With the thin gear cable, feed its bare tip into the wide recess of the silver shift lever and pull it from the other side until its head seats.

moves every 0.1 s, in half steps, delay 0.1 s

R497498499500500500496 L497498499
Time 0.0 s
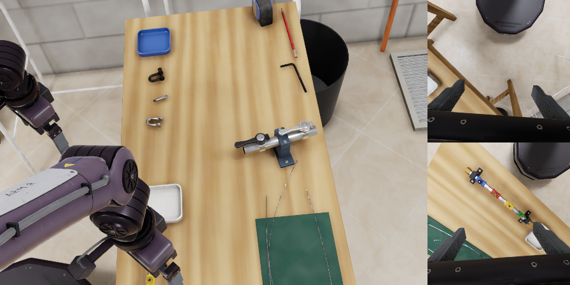C557 R458709325500600500424500566110e436587276 L398720398500600500424500565110e313696388

R504502507502500496500
R516506518507498488488
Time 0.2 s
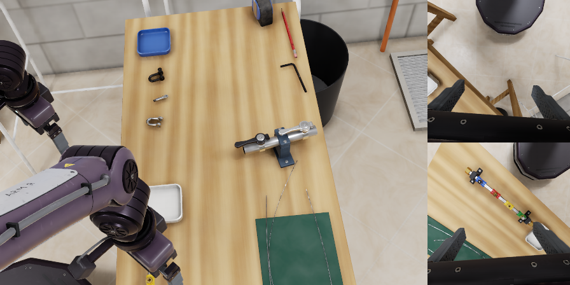C557 R459709326501600501424500566106e436587276 L398720398500600500424500565110e313696388

R530512531510498479500
R544518543513498472492
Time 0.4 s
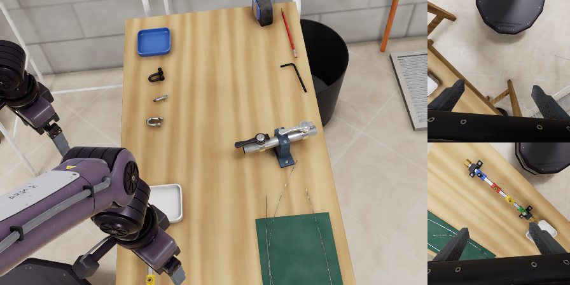C557 R464711331511599506424504565092e437589275 L398720398500600500424500565110e313696388

R550520551515496469500
R551520553516496466492e519544497
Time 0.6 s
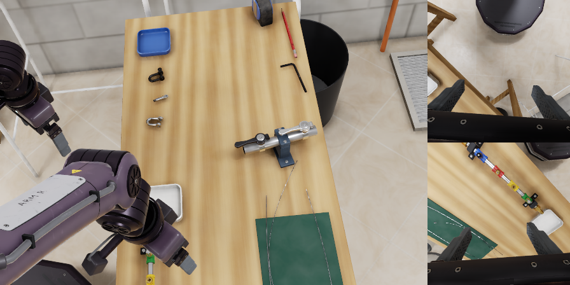C557 R468713335519598510424508564090e439594275 L398720398500600500424500565110e313696388

R551520553518496465500e519550497
R551520553518496465492e517562489
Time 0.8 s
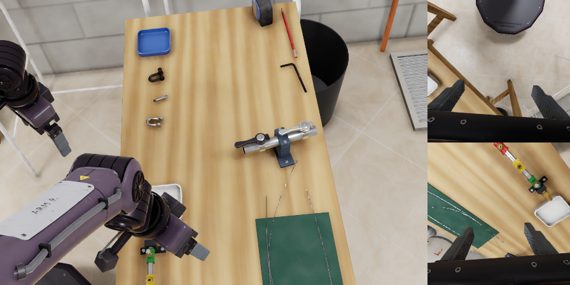C557 R476716342534592518424516564076e441599275 L398720398500600500424500565110e314696388

R550518551516496466500
R550516551516496466492
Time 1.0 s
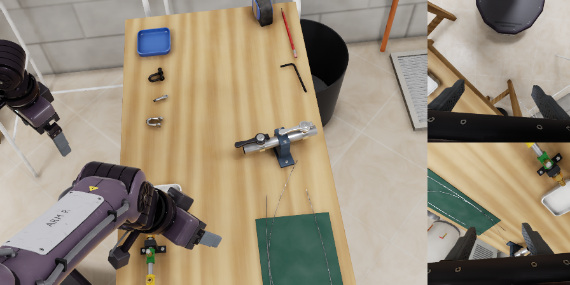C557 R480718347543588522425520564074e443608273 L398720398500600500424500565110e313696388

R550514551519496466500
R549512549519496466492
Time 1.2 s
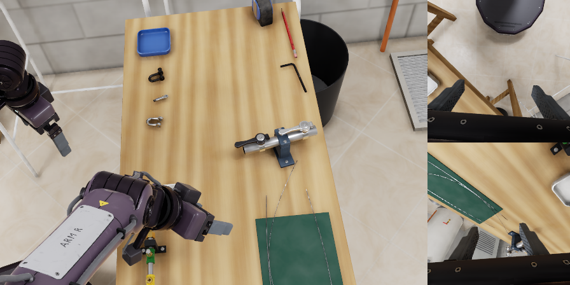C557 R486720352553580529427525564066e442619269 L398720398500600500424500565110e313696388

R549506547516498466500
R546500544516498466494
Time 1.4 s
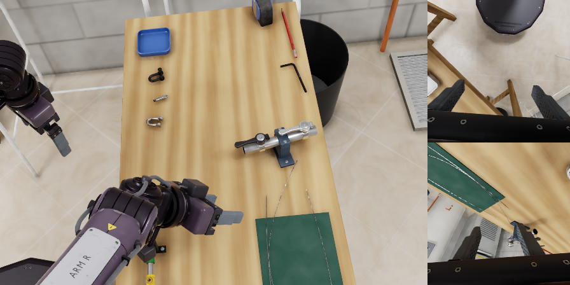C557 R492721357562571534430530565058e437635265 L398720398500600500424500565110e313696388

R541496545511496474500
R539494546504494488495
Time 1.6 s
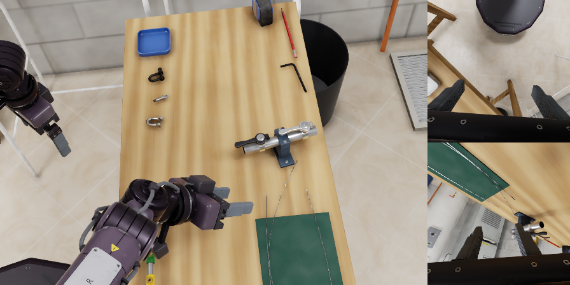C557 R498721363569562538433534565047e434646265 L398720397500600500424500565110e313696388

R537492545496494505500
R532490539486494519496
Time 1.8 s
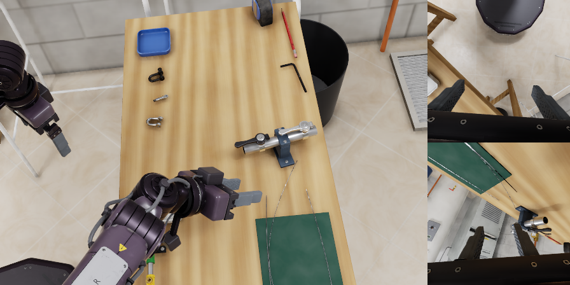C557 R501721367567564538431534564047e433652268 L398720398500600500424500565110e313696388

R529484534481494526500
R525478531479494530496
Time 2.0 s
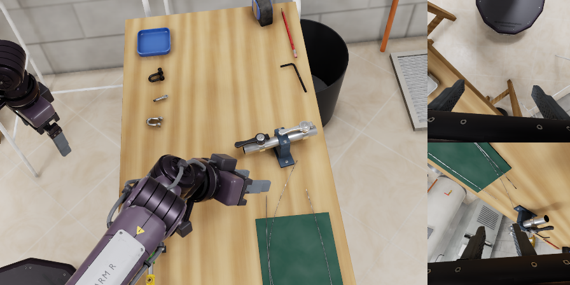C557 R505720371559573534426532560043e435658275 L398720398500600500424500565110e313696388

R522474531480494532500
R522472531480494532495
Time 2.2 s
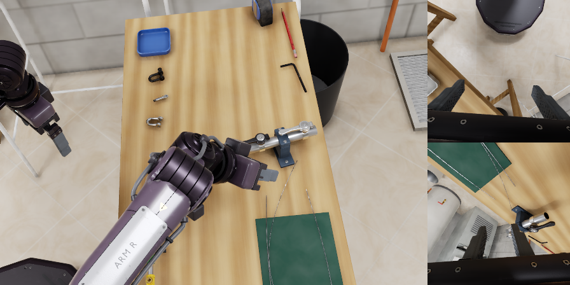C557 R508717374549582530422527556039e438662285 L398720398500600500424500565110e313696388

R522470531477494531500
R520470530477494531496
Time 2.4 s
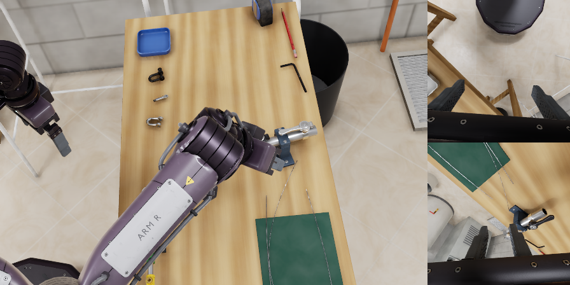C557 R511714378538589524418521553034e443662299 L398720398500600500424500565110e313696388

R519468529480494528500
R515470526483496525500
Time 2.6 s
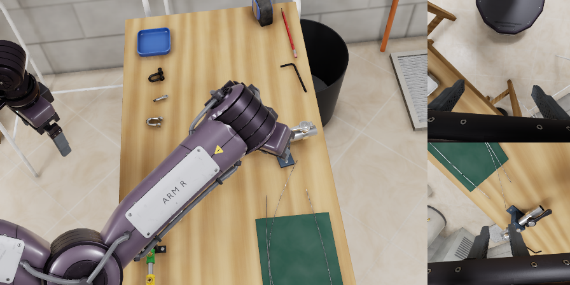C557 R514710382525595517414514548030e447658312 L398720398500600500424500565110e313696388

R514474522484496523496e530414605
R511478514488496518500e521414587
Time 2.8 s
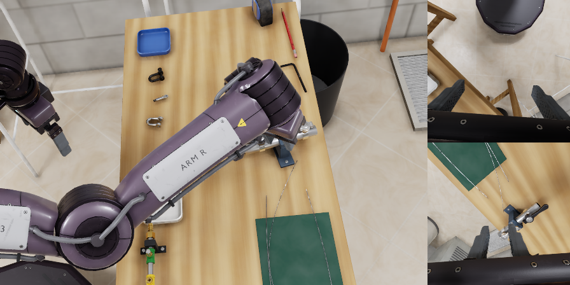C557 R515709384518598512412510546026e450649323 L398720398500600500424500565110e313696388

R512478507490500511500
R507484507494500509500
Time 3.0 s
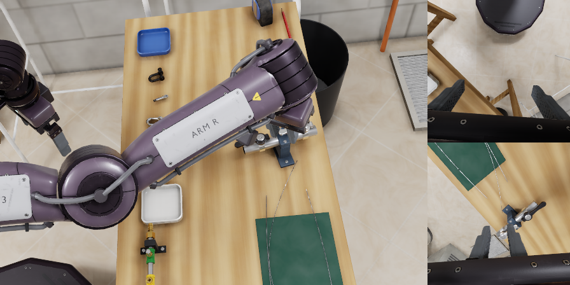C557 R517707385513599509411508546026e451642331 L398720398500600500424500565110e313696388

R507484507494498506500e493442562
R511482510493498504500e491460549
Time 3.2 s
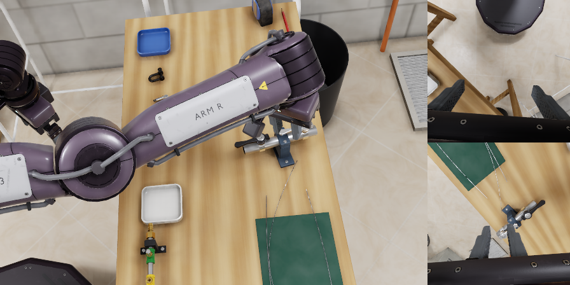C557 R520705386510599507411506545026e451635337 L398720398500600500424500565110e313696388

R505486508493500507497e494480530
R501492509490498511500e493496522
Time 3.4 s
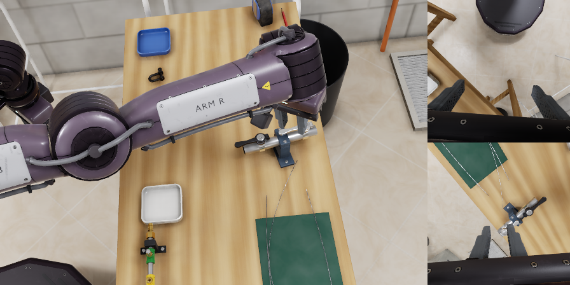C557 R521704388507600504410504544026e450633340 L398720398500600500424500565110e313696388

R498488508490498514500e492504517
R491492501493500512500e495504510
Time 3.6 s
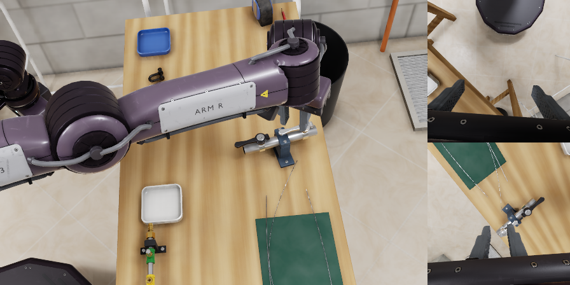C557 R521703389500600500410500543023e449633342 L398720398500600500424500565110e313696388

hold
hold
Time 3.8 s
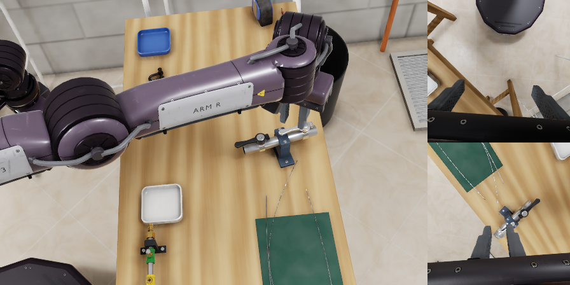C557 R520703389499600500410500543023e449633343 L398720398500600500424500565110e313696388

R495496496
hold
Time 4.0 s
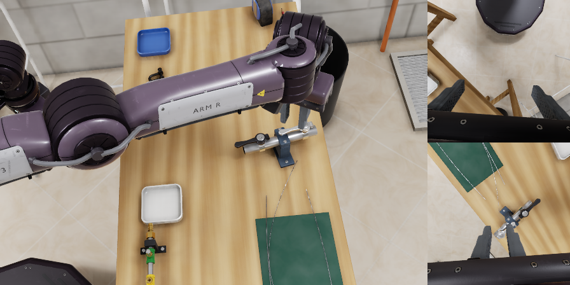C557 R521703389500600500410500543023e449633343 L398720398500600500424500565110e313696388

hold
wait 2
R492500498 L497502499
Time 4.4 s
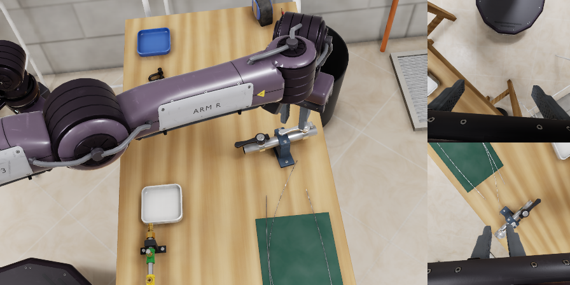C557 R521703389500600500410500543023e449633343 L398720398500600500424500565110e313696388

R492508498e498512501 L497510499e504508499
R493518497e498524501 L497522499e504520499
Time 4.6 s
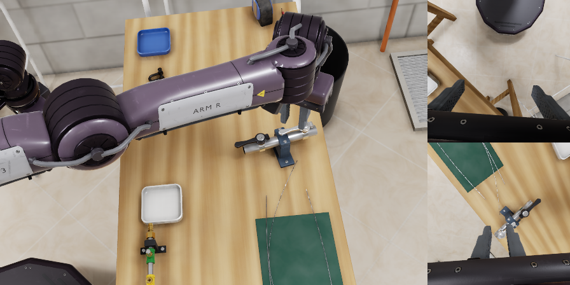C557 R521703389500600500410500543023e449634343 L398720398500600500424500565110e313697388

R494528499e498534501 L497532499e506532501
R494538499e499540503 L497540499e503538501
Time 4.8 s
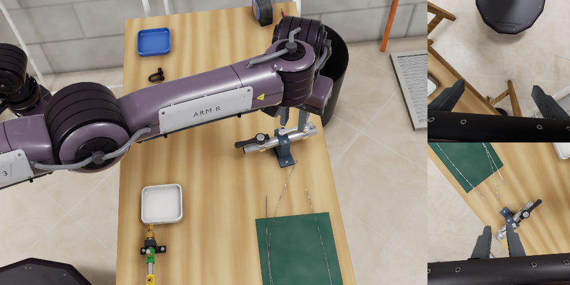C557 R521706389500600500410500543023e449638343 L398723398500600500424500565110e313700388

R492548498e498546501 L497548502e501540502
R492546498e498546501 L496548501e503540501
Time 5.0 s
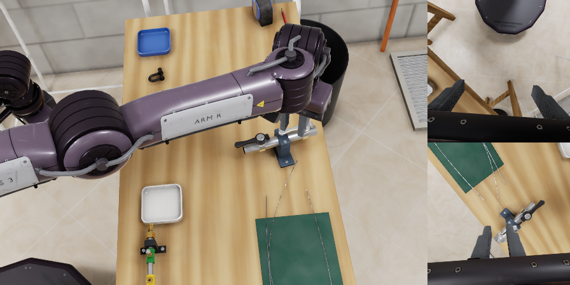C557 R521713389500600500410500543023e449643343 L398730398500600500424500565110e313705388

R493538497e499542503 L497542499e504540499
R493534497e499540503 L497538499e504540499
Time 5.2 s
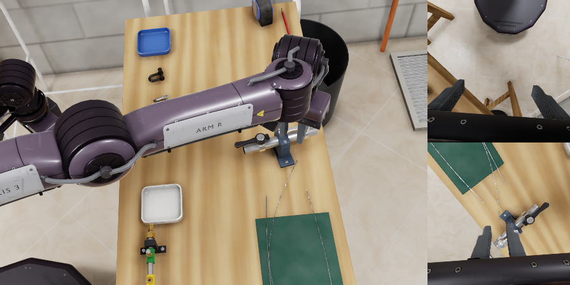C557 R521717389500600500410500543023e449647343 L398734398500600500424500565110e313709388

R493536497e498542501 L497536499e506540501
R493538497e498544501 L497538499e506540501
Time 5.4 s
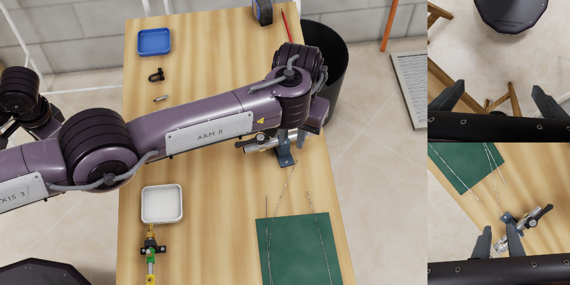C557 R521721389500600500410500543023e449652343 L398738398500600500424500565110e313714388

R494540499e499542503 L497540499e504540499
R494536499e499540503 L497538499e504540499
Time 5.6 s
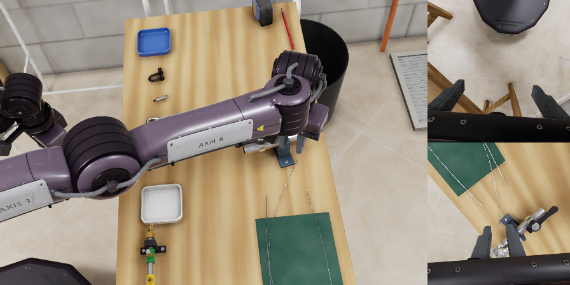C557 R521726389500600500410500543023e449657343 L398743398500600500424500565110e313718388

R492534498e498540501 L497538499e506540501
R492536498e498542501 L498538501e506540501
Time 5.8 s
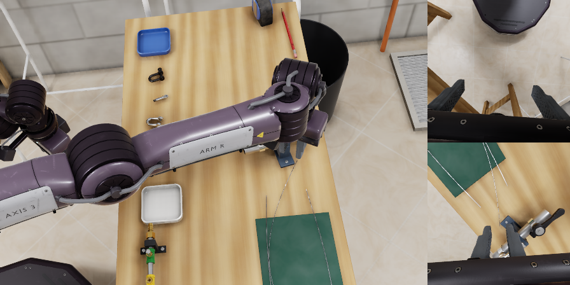C557 R521730389500600500410500543023e449661343 L398747398500600500424500565110e313723388

R493540497e498544501 L498542501e504540499
R493538497e498542501 L497540499e504540499
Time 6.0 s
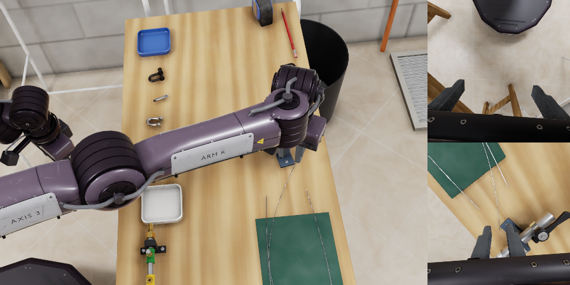C557 R521735389500600500410500543023e449666343 L398752398500600500424500565110e313727388

R494536499e498540501 L497538499e503540501
R494536499e499540503 L497538499e503540501
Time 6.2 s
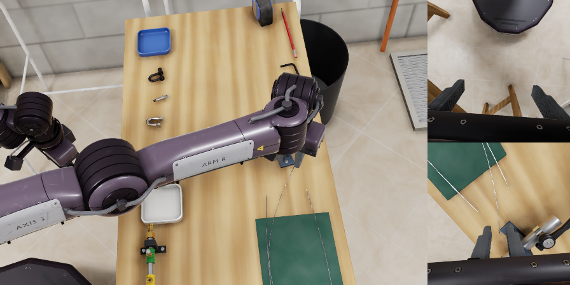C557 R521739389500600500410500543023e449670343 L398757398500600500424500565110e313732388

R492538498e498542501 L497538499e504540499
R493534497e500542500 L497536499e504540499
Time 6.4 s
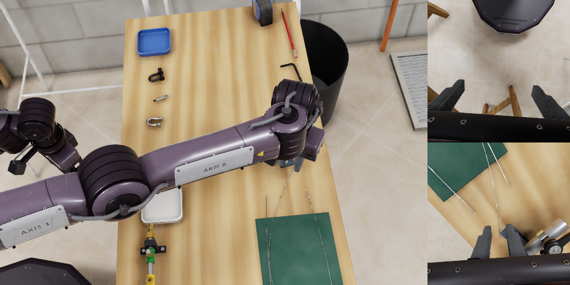C557 R520745389500600500410500543023e449675343 L398762398500600500424500565110e313736388

R495528496e500538500 L497530499e507540500
R494516499e501526502 L497520499e507530500
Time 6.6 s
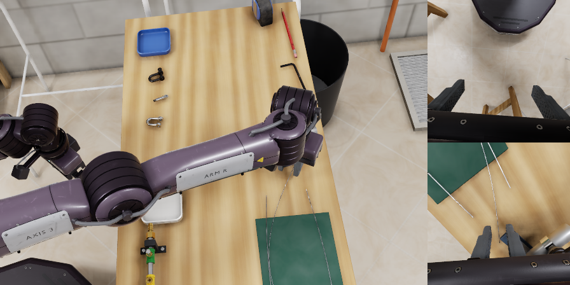C557 R521748389500600500410500543023e449679343 L398765398500600500424500565110e313741388

R493504497
hold
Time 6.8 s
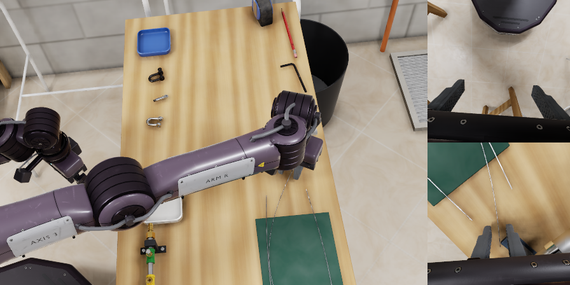C557 R521750389500600500410500544023e449680343 L398767398500600500424500565110e313743388

R493498497
hold
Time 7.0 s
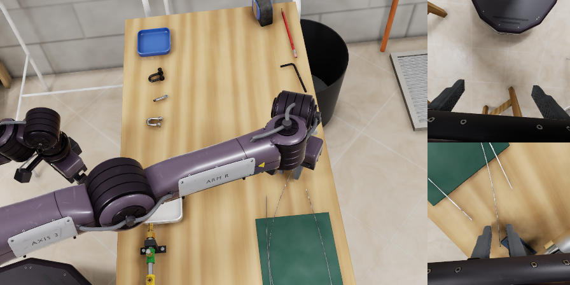C557 R521749389500600500410500543023e449680343 L398766398500600500424500565110e313743388

hold
L498500501
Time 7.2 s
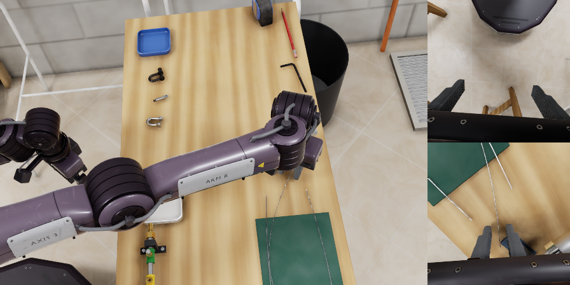C557 R521750389500600500410500543023e449680343 L398767398500600500424500565110e313743388

R492502495
R491504494
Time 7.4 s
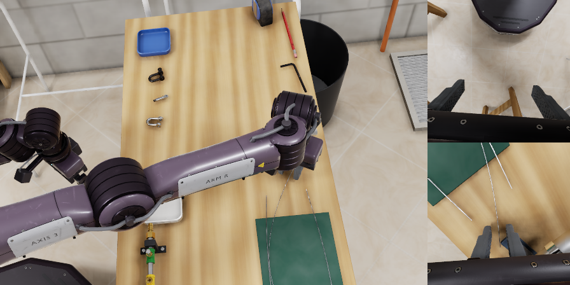C557 R520750388500600500410500543023e449680343 L398767398500600500424500565110e313743388

R493506493e499514496
R493506493e498520497
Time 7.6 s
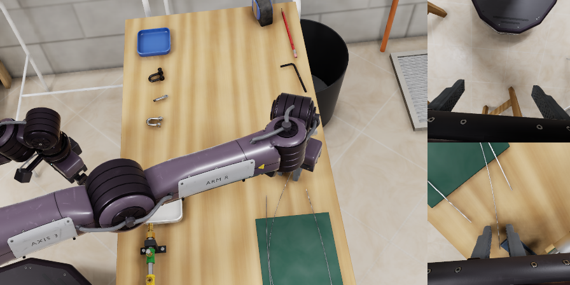C557 R520751388500600500410500543023e449682342 L398767398500600500424500565110e313743388

R494508494e498518497
R495504496e497514499
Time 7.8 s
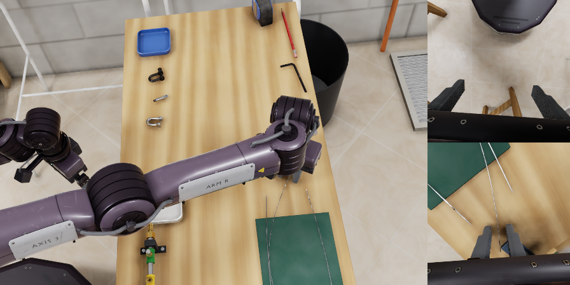C557 R520752388500600500410500543023e449684342 L398767398500600500424500565110e313743388

R493504497e497514502
R493502500e496516501
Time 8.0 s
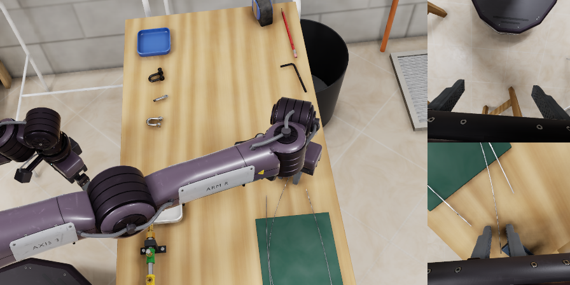C557 R520753387500600500410500543023e449685341 L398767398500600500424500565110e313743388

R493504500e496516501
R494504499e497510502
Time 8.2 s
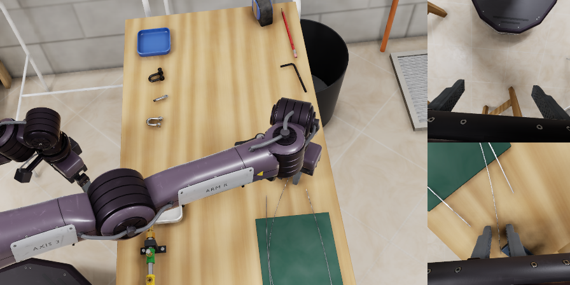C557 R520753388500600500410500543023e448687341 L398767398500600500424500565110e313743388

R494498499e499498503
hold
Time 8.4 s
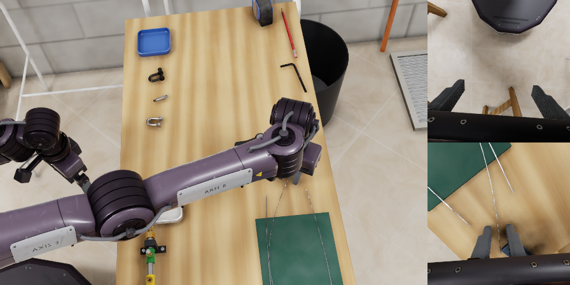C557 R520753388500600500410500543023e448687341 L398767398500600500424500565110e313743388

hold
hold
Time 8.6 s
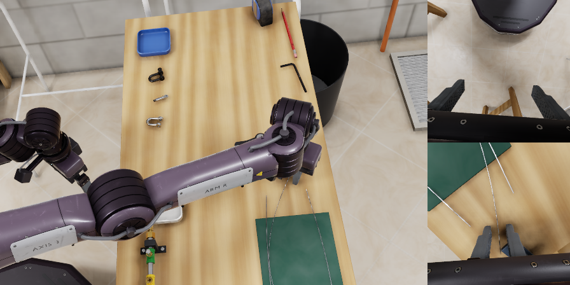C557 R520753388500600500410500543023e448687341 L398767398500600500424500565110e313743388

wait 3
R494500499500502500497e497508499
hold
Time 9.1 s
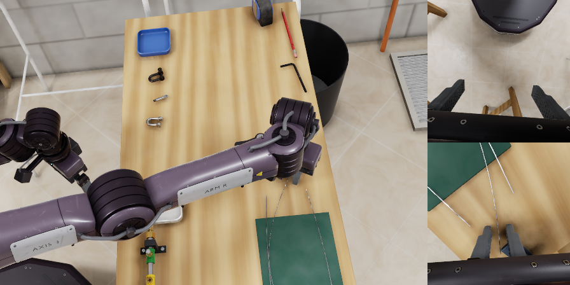C557 R520753388500600500410500544023e448687341 L398767398500600500424500565110e313743388

hold
hold
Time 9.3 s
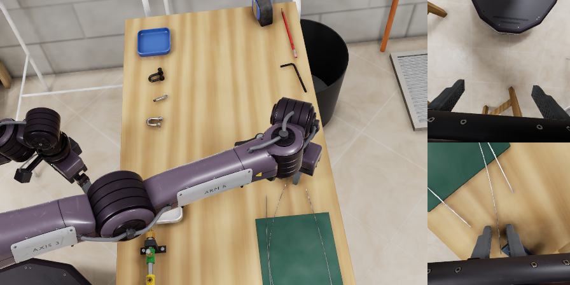C557 R520753388500600500410500544023e448688341 L398767398500600500424500565110e313743388

hold
R493500497500498500497
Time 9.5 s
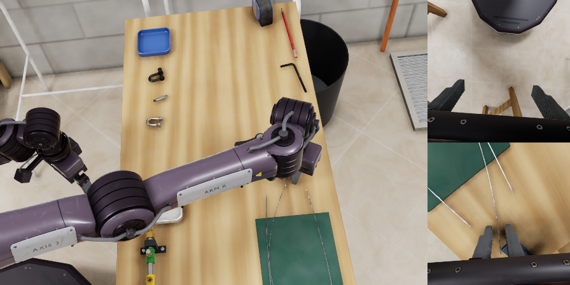C557 R520753388500600500410500544020e448688341 L398767398500600500424500565110e313743388

hold
R496500498500500500497
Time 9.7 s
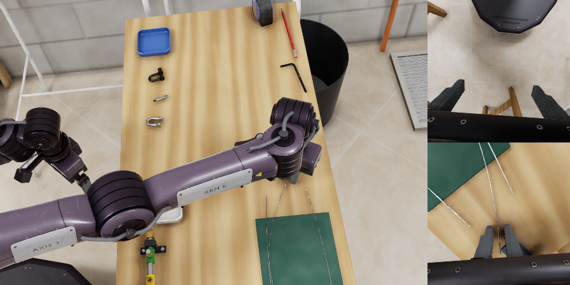C557 R520753388500600500410500544014e448688341 L398767398500600500424500565110e313743388

hold
R494500499500500500497
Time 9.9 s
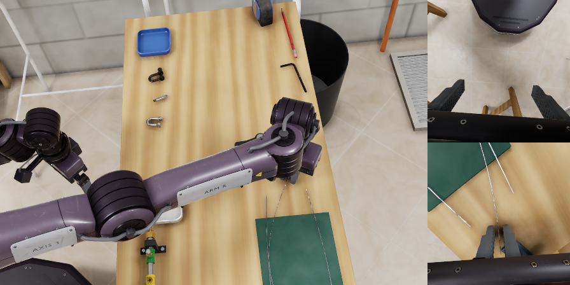C557 R520753388500600500410500544014e448688342 L398767398500600500424500565110e313743388

hold
R494500499500500500497
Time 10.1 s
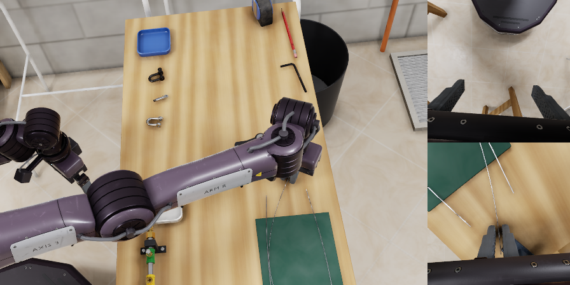C557 R520753387500600500410500544005e448688342 L398767398500600500424500565110e313743388

hold
R494500499500500500497
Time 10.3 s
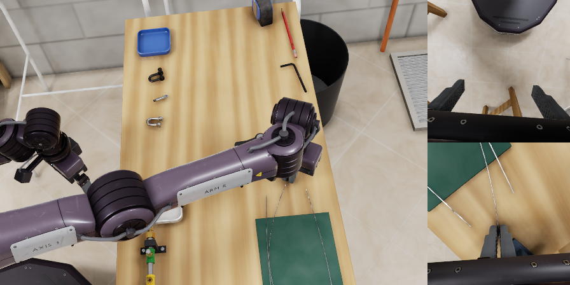C557 R520753387500600500410500544000e448688341 L398767398500600500424500565110e313743388

hold
hold
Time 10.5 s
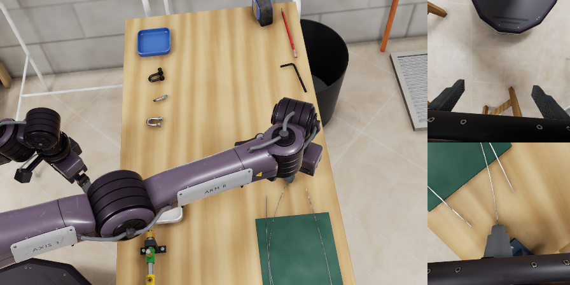C557 R520753387500600500410500544000e448687342 L398767398500600500424500565110e313743388

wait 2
R499492498501498497500
R505484497499496496500
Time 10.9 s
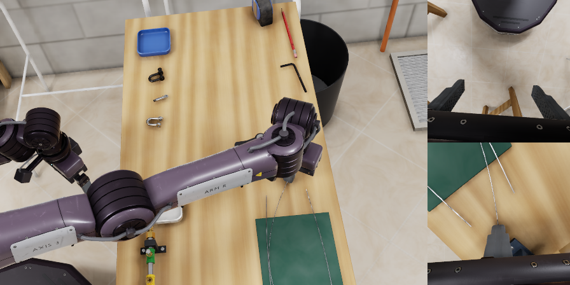C557 R520753387500600500410500544000e448688341 L398767398500600500424500565110e313743388

R512472497498490489500
R515466497496484483500
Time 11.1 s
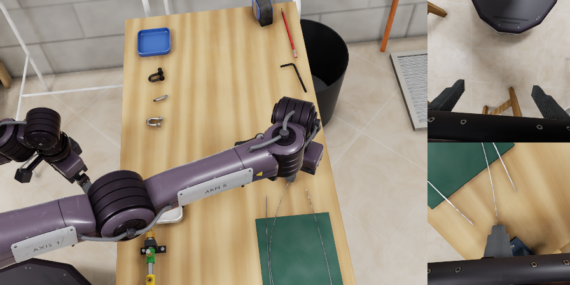C557 R522751387502600499409502541000e448687341 L398767398500600500424500565110e313743388

R516466499497482481500 L497498499
R517468501497480478500
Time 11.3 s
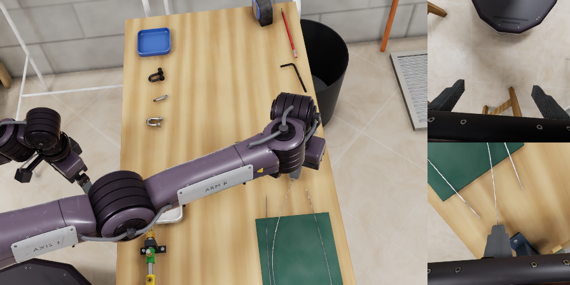C557 R524748387509600498407509535000e448689341 L398767398500600500424500565110e313743388

R516468502496478476500
R514468503495476477500
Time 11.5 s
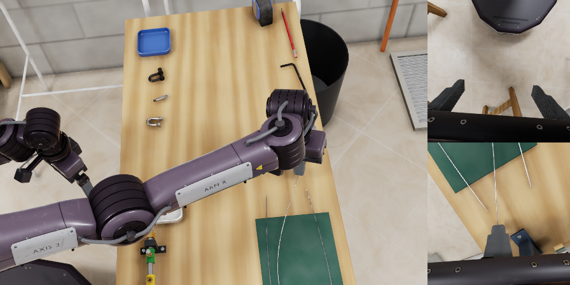C557 R527744388518598498406518527000e448691339 L398767398500600500424500565110e313743388

R515468505495476477500
R514470507496476476500
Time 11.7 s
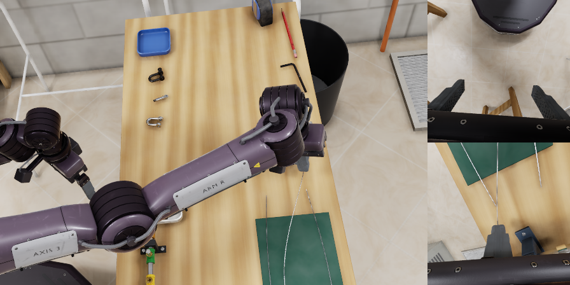C557 R529741388527596498405527518000e448693338 L398767398500600500424500565110e313743388

R513474508496478476500
R512476511496478476500
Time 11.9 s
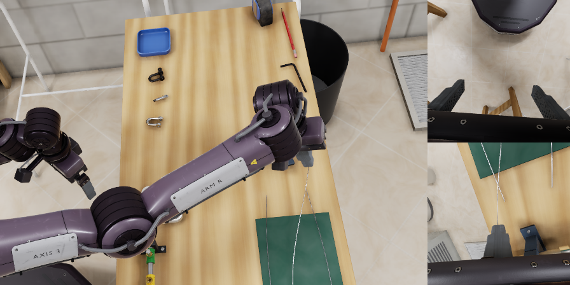C557 R531738389536593500407535509000e448696335 L398767398500600500424500565110e313743388

R508480512496480479500
R505484508497486485500
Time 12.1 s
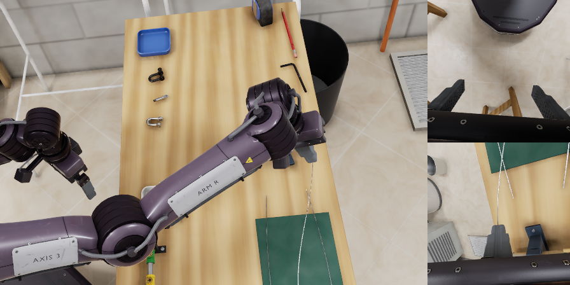C557 R533736391544590502410544501000e448697333 L398767398500600500424500565110e313743388

R503490508498490489500
R502492503500494493500
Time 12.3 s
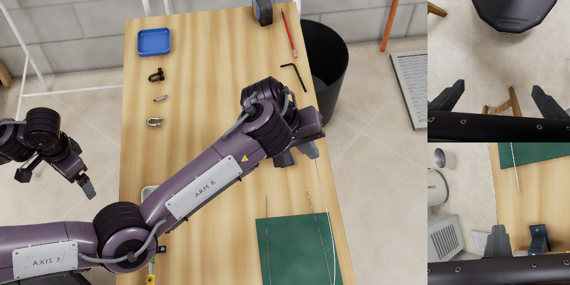C557 R533735392548588503412548496000e448698332 L398767398500600500424500565110e313743388

R498494501499496496500
hold
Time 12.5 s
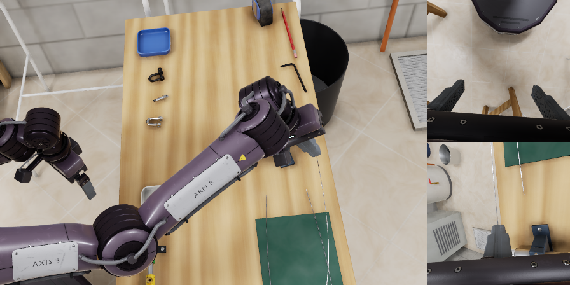C557 R534734392550587504414550495000e448698331 L398767398500600500424500565110e313743388

hold
hold
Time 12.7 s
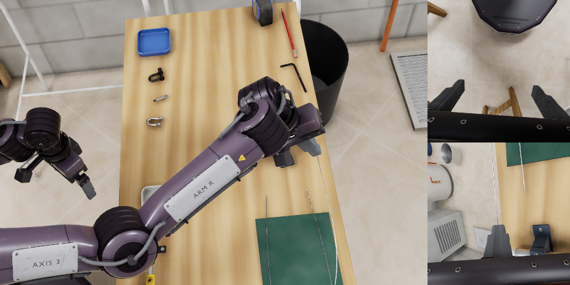C557 R534734392550586504414550494000e448698331 L398767398500600500424500565110e313743388

hold
hold
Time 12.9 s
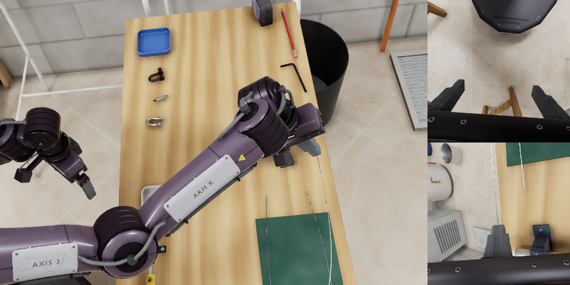C557 R534734392550586504414550494000e448698331 L398767398500600500424500565110e313743388

R494496499
R493494497
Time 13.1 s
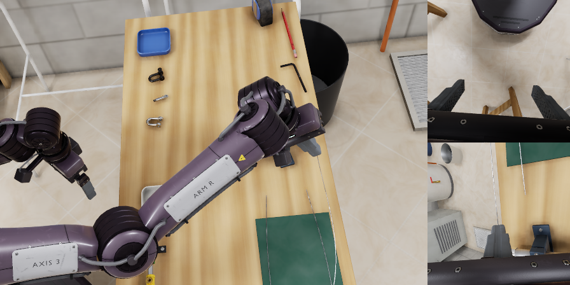C557 R534734392550586504414550494000e448698331 L398767398500600500424500565110e313743388

hold
hold
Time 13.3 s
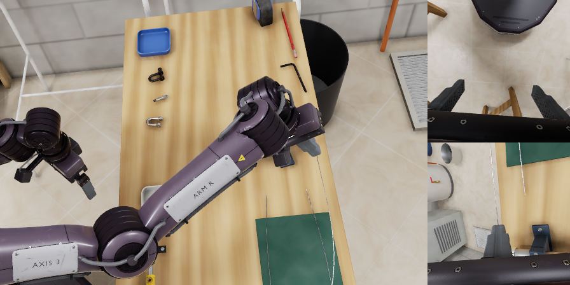C557 R534734392550586504414550494000e448698331 L398767398500600500424500565110e313743388

hold
hold
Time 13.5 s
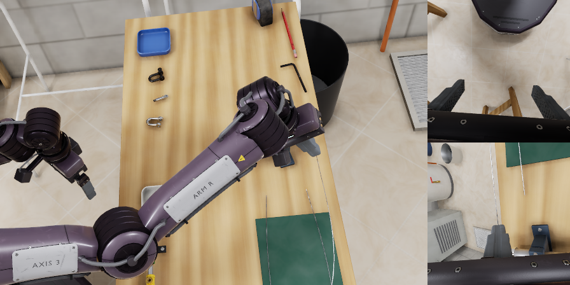C557 R534734392550586504414550494000e448698331 L398767398500600500424500565110e313743388

hold
hold
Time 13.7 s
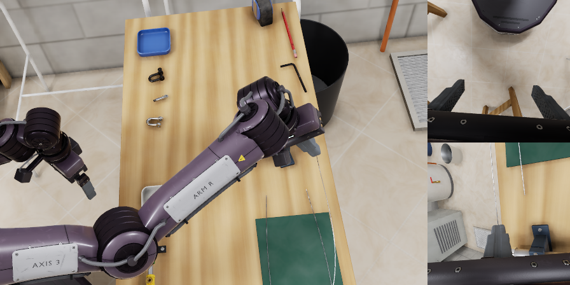C557 R534734392550586504414550494000e448698331 L398767398500600500424500565110e313743388

hold
hold
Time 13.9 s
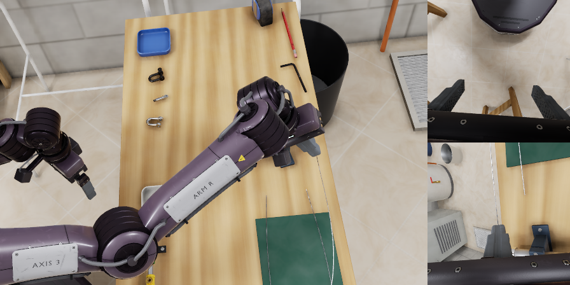C557 R534734392550586504414550494000e448698331 L398767398500600500424500565110e313743388

hold
hold
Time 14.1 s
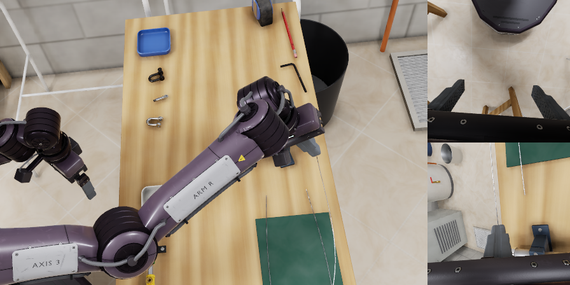C557 R534734392550586504414550494000e448698331 L398767398500600500424500565110e313743388

hold
hold
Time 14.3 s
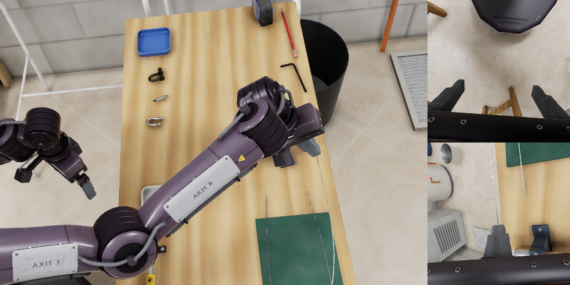C557 R534734392550586504414550494000e448698331 L398767398500600500424500565110e313743388

hold
hold
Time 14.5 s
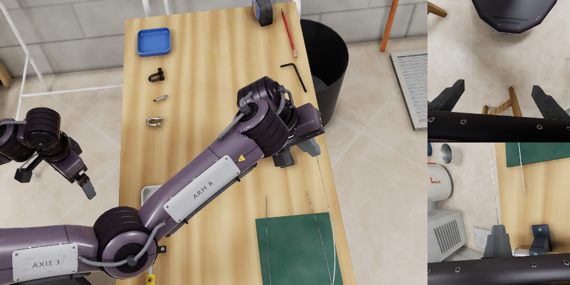C557 R534734392550586504414550494000e448698331 L398767398500600500424500565110e313743388

hold
R498498501500494500500
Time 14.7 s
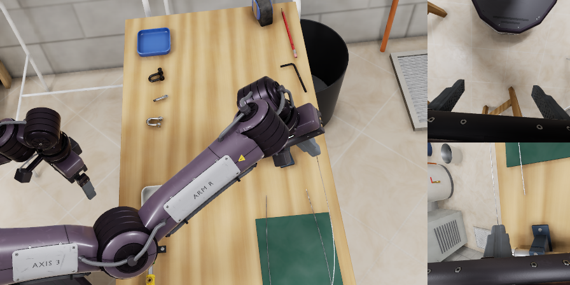C557 R534734392550586504414550494000e448698331 L398767398500600500424500565110e313743388

R503498505500488500500
R508496505500484500500
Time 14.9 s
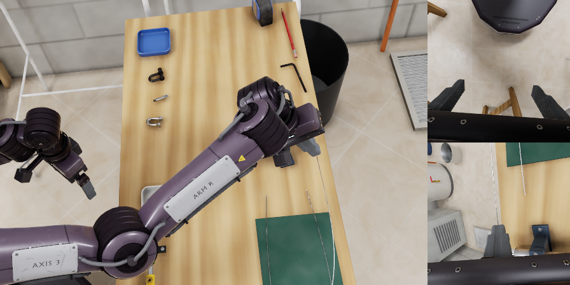C557 R534734392550586505414550491000e448698330 L398767398500600500424500565110e313743388

R507496503502482499500
R505498504502482499500
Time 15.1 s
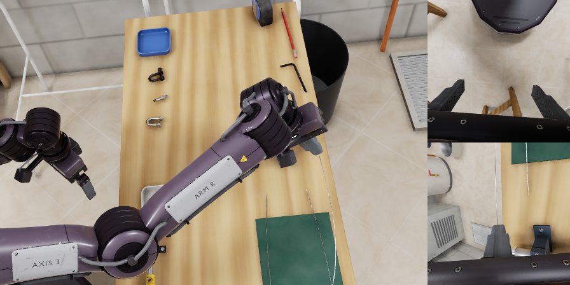C557 R535734393549587509415550486000e449697330 L398767398500600500424500565110e313743388

R506498506501482502500
R503496508501488502500
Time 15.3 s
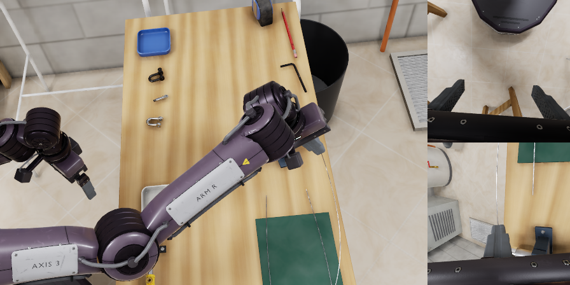C557 R536734393549586512416550480000e449696329 L398767398500600500424500565110e313743388

R497496509
R492498510
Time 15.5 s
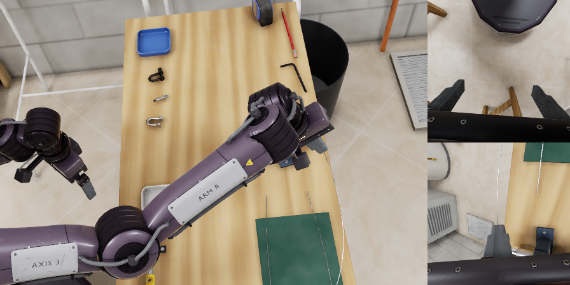C557 R537734394548587514416550477000e450695330 L398767398500600500424500565110e313743388

R491498508
R493498507
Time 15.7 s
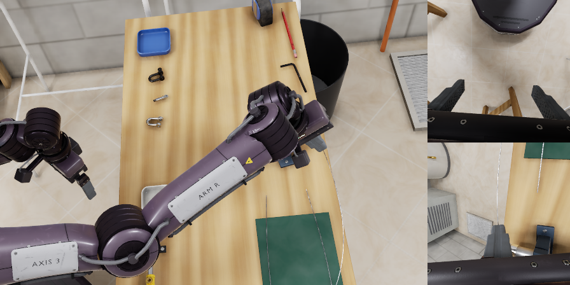C557 R536734395548587514416550477000e449695331 L398767398500600500424500565110e313743388

R494496506
R495496508
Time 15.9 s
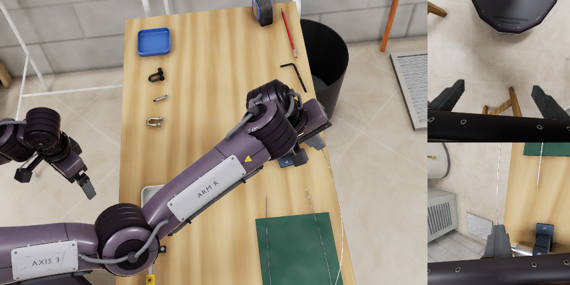C557 R536734396548587514416550477000e449695331 L398767398500600500424500565110e313743388

R494496509
R493496507
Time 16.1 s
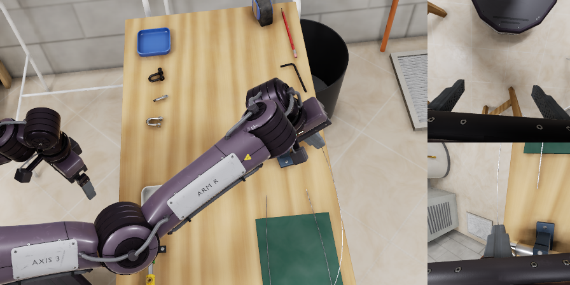C557 R536734398548587514416550477000e449695332 L398767398500600500424500565110e313743388

R493498507
R494498509
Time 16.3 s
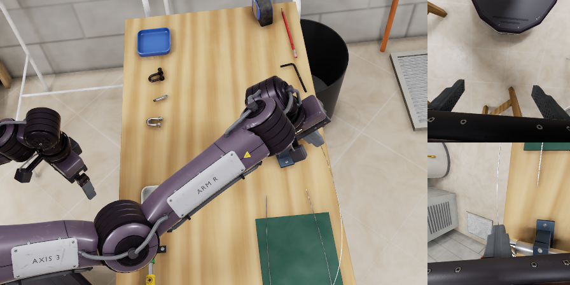C557 R536734398548587514416550477000e449695332 L398767398500600500424500565110e313743388

R494498509
R492496510
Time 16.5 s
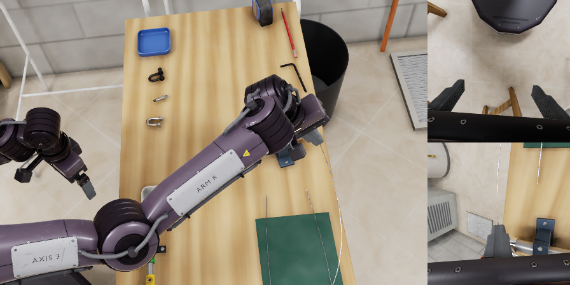C557 R535734399548587514416550478000e449694333 L398767398500600500424500565110e313743388

R492496510
R494496509
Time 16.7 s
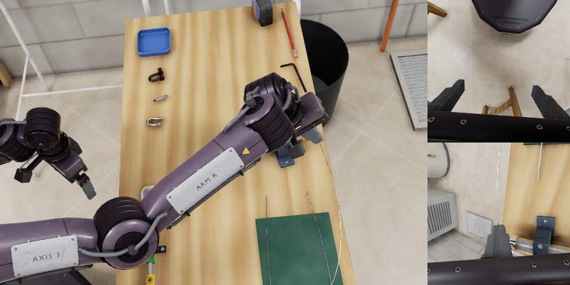C557 R535734401548587514416550477000e449694334 L398767398500600500424500565110e313743388

R494498509
R494498509
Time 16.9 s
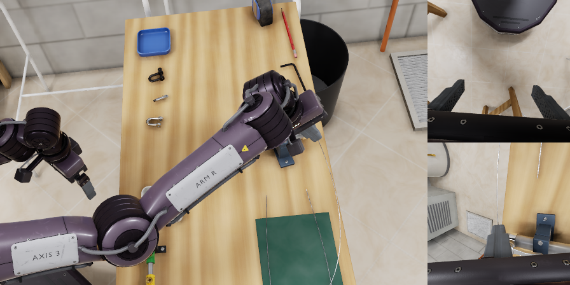C557 R535734401548587514416550477000e449694335 L398767398500600500424500565110e313743388

R493496507
R494496506
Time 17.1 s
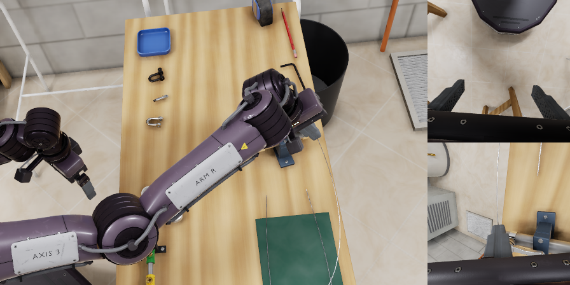C557 R534734402548587514416550477000e449694335 L398767398500600500424500565110e313743388

hold
hold
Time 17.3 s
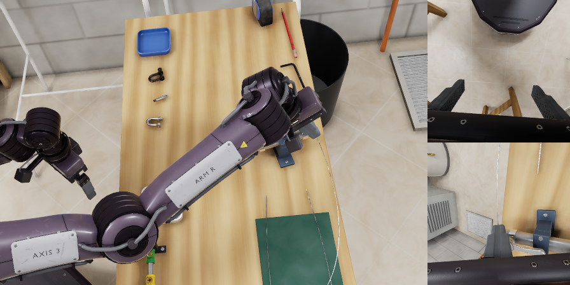C557 R534734403548587514416550477000e449694335 L398767398500600500424500565110e313743388

hold
hold
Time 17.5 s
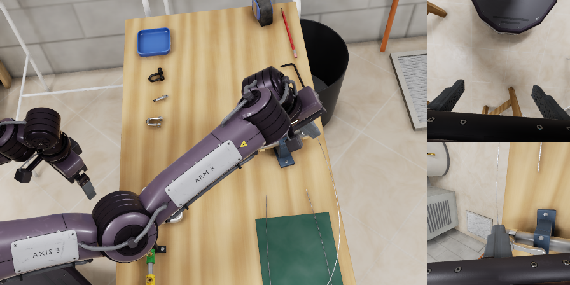C557 R534734403548587514416550477000e449694335 L398767398500600500424500565110e313743388

hold
hold
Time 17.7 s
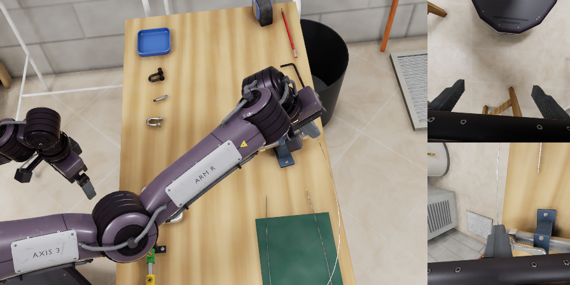C557 R534734403548587514416550477000e449694335 L398767398500600500424500565110e313743388

hold
hold
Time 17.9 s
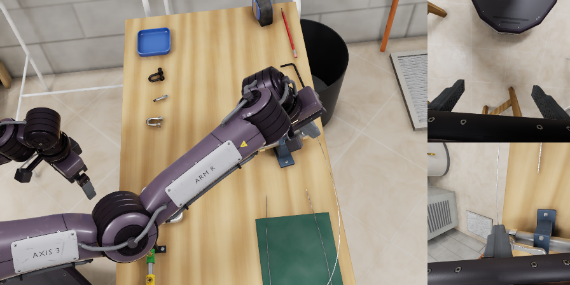C557 R534734403548587514416550477000e449694335 L398767398500600500424500565110e313743388

hold
hold
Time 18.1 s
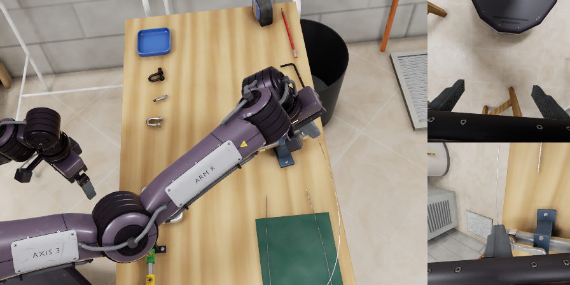C557 R534734403548587514416550477000e449694335 L398767398500600500424500565110e313743388

hold
hold
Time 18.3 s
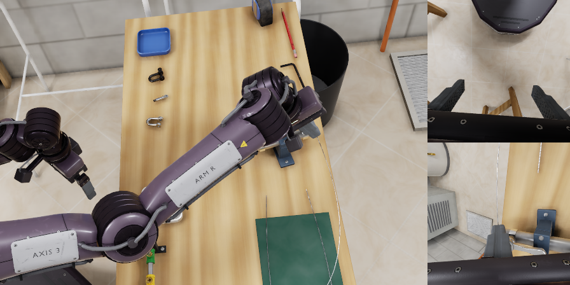C557 R534734403548587514416550477000e449694335 L398767398500600500424500565110e313743388

hold
hold
hold
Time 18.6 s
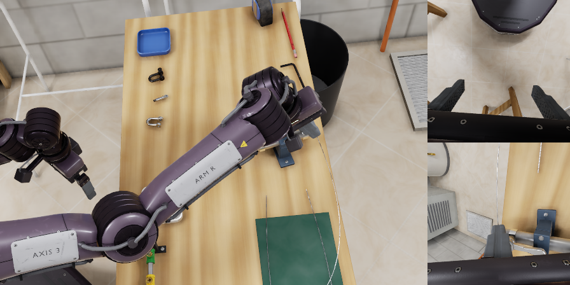C557 R534734403548587514416550477000e449694335 L398767398500600500424500565110e313743388

hold
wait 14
R494496499500498500518
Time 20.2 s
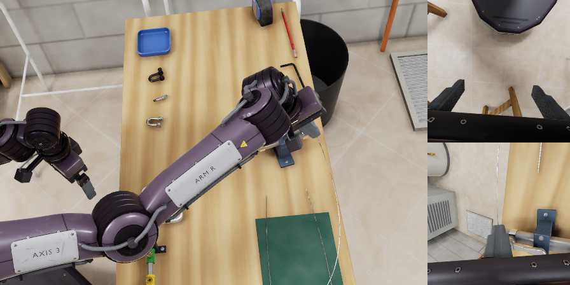C557 R534734403548587514416550477000e449694335 L398767398500600500424500565110e313743388

hold
hold
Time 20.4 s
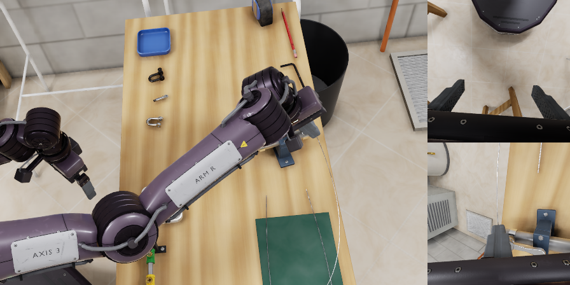C557 R534734403548587515416550477000e449694335 L398767398500600500424500565110e313743388

hold
hold
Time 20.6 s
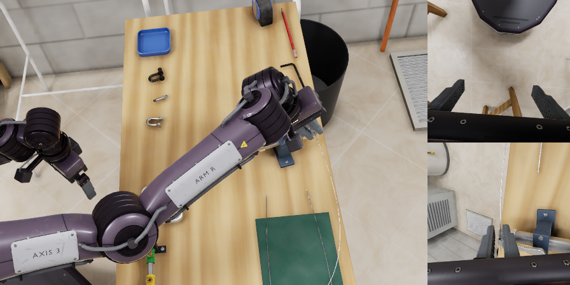C557 R534734403547587515416550477018e449694335 L398767398500600500424500565110e313743388

hold
hold
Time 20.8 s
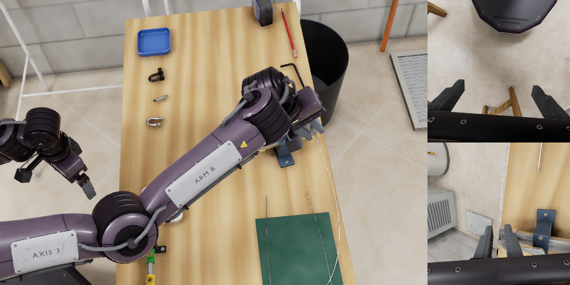C557 R534734403547587515416550477018e449694335 L398767398500600500424500565110e313743388

R493492497
R488484496
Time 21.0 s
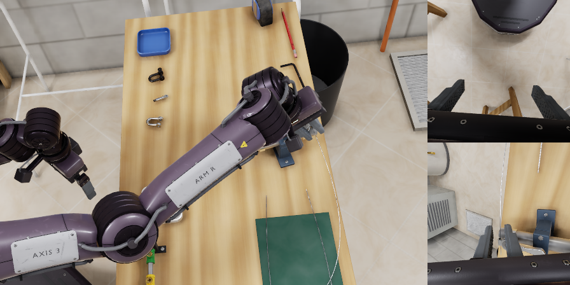C557 R534733403547587515416550477018e449694335 L398767398500600500424500565110e313743388

R483476496
R480472499499500498500
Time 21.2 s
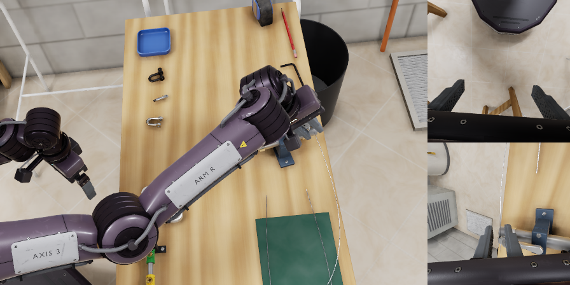C557 R533731403548587515417550477018e449694335 L398767398500600500424500565110e313743388

R480478513
R480486528
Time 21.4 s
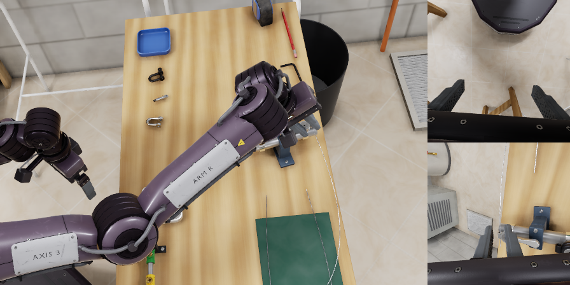C557 R531729404548586515417550477018e448694336 L398767398500600500424500565110e313743388

R478492540
R480498542
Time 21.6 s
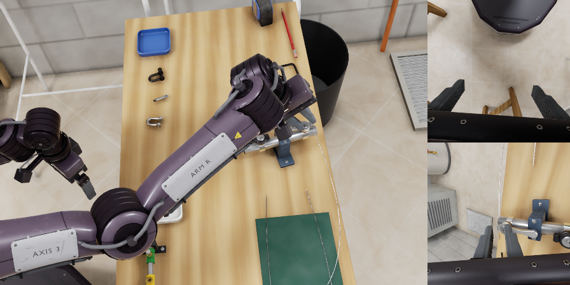C557 R528728410548587514417550476018e448693339 L398767398500600500424500565110e313743388

R487504535
R498512523499500498500
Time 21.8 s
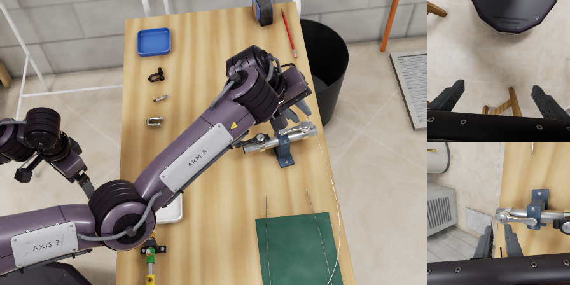C557 R528729413548587514417550476018e447692341 L398767398500600500424500565110e313743388

R505518511
R509522503
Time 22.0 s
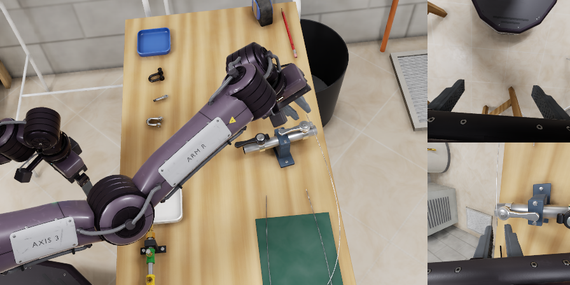C557 R529731414548586514417550476018e447692342 L398767398500600500424500565110e313743388

R508516502
R504510502
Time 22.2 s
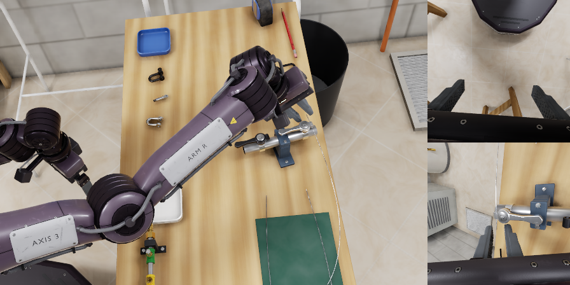C557 R530734414548586514417550476018e447691343 L398767398500600500424500565110e314743388

hold
hold
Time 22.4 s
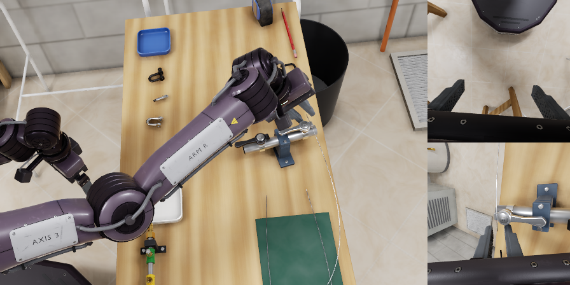C557 R531734414548586514417550476018e446691343 L398767398500600500424500565110e313743388

hold
R496498498
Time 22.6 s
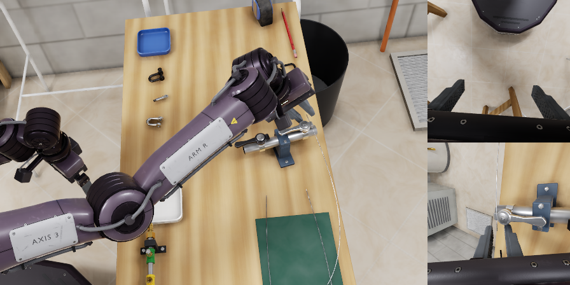C557 R531734414548586514417550476018e447691343 L398767398500600500424500565110e313743388

R496498498500500500497
hold
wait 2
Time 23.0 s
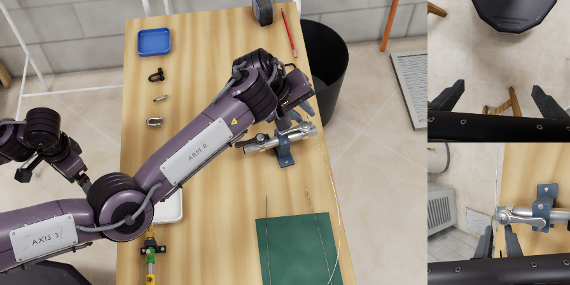C557 R531734414548586514417550476015e447691343 L398767398500600500424500565110e313743388

R496498501500500500497
hold
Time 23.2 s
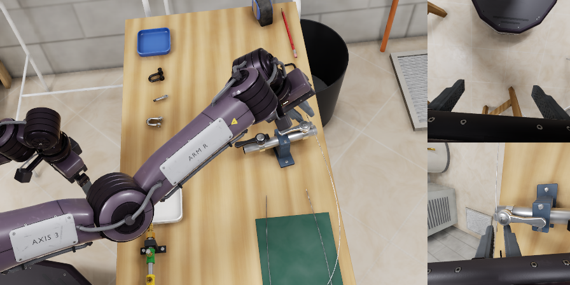C557 R531734414548586514417550476012e446691343 L398767398500600500424500565110e313743388

R494496499500500500497
R496496498
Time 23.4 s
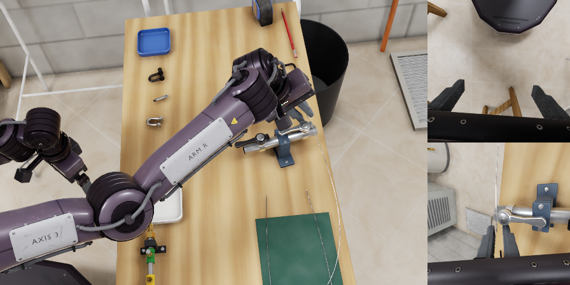C557 R531735415548587514417550476008e446691343 L398767398500600500424500565110e313743388

R496498498500500500497
hold
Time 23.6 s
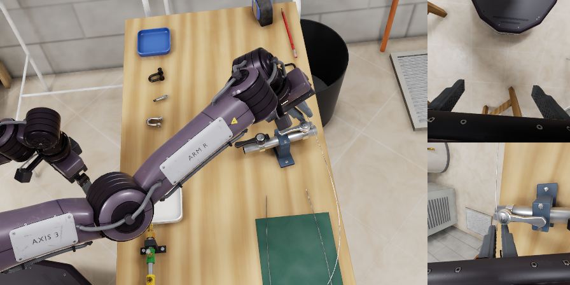C557 R531734414548587514417550476002e447691343 L398767398500600500424500565110e313743388

R494498502500500500497
R487498516501498497500
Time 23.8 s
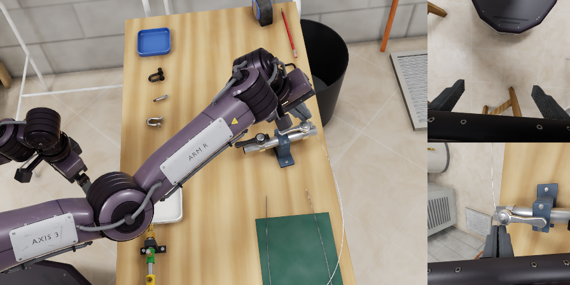C557 R531734414548587514417550476000e446691343 L398767398500600500424500565110e313743388

R476498532503494493500
R466500553502492489500
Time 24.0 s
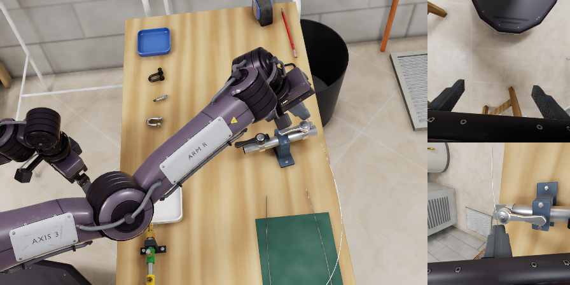C557 R529734417549586515418551475000e446692344 L398767398500600500424500565110e313743388

R460502567503490486500
R455502574503488486500
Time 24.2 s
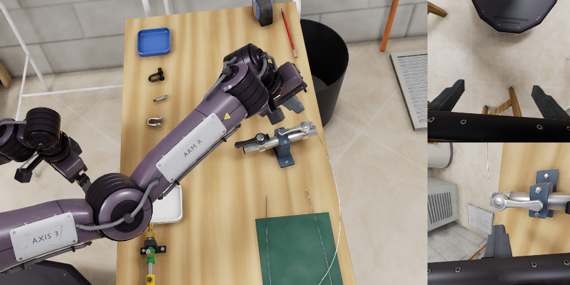C557 R526735424553583517421555473000e444694345 L398767398500600500424500565110e313743388

R455502574504488488500
R455500574504490488500
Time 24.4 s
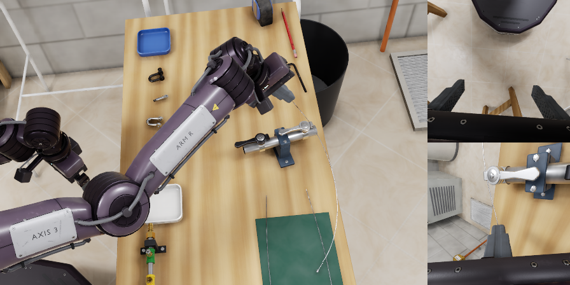C557 R521736432556580521425559470000e443695348 L398767398500600500424500565110e313743388

R455500574505490485500
R455500574505488485500
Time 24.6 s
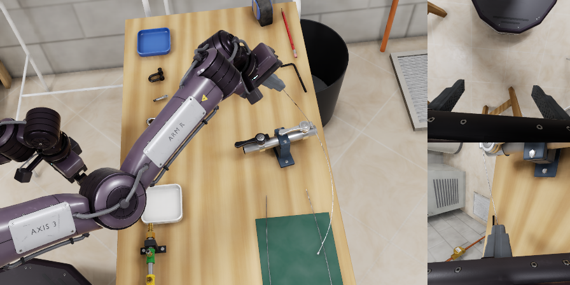C557 R517736440559577524429563468000e441695351 L398767398500600500424500565110e314743388

R458500571503488486500
R465500556502492489500
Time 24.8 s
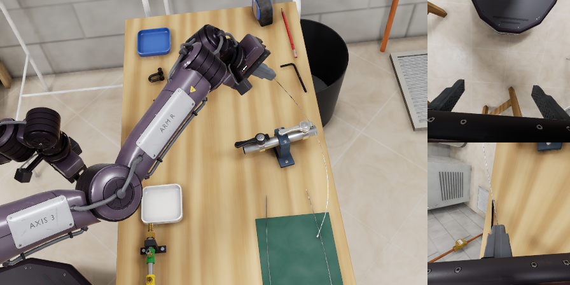C557 R512736449561574528434567466000e438694355 L398767398500600500424500565110e314743388

R475500538503494493524
R486498519502496496500
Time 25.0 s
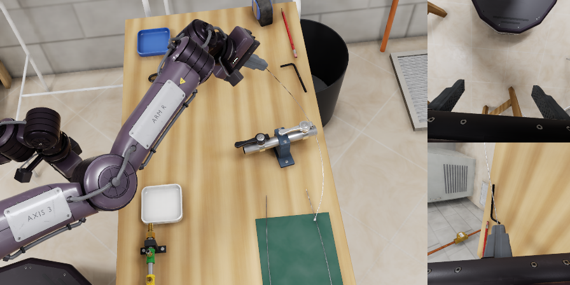C557 R509737455563571530438570465000e437694357 L398767398500600500424500565110e314743388

R495496503
hold
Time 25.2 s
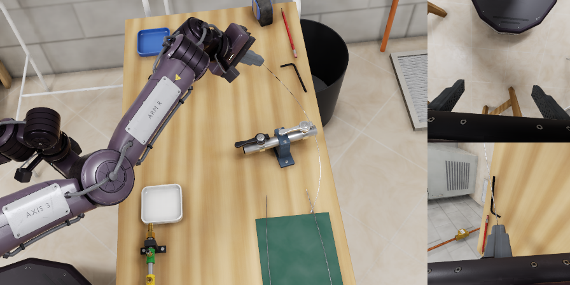C557 R508737456564570531439571465011e437694357 L398767398500600500424500565110e314743388

hold
hold
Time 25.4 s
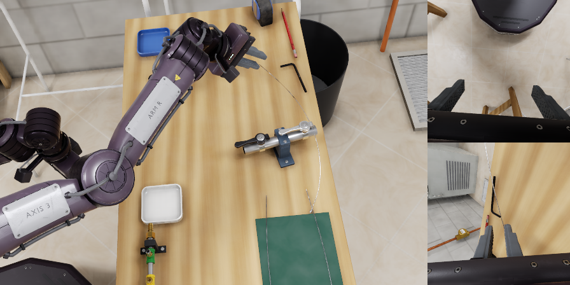C557 R508736456564570531439571465024e437694357 L398767398500600500424500565110e314743388

R497496495
R497490481
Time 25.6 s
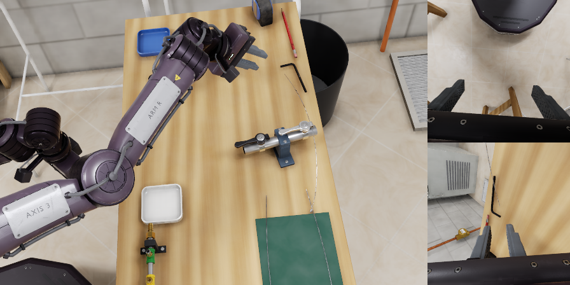C557 R508736456564570531439571465024e437694357 L398767398500600500424500565110e314743388

R501482461501500502500
R512478442505500508500
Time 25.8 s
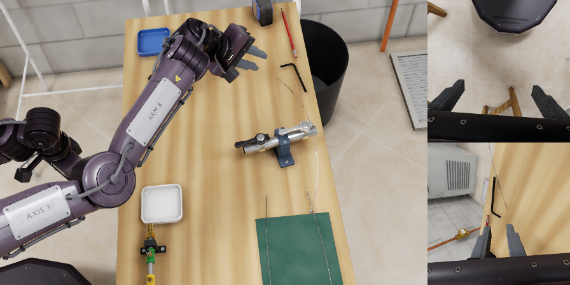C557 R508735454564570531439571465024e439696353 L398767398500600500424500565110e314743388

R524480430511500514500
R535486425516500521500
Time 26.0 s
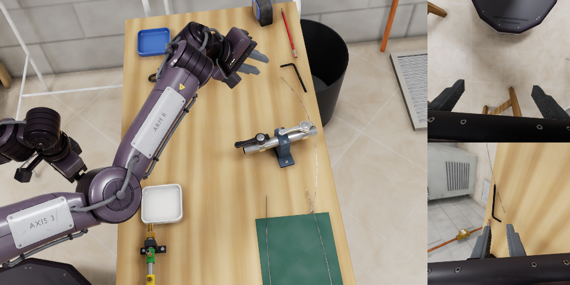C557 R510733447561572533436569467024e442699346 L398767398500600500424500565110e314743388

R539490427519498526500
R540492429520498527500
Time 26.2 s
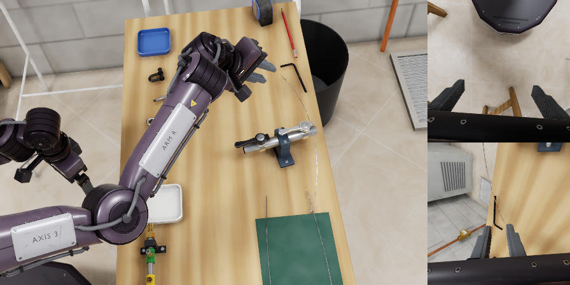C557 R515732439555574538431566471024e444701340 L398767398500600500424500565110e314743388

R540494429520498527500
R539492432522498526500
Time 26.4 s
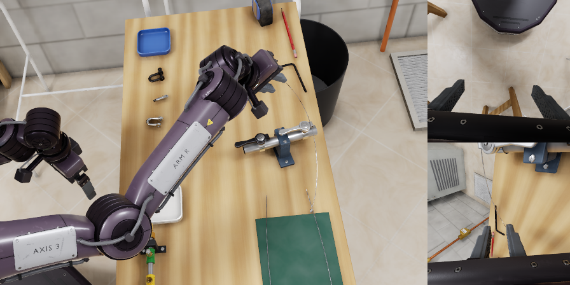C557 R519731431547576545424560476024e445701336 L398767398500600500424500565110e314743388

R537494436519498526500
R531504452514500517500
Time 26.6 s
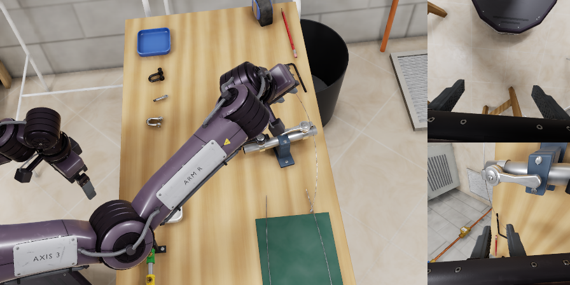C557 R524731423538577551419554480024e447700333 L398767398500600500424500565110e313743388

R525512472508500509500
R516514487
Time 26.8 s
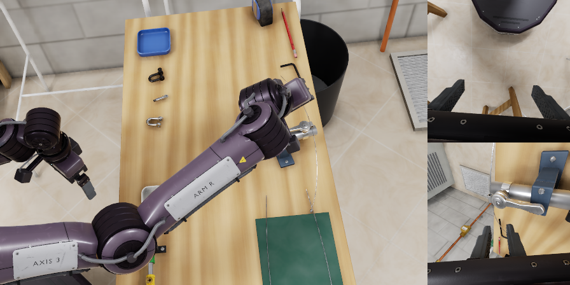C557 R527732419534576555416551482024e448698332 L398767398500600500424500565110e313743388

R508510495
R501506497
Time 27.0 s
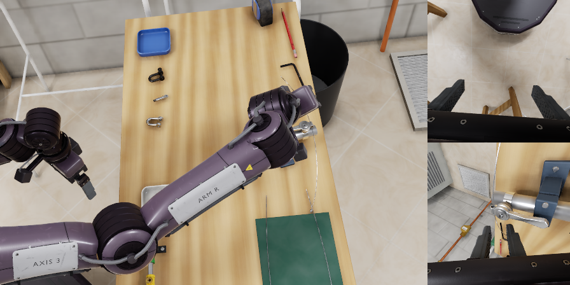C557 R529734418533576556415550482024e448698332 L398767398500600500424500565110e313743388

hold
hold
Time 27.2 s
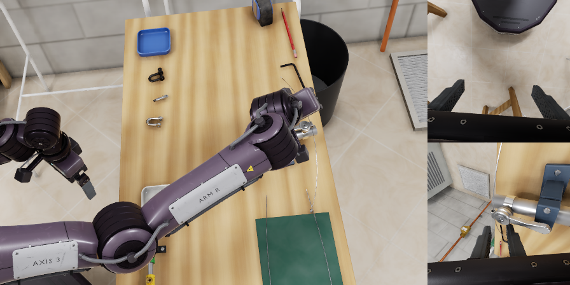C557 R530734418533576556415550482024e448698332 L398767398500600500424500565110e313743388

R500502500483502496500
R504506499468504492500
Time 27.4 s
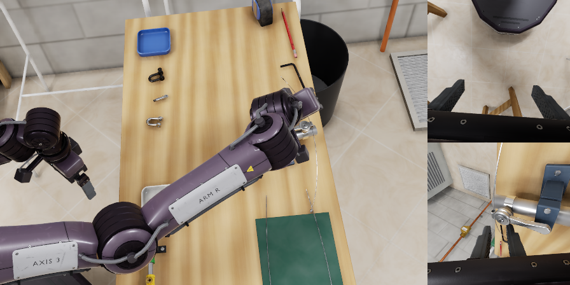C557 R530735418534579552416550480024e448696334 L398767398500600500424500565110e313743388

R504506502465504490500
R502506499466504491500
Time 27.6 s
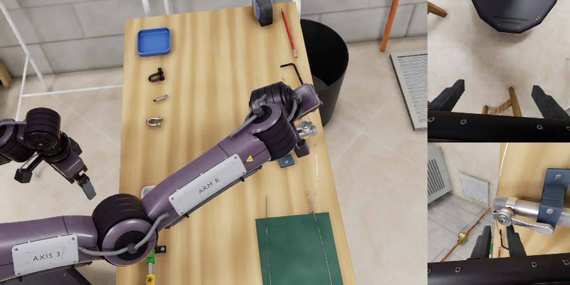C557 R531736418537582543417550476024e448692338 L398767398500600500424500565110e313743388

R499500498480504494500
R498496497493502497500
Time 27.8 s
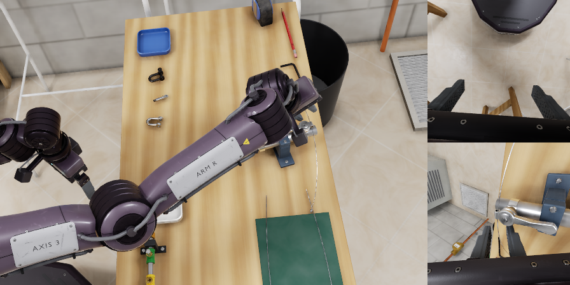C557 R532736418540586532418549471024e448690341 L398767398500600500424500565110e313743388

hold
R496498498500500500497
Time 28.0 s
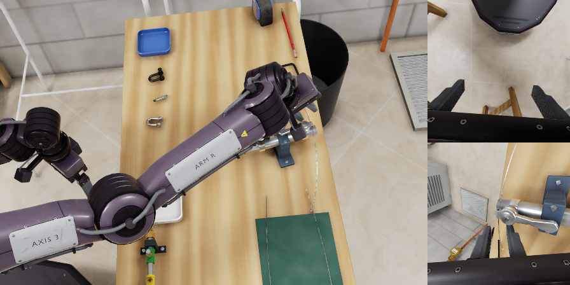C557 R532736418540586532418549471024e448690341 L398767398500600500424500565110e313743388

hold
hold
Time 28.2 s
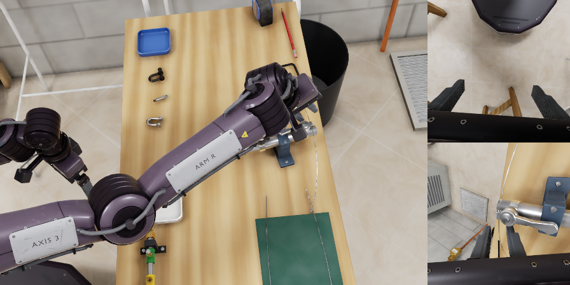C557 R532736418540586532418549471024e448690341 L398767398500600500424500565110e313743388

hold
R494496499500500500497
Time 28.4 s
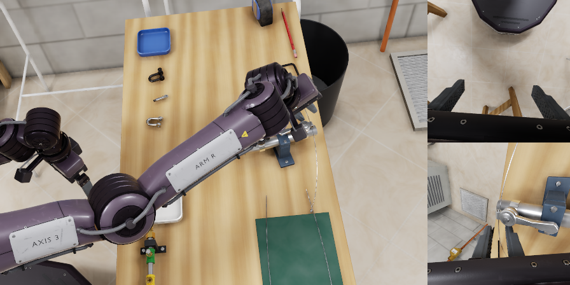C557 R532736418540586532418549471021e448690341 L398767398500600500424500565110e313743388

hold
R494498499500500500497
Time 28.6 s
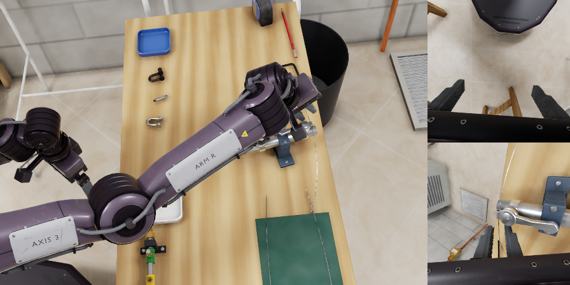C557 R532736418540586532418549471018e448689341 L398767398500600500424500565110e313743388

hold
R496498498499500498497
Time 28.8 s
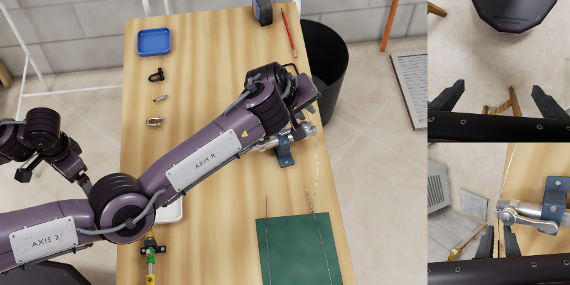C557 R531737418540586531418549471015e448689341 L398767398500600500424500565110e313743388

hold
R496496498500500500497
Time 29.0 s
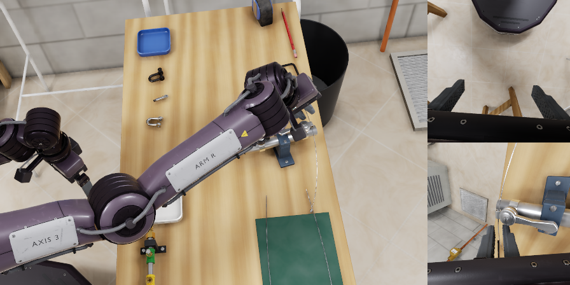C557 R532737418541586531418549471012e448690341 L398767398500600500424500565110e313743388

hold
R496496501500500500497
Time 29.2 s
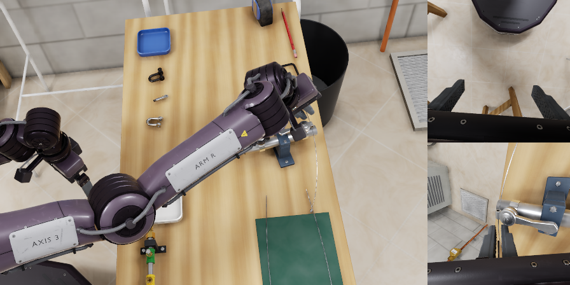C557 R532736418540586531418549471008e448689341 L398767398500600500424500565110e313743388

hold
R494498502502500499497
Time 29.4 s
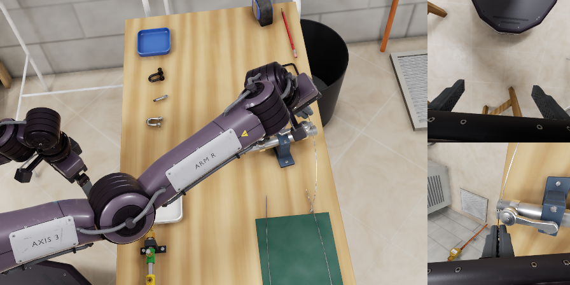C557 R532736418540586531418549471001e448689342 L398767398500600500424500565110e313743388

R490498511502498496500
R485500524503496493500
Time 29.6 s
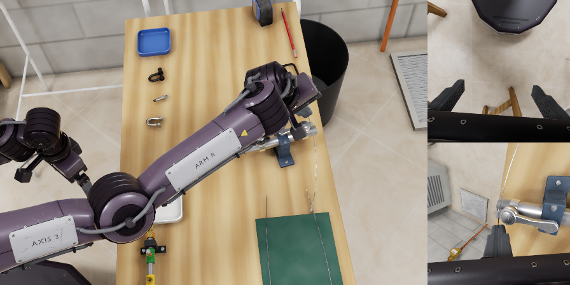C557 R531737419541586532418550471000e447690341 L398767398500600500424500565110e313743388

R473500544505494490500
R468502557508492487500
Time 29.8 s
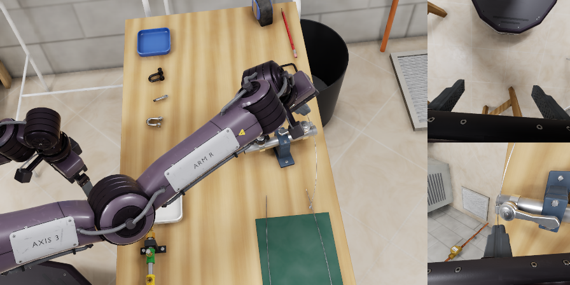C557 R530737422543584534420552470000e446693342 L398767398500600500424500565110e313743388

R461504573511488483500
R457502588511486481500
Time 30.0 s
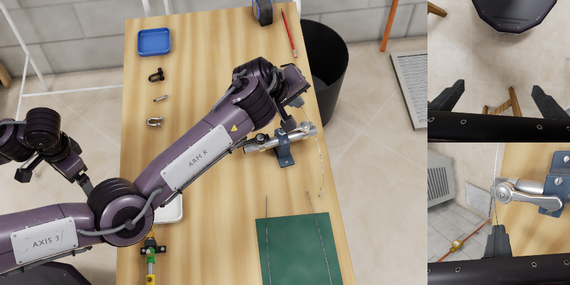C557 R527737429546580538424558469000e445696342 L398767398500600500424500565110e313743388

R453504593512486478500
R453504590512488478500
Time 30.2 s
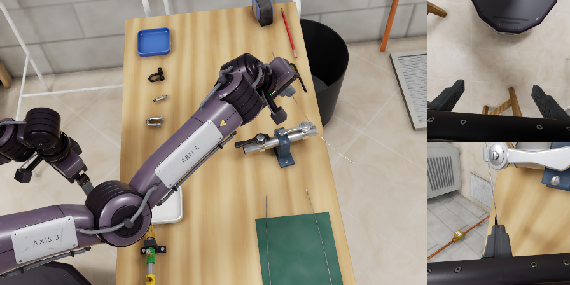C557 R522738439549575544431564468000e443698344 L398767398500600500424500565110e313743388

R458504575511490483500
R467498560510492486500
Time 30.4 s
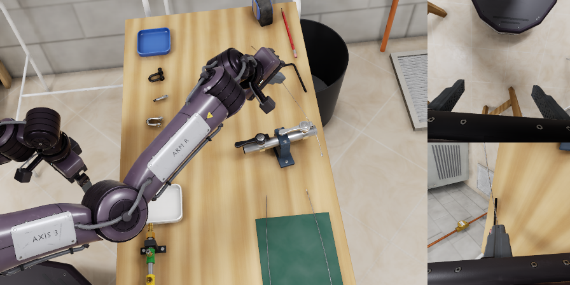C557 R516739451553568550438572468000e441700347 L398767398500600500424500565110e313743388

R477500539507494488500
R483500525505496492500
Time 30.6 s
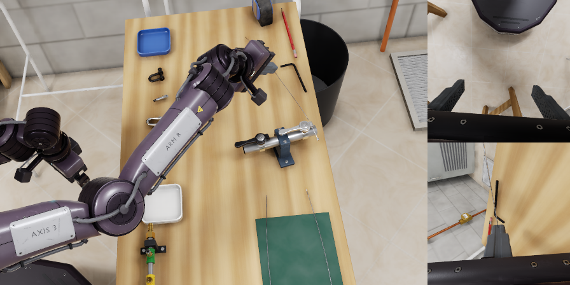C557 R514739455554565553441575468000e440700349 L398767398500600500424500565110e314743388

R490498514
R492498510500498500500
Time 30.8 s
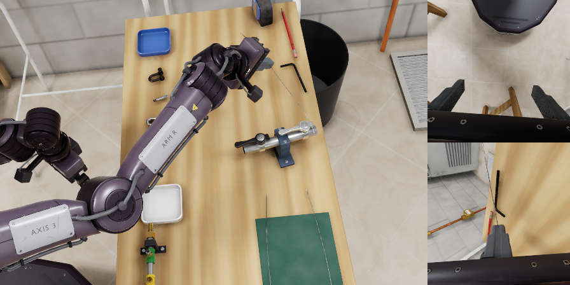C557 R513739457555563554443576469000e439700349 L398767398500600500424500565110e314743388

R493498507
R493498507
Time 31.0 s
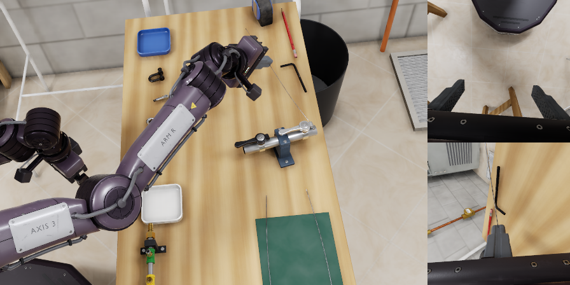C557 R513740459555564554443576468000e439700351 L398767398500600500424500565110e314743388

R494498506
R493498504
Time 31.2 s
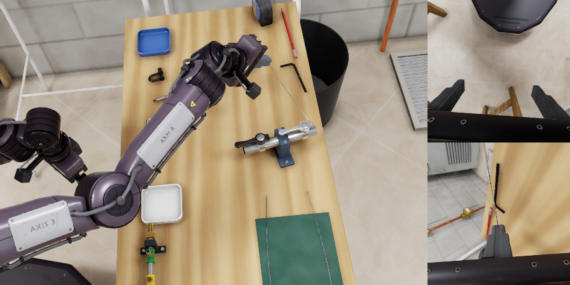C557 R512740460555564554443576468000e438699352 L398767398500600500424500565110e314743388

R494498502
R496496501
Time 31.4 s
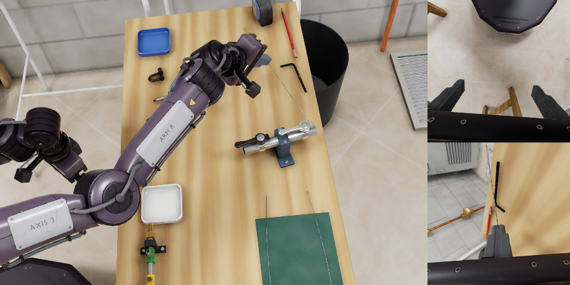C557 R512740460555564554443576468000e438699352 L398767398500600500424500565110e314743388

hold
hold
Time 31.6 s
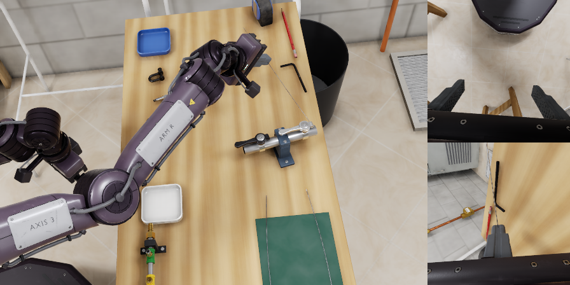C557 R512740460555564554443576468000e438699352 L398767398500600500424500565110e314743388

R491504497498496501500
R486510493495492503500
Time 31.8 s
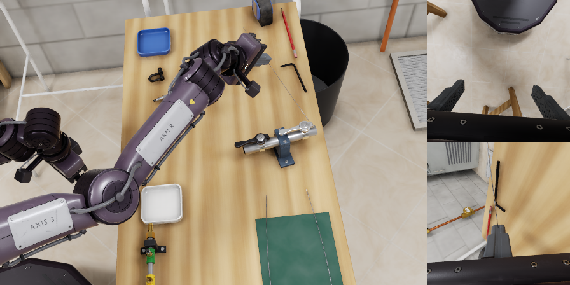C557 R512740460554564554443576468000e438699352 L398767398500600500424500565110e314743388

R482518488490488507500
R477522484485484510500
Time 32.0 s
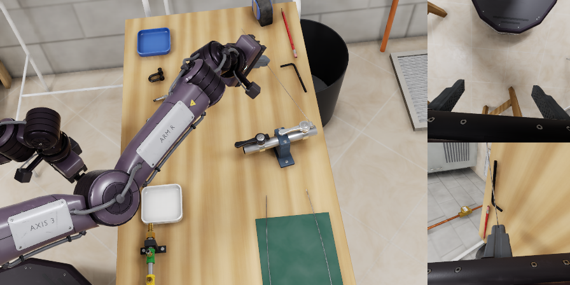C557 R511742459551566555443574464000e438699351 L398767398500600500424500565110e314743388

R476526482483482511500
R478526481483482511500
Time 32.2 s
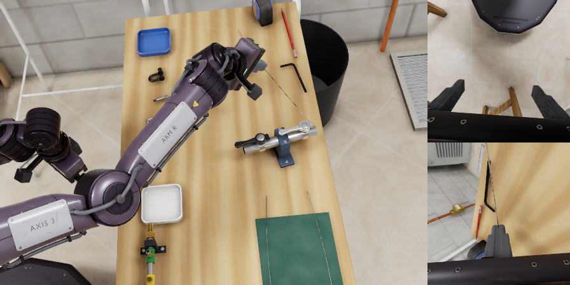C557 R509744457545571554443569456000e439698352 L398767398500600500424500565110e314743388

R480518484487486509500
R485510488492492505500
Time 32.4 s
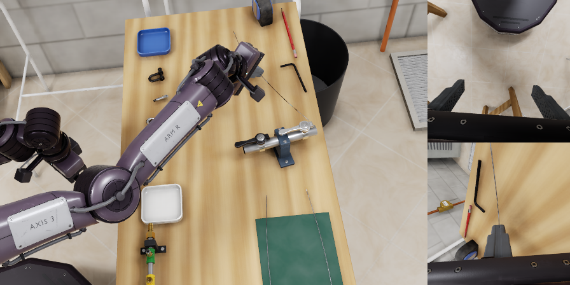C557 R507747456539576552444564448000e439696353 L398767398500600500424500565110e314743388

R493504493497496502500
R495498496
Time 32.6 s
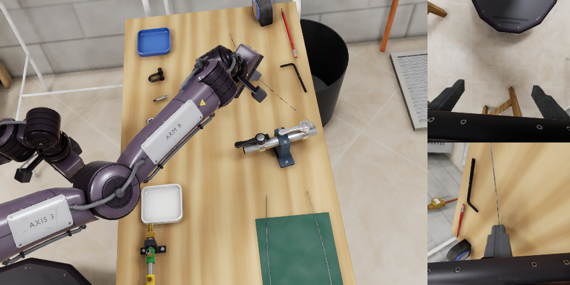C557 R506749455536578551444562445000e439696353 L398767398500600500424500565110e314743388

R496498498
hold
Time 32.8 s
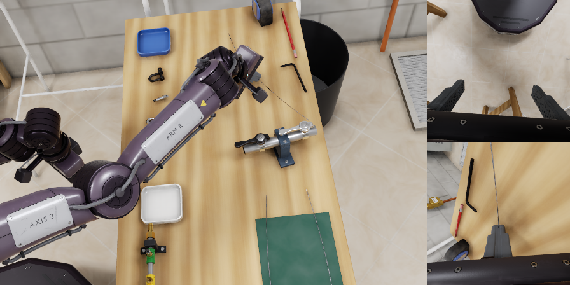C557 R506749455536578551444562445000e439696353 L398767398500600500424500565110e314743388

hold
hold
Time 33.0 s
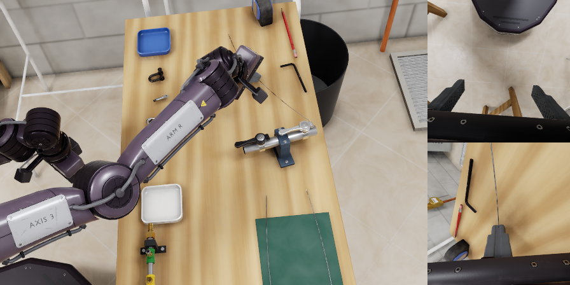C557 R506749455536578551444562445000e439696353 L398767398500600500424500565110e314743388

R496496498500500500516
hold
hold
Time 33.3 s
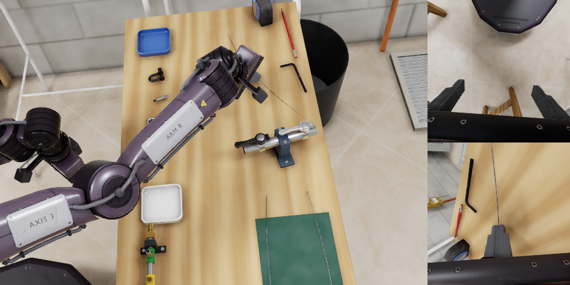C557 R506749455536578551444562445009e439695353 L398767398500600500424500565110e314743388

hold
hold
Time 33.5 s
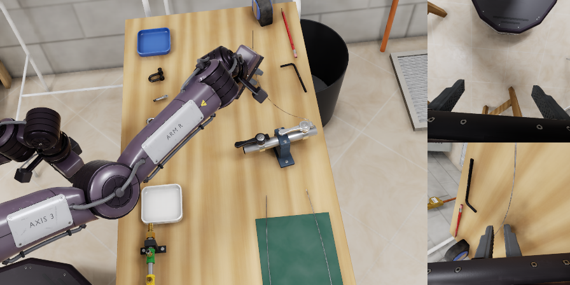C557 R506749455536578551444562445016e439695353 L398767398500600500424500565110e314743388

hold
hold
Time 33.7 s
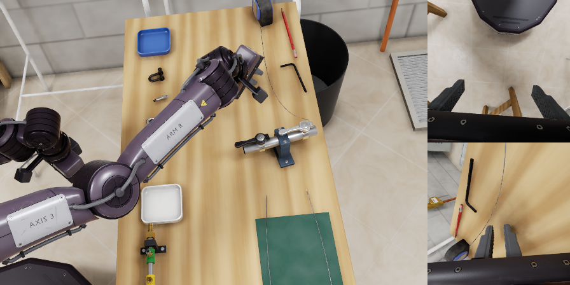C557 R506749455536578551444562445016e439695353 L398767398500600500424500565110e314743388

R494492494
R491484489
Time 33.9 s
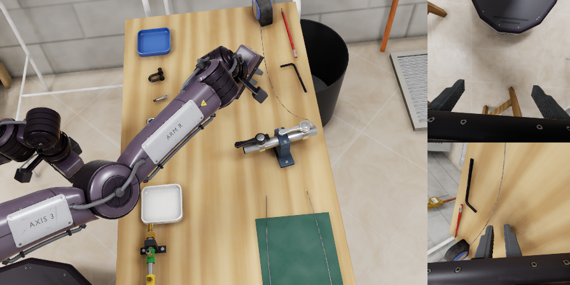C557 R505748454536578551444562445016e439696353 L398767398500600500424500565110e314743388

R485472484
R482462480
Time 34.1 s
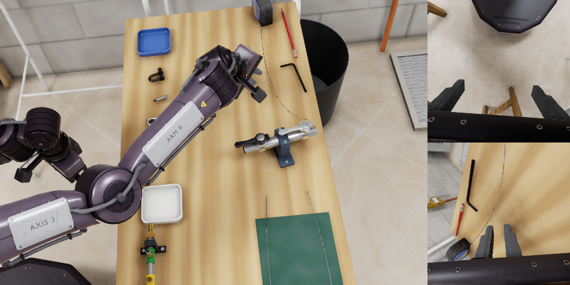C557 R504746453536578551444562445016e440697350 L398767398500600500424500565110e314743388

R483450478
R483438478
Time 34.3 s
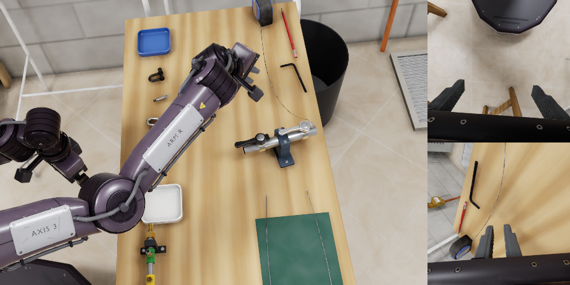C557 R503741451536578551444562445016e442698347 L398767398500600500424500565110e314743388

R481426479
R482420480
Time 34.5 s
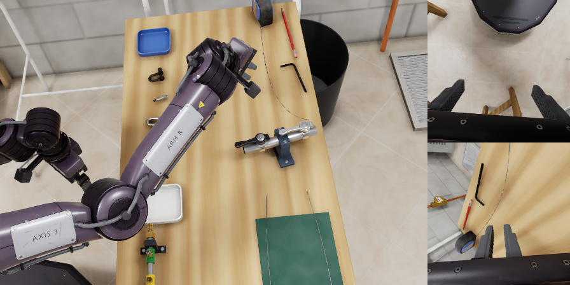C557 R501733448536578551444562445016e443698345 L398767398500600500424500565110e314743388

R485434484
R488454489
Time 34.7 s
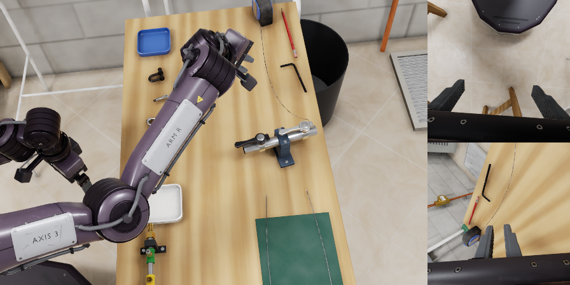C557 R499725446536578551444562445016e444697344 L398767398500600500424500565110e314743388

R494476494
R497490499
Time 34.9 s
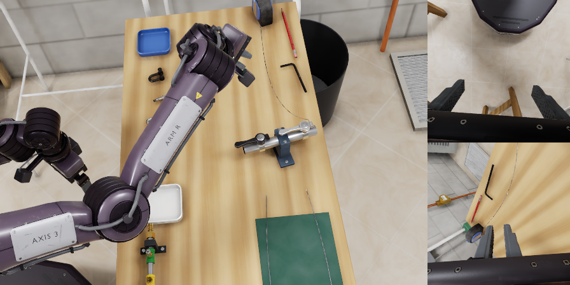C557 R499723446536578551444562445016e444696345 L398767398500600500424500565110e314743388

hold
hold
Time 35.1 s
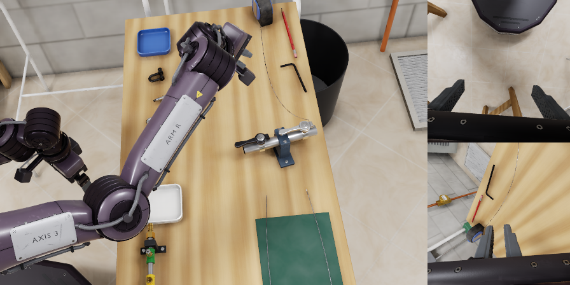C557 R499723446536578551444562445016e444695345 L398767398500600500424500565110e314743388

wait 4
R496498498499500498500
hold
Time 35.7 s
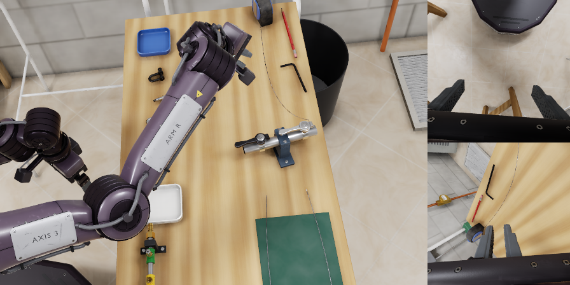C557 R499723446536578551444562445016e444696345 L398767398500600500424500565110e314743388

hold
hold
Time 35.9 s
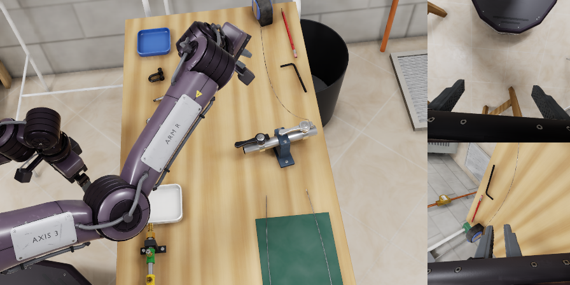C557 R499723446536578551444562445016e444696345 L398767398500600500424500565110e314743388

hold
hold
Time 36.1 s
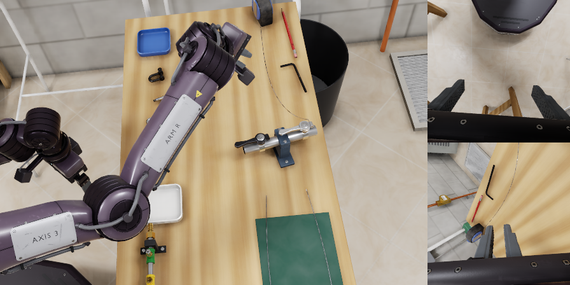C557 R499723446536578551444562445016e444696345 L398767398500600500424500565110e314743388

hold
hold
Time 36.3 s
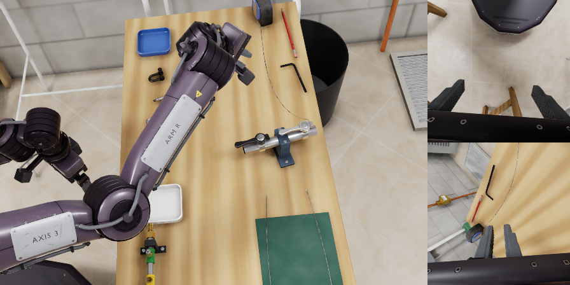C557 R499723446536578551444562445016e444696345 L398767398500600500424500565110e314743388

hold
hold
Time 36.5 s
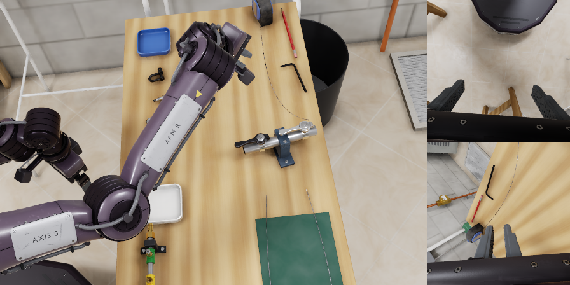C557 R499723446536578551444562445016e444696345 L398767398500600500424500565110e314743388

done
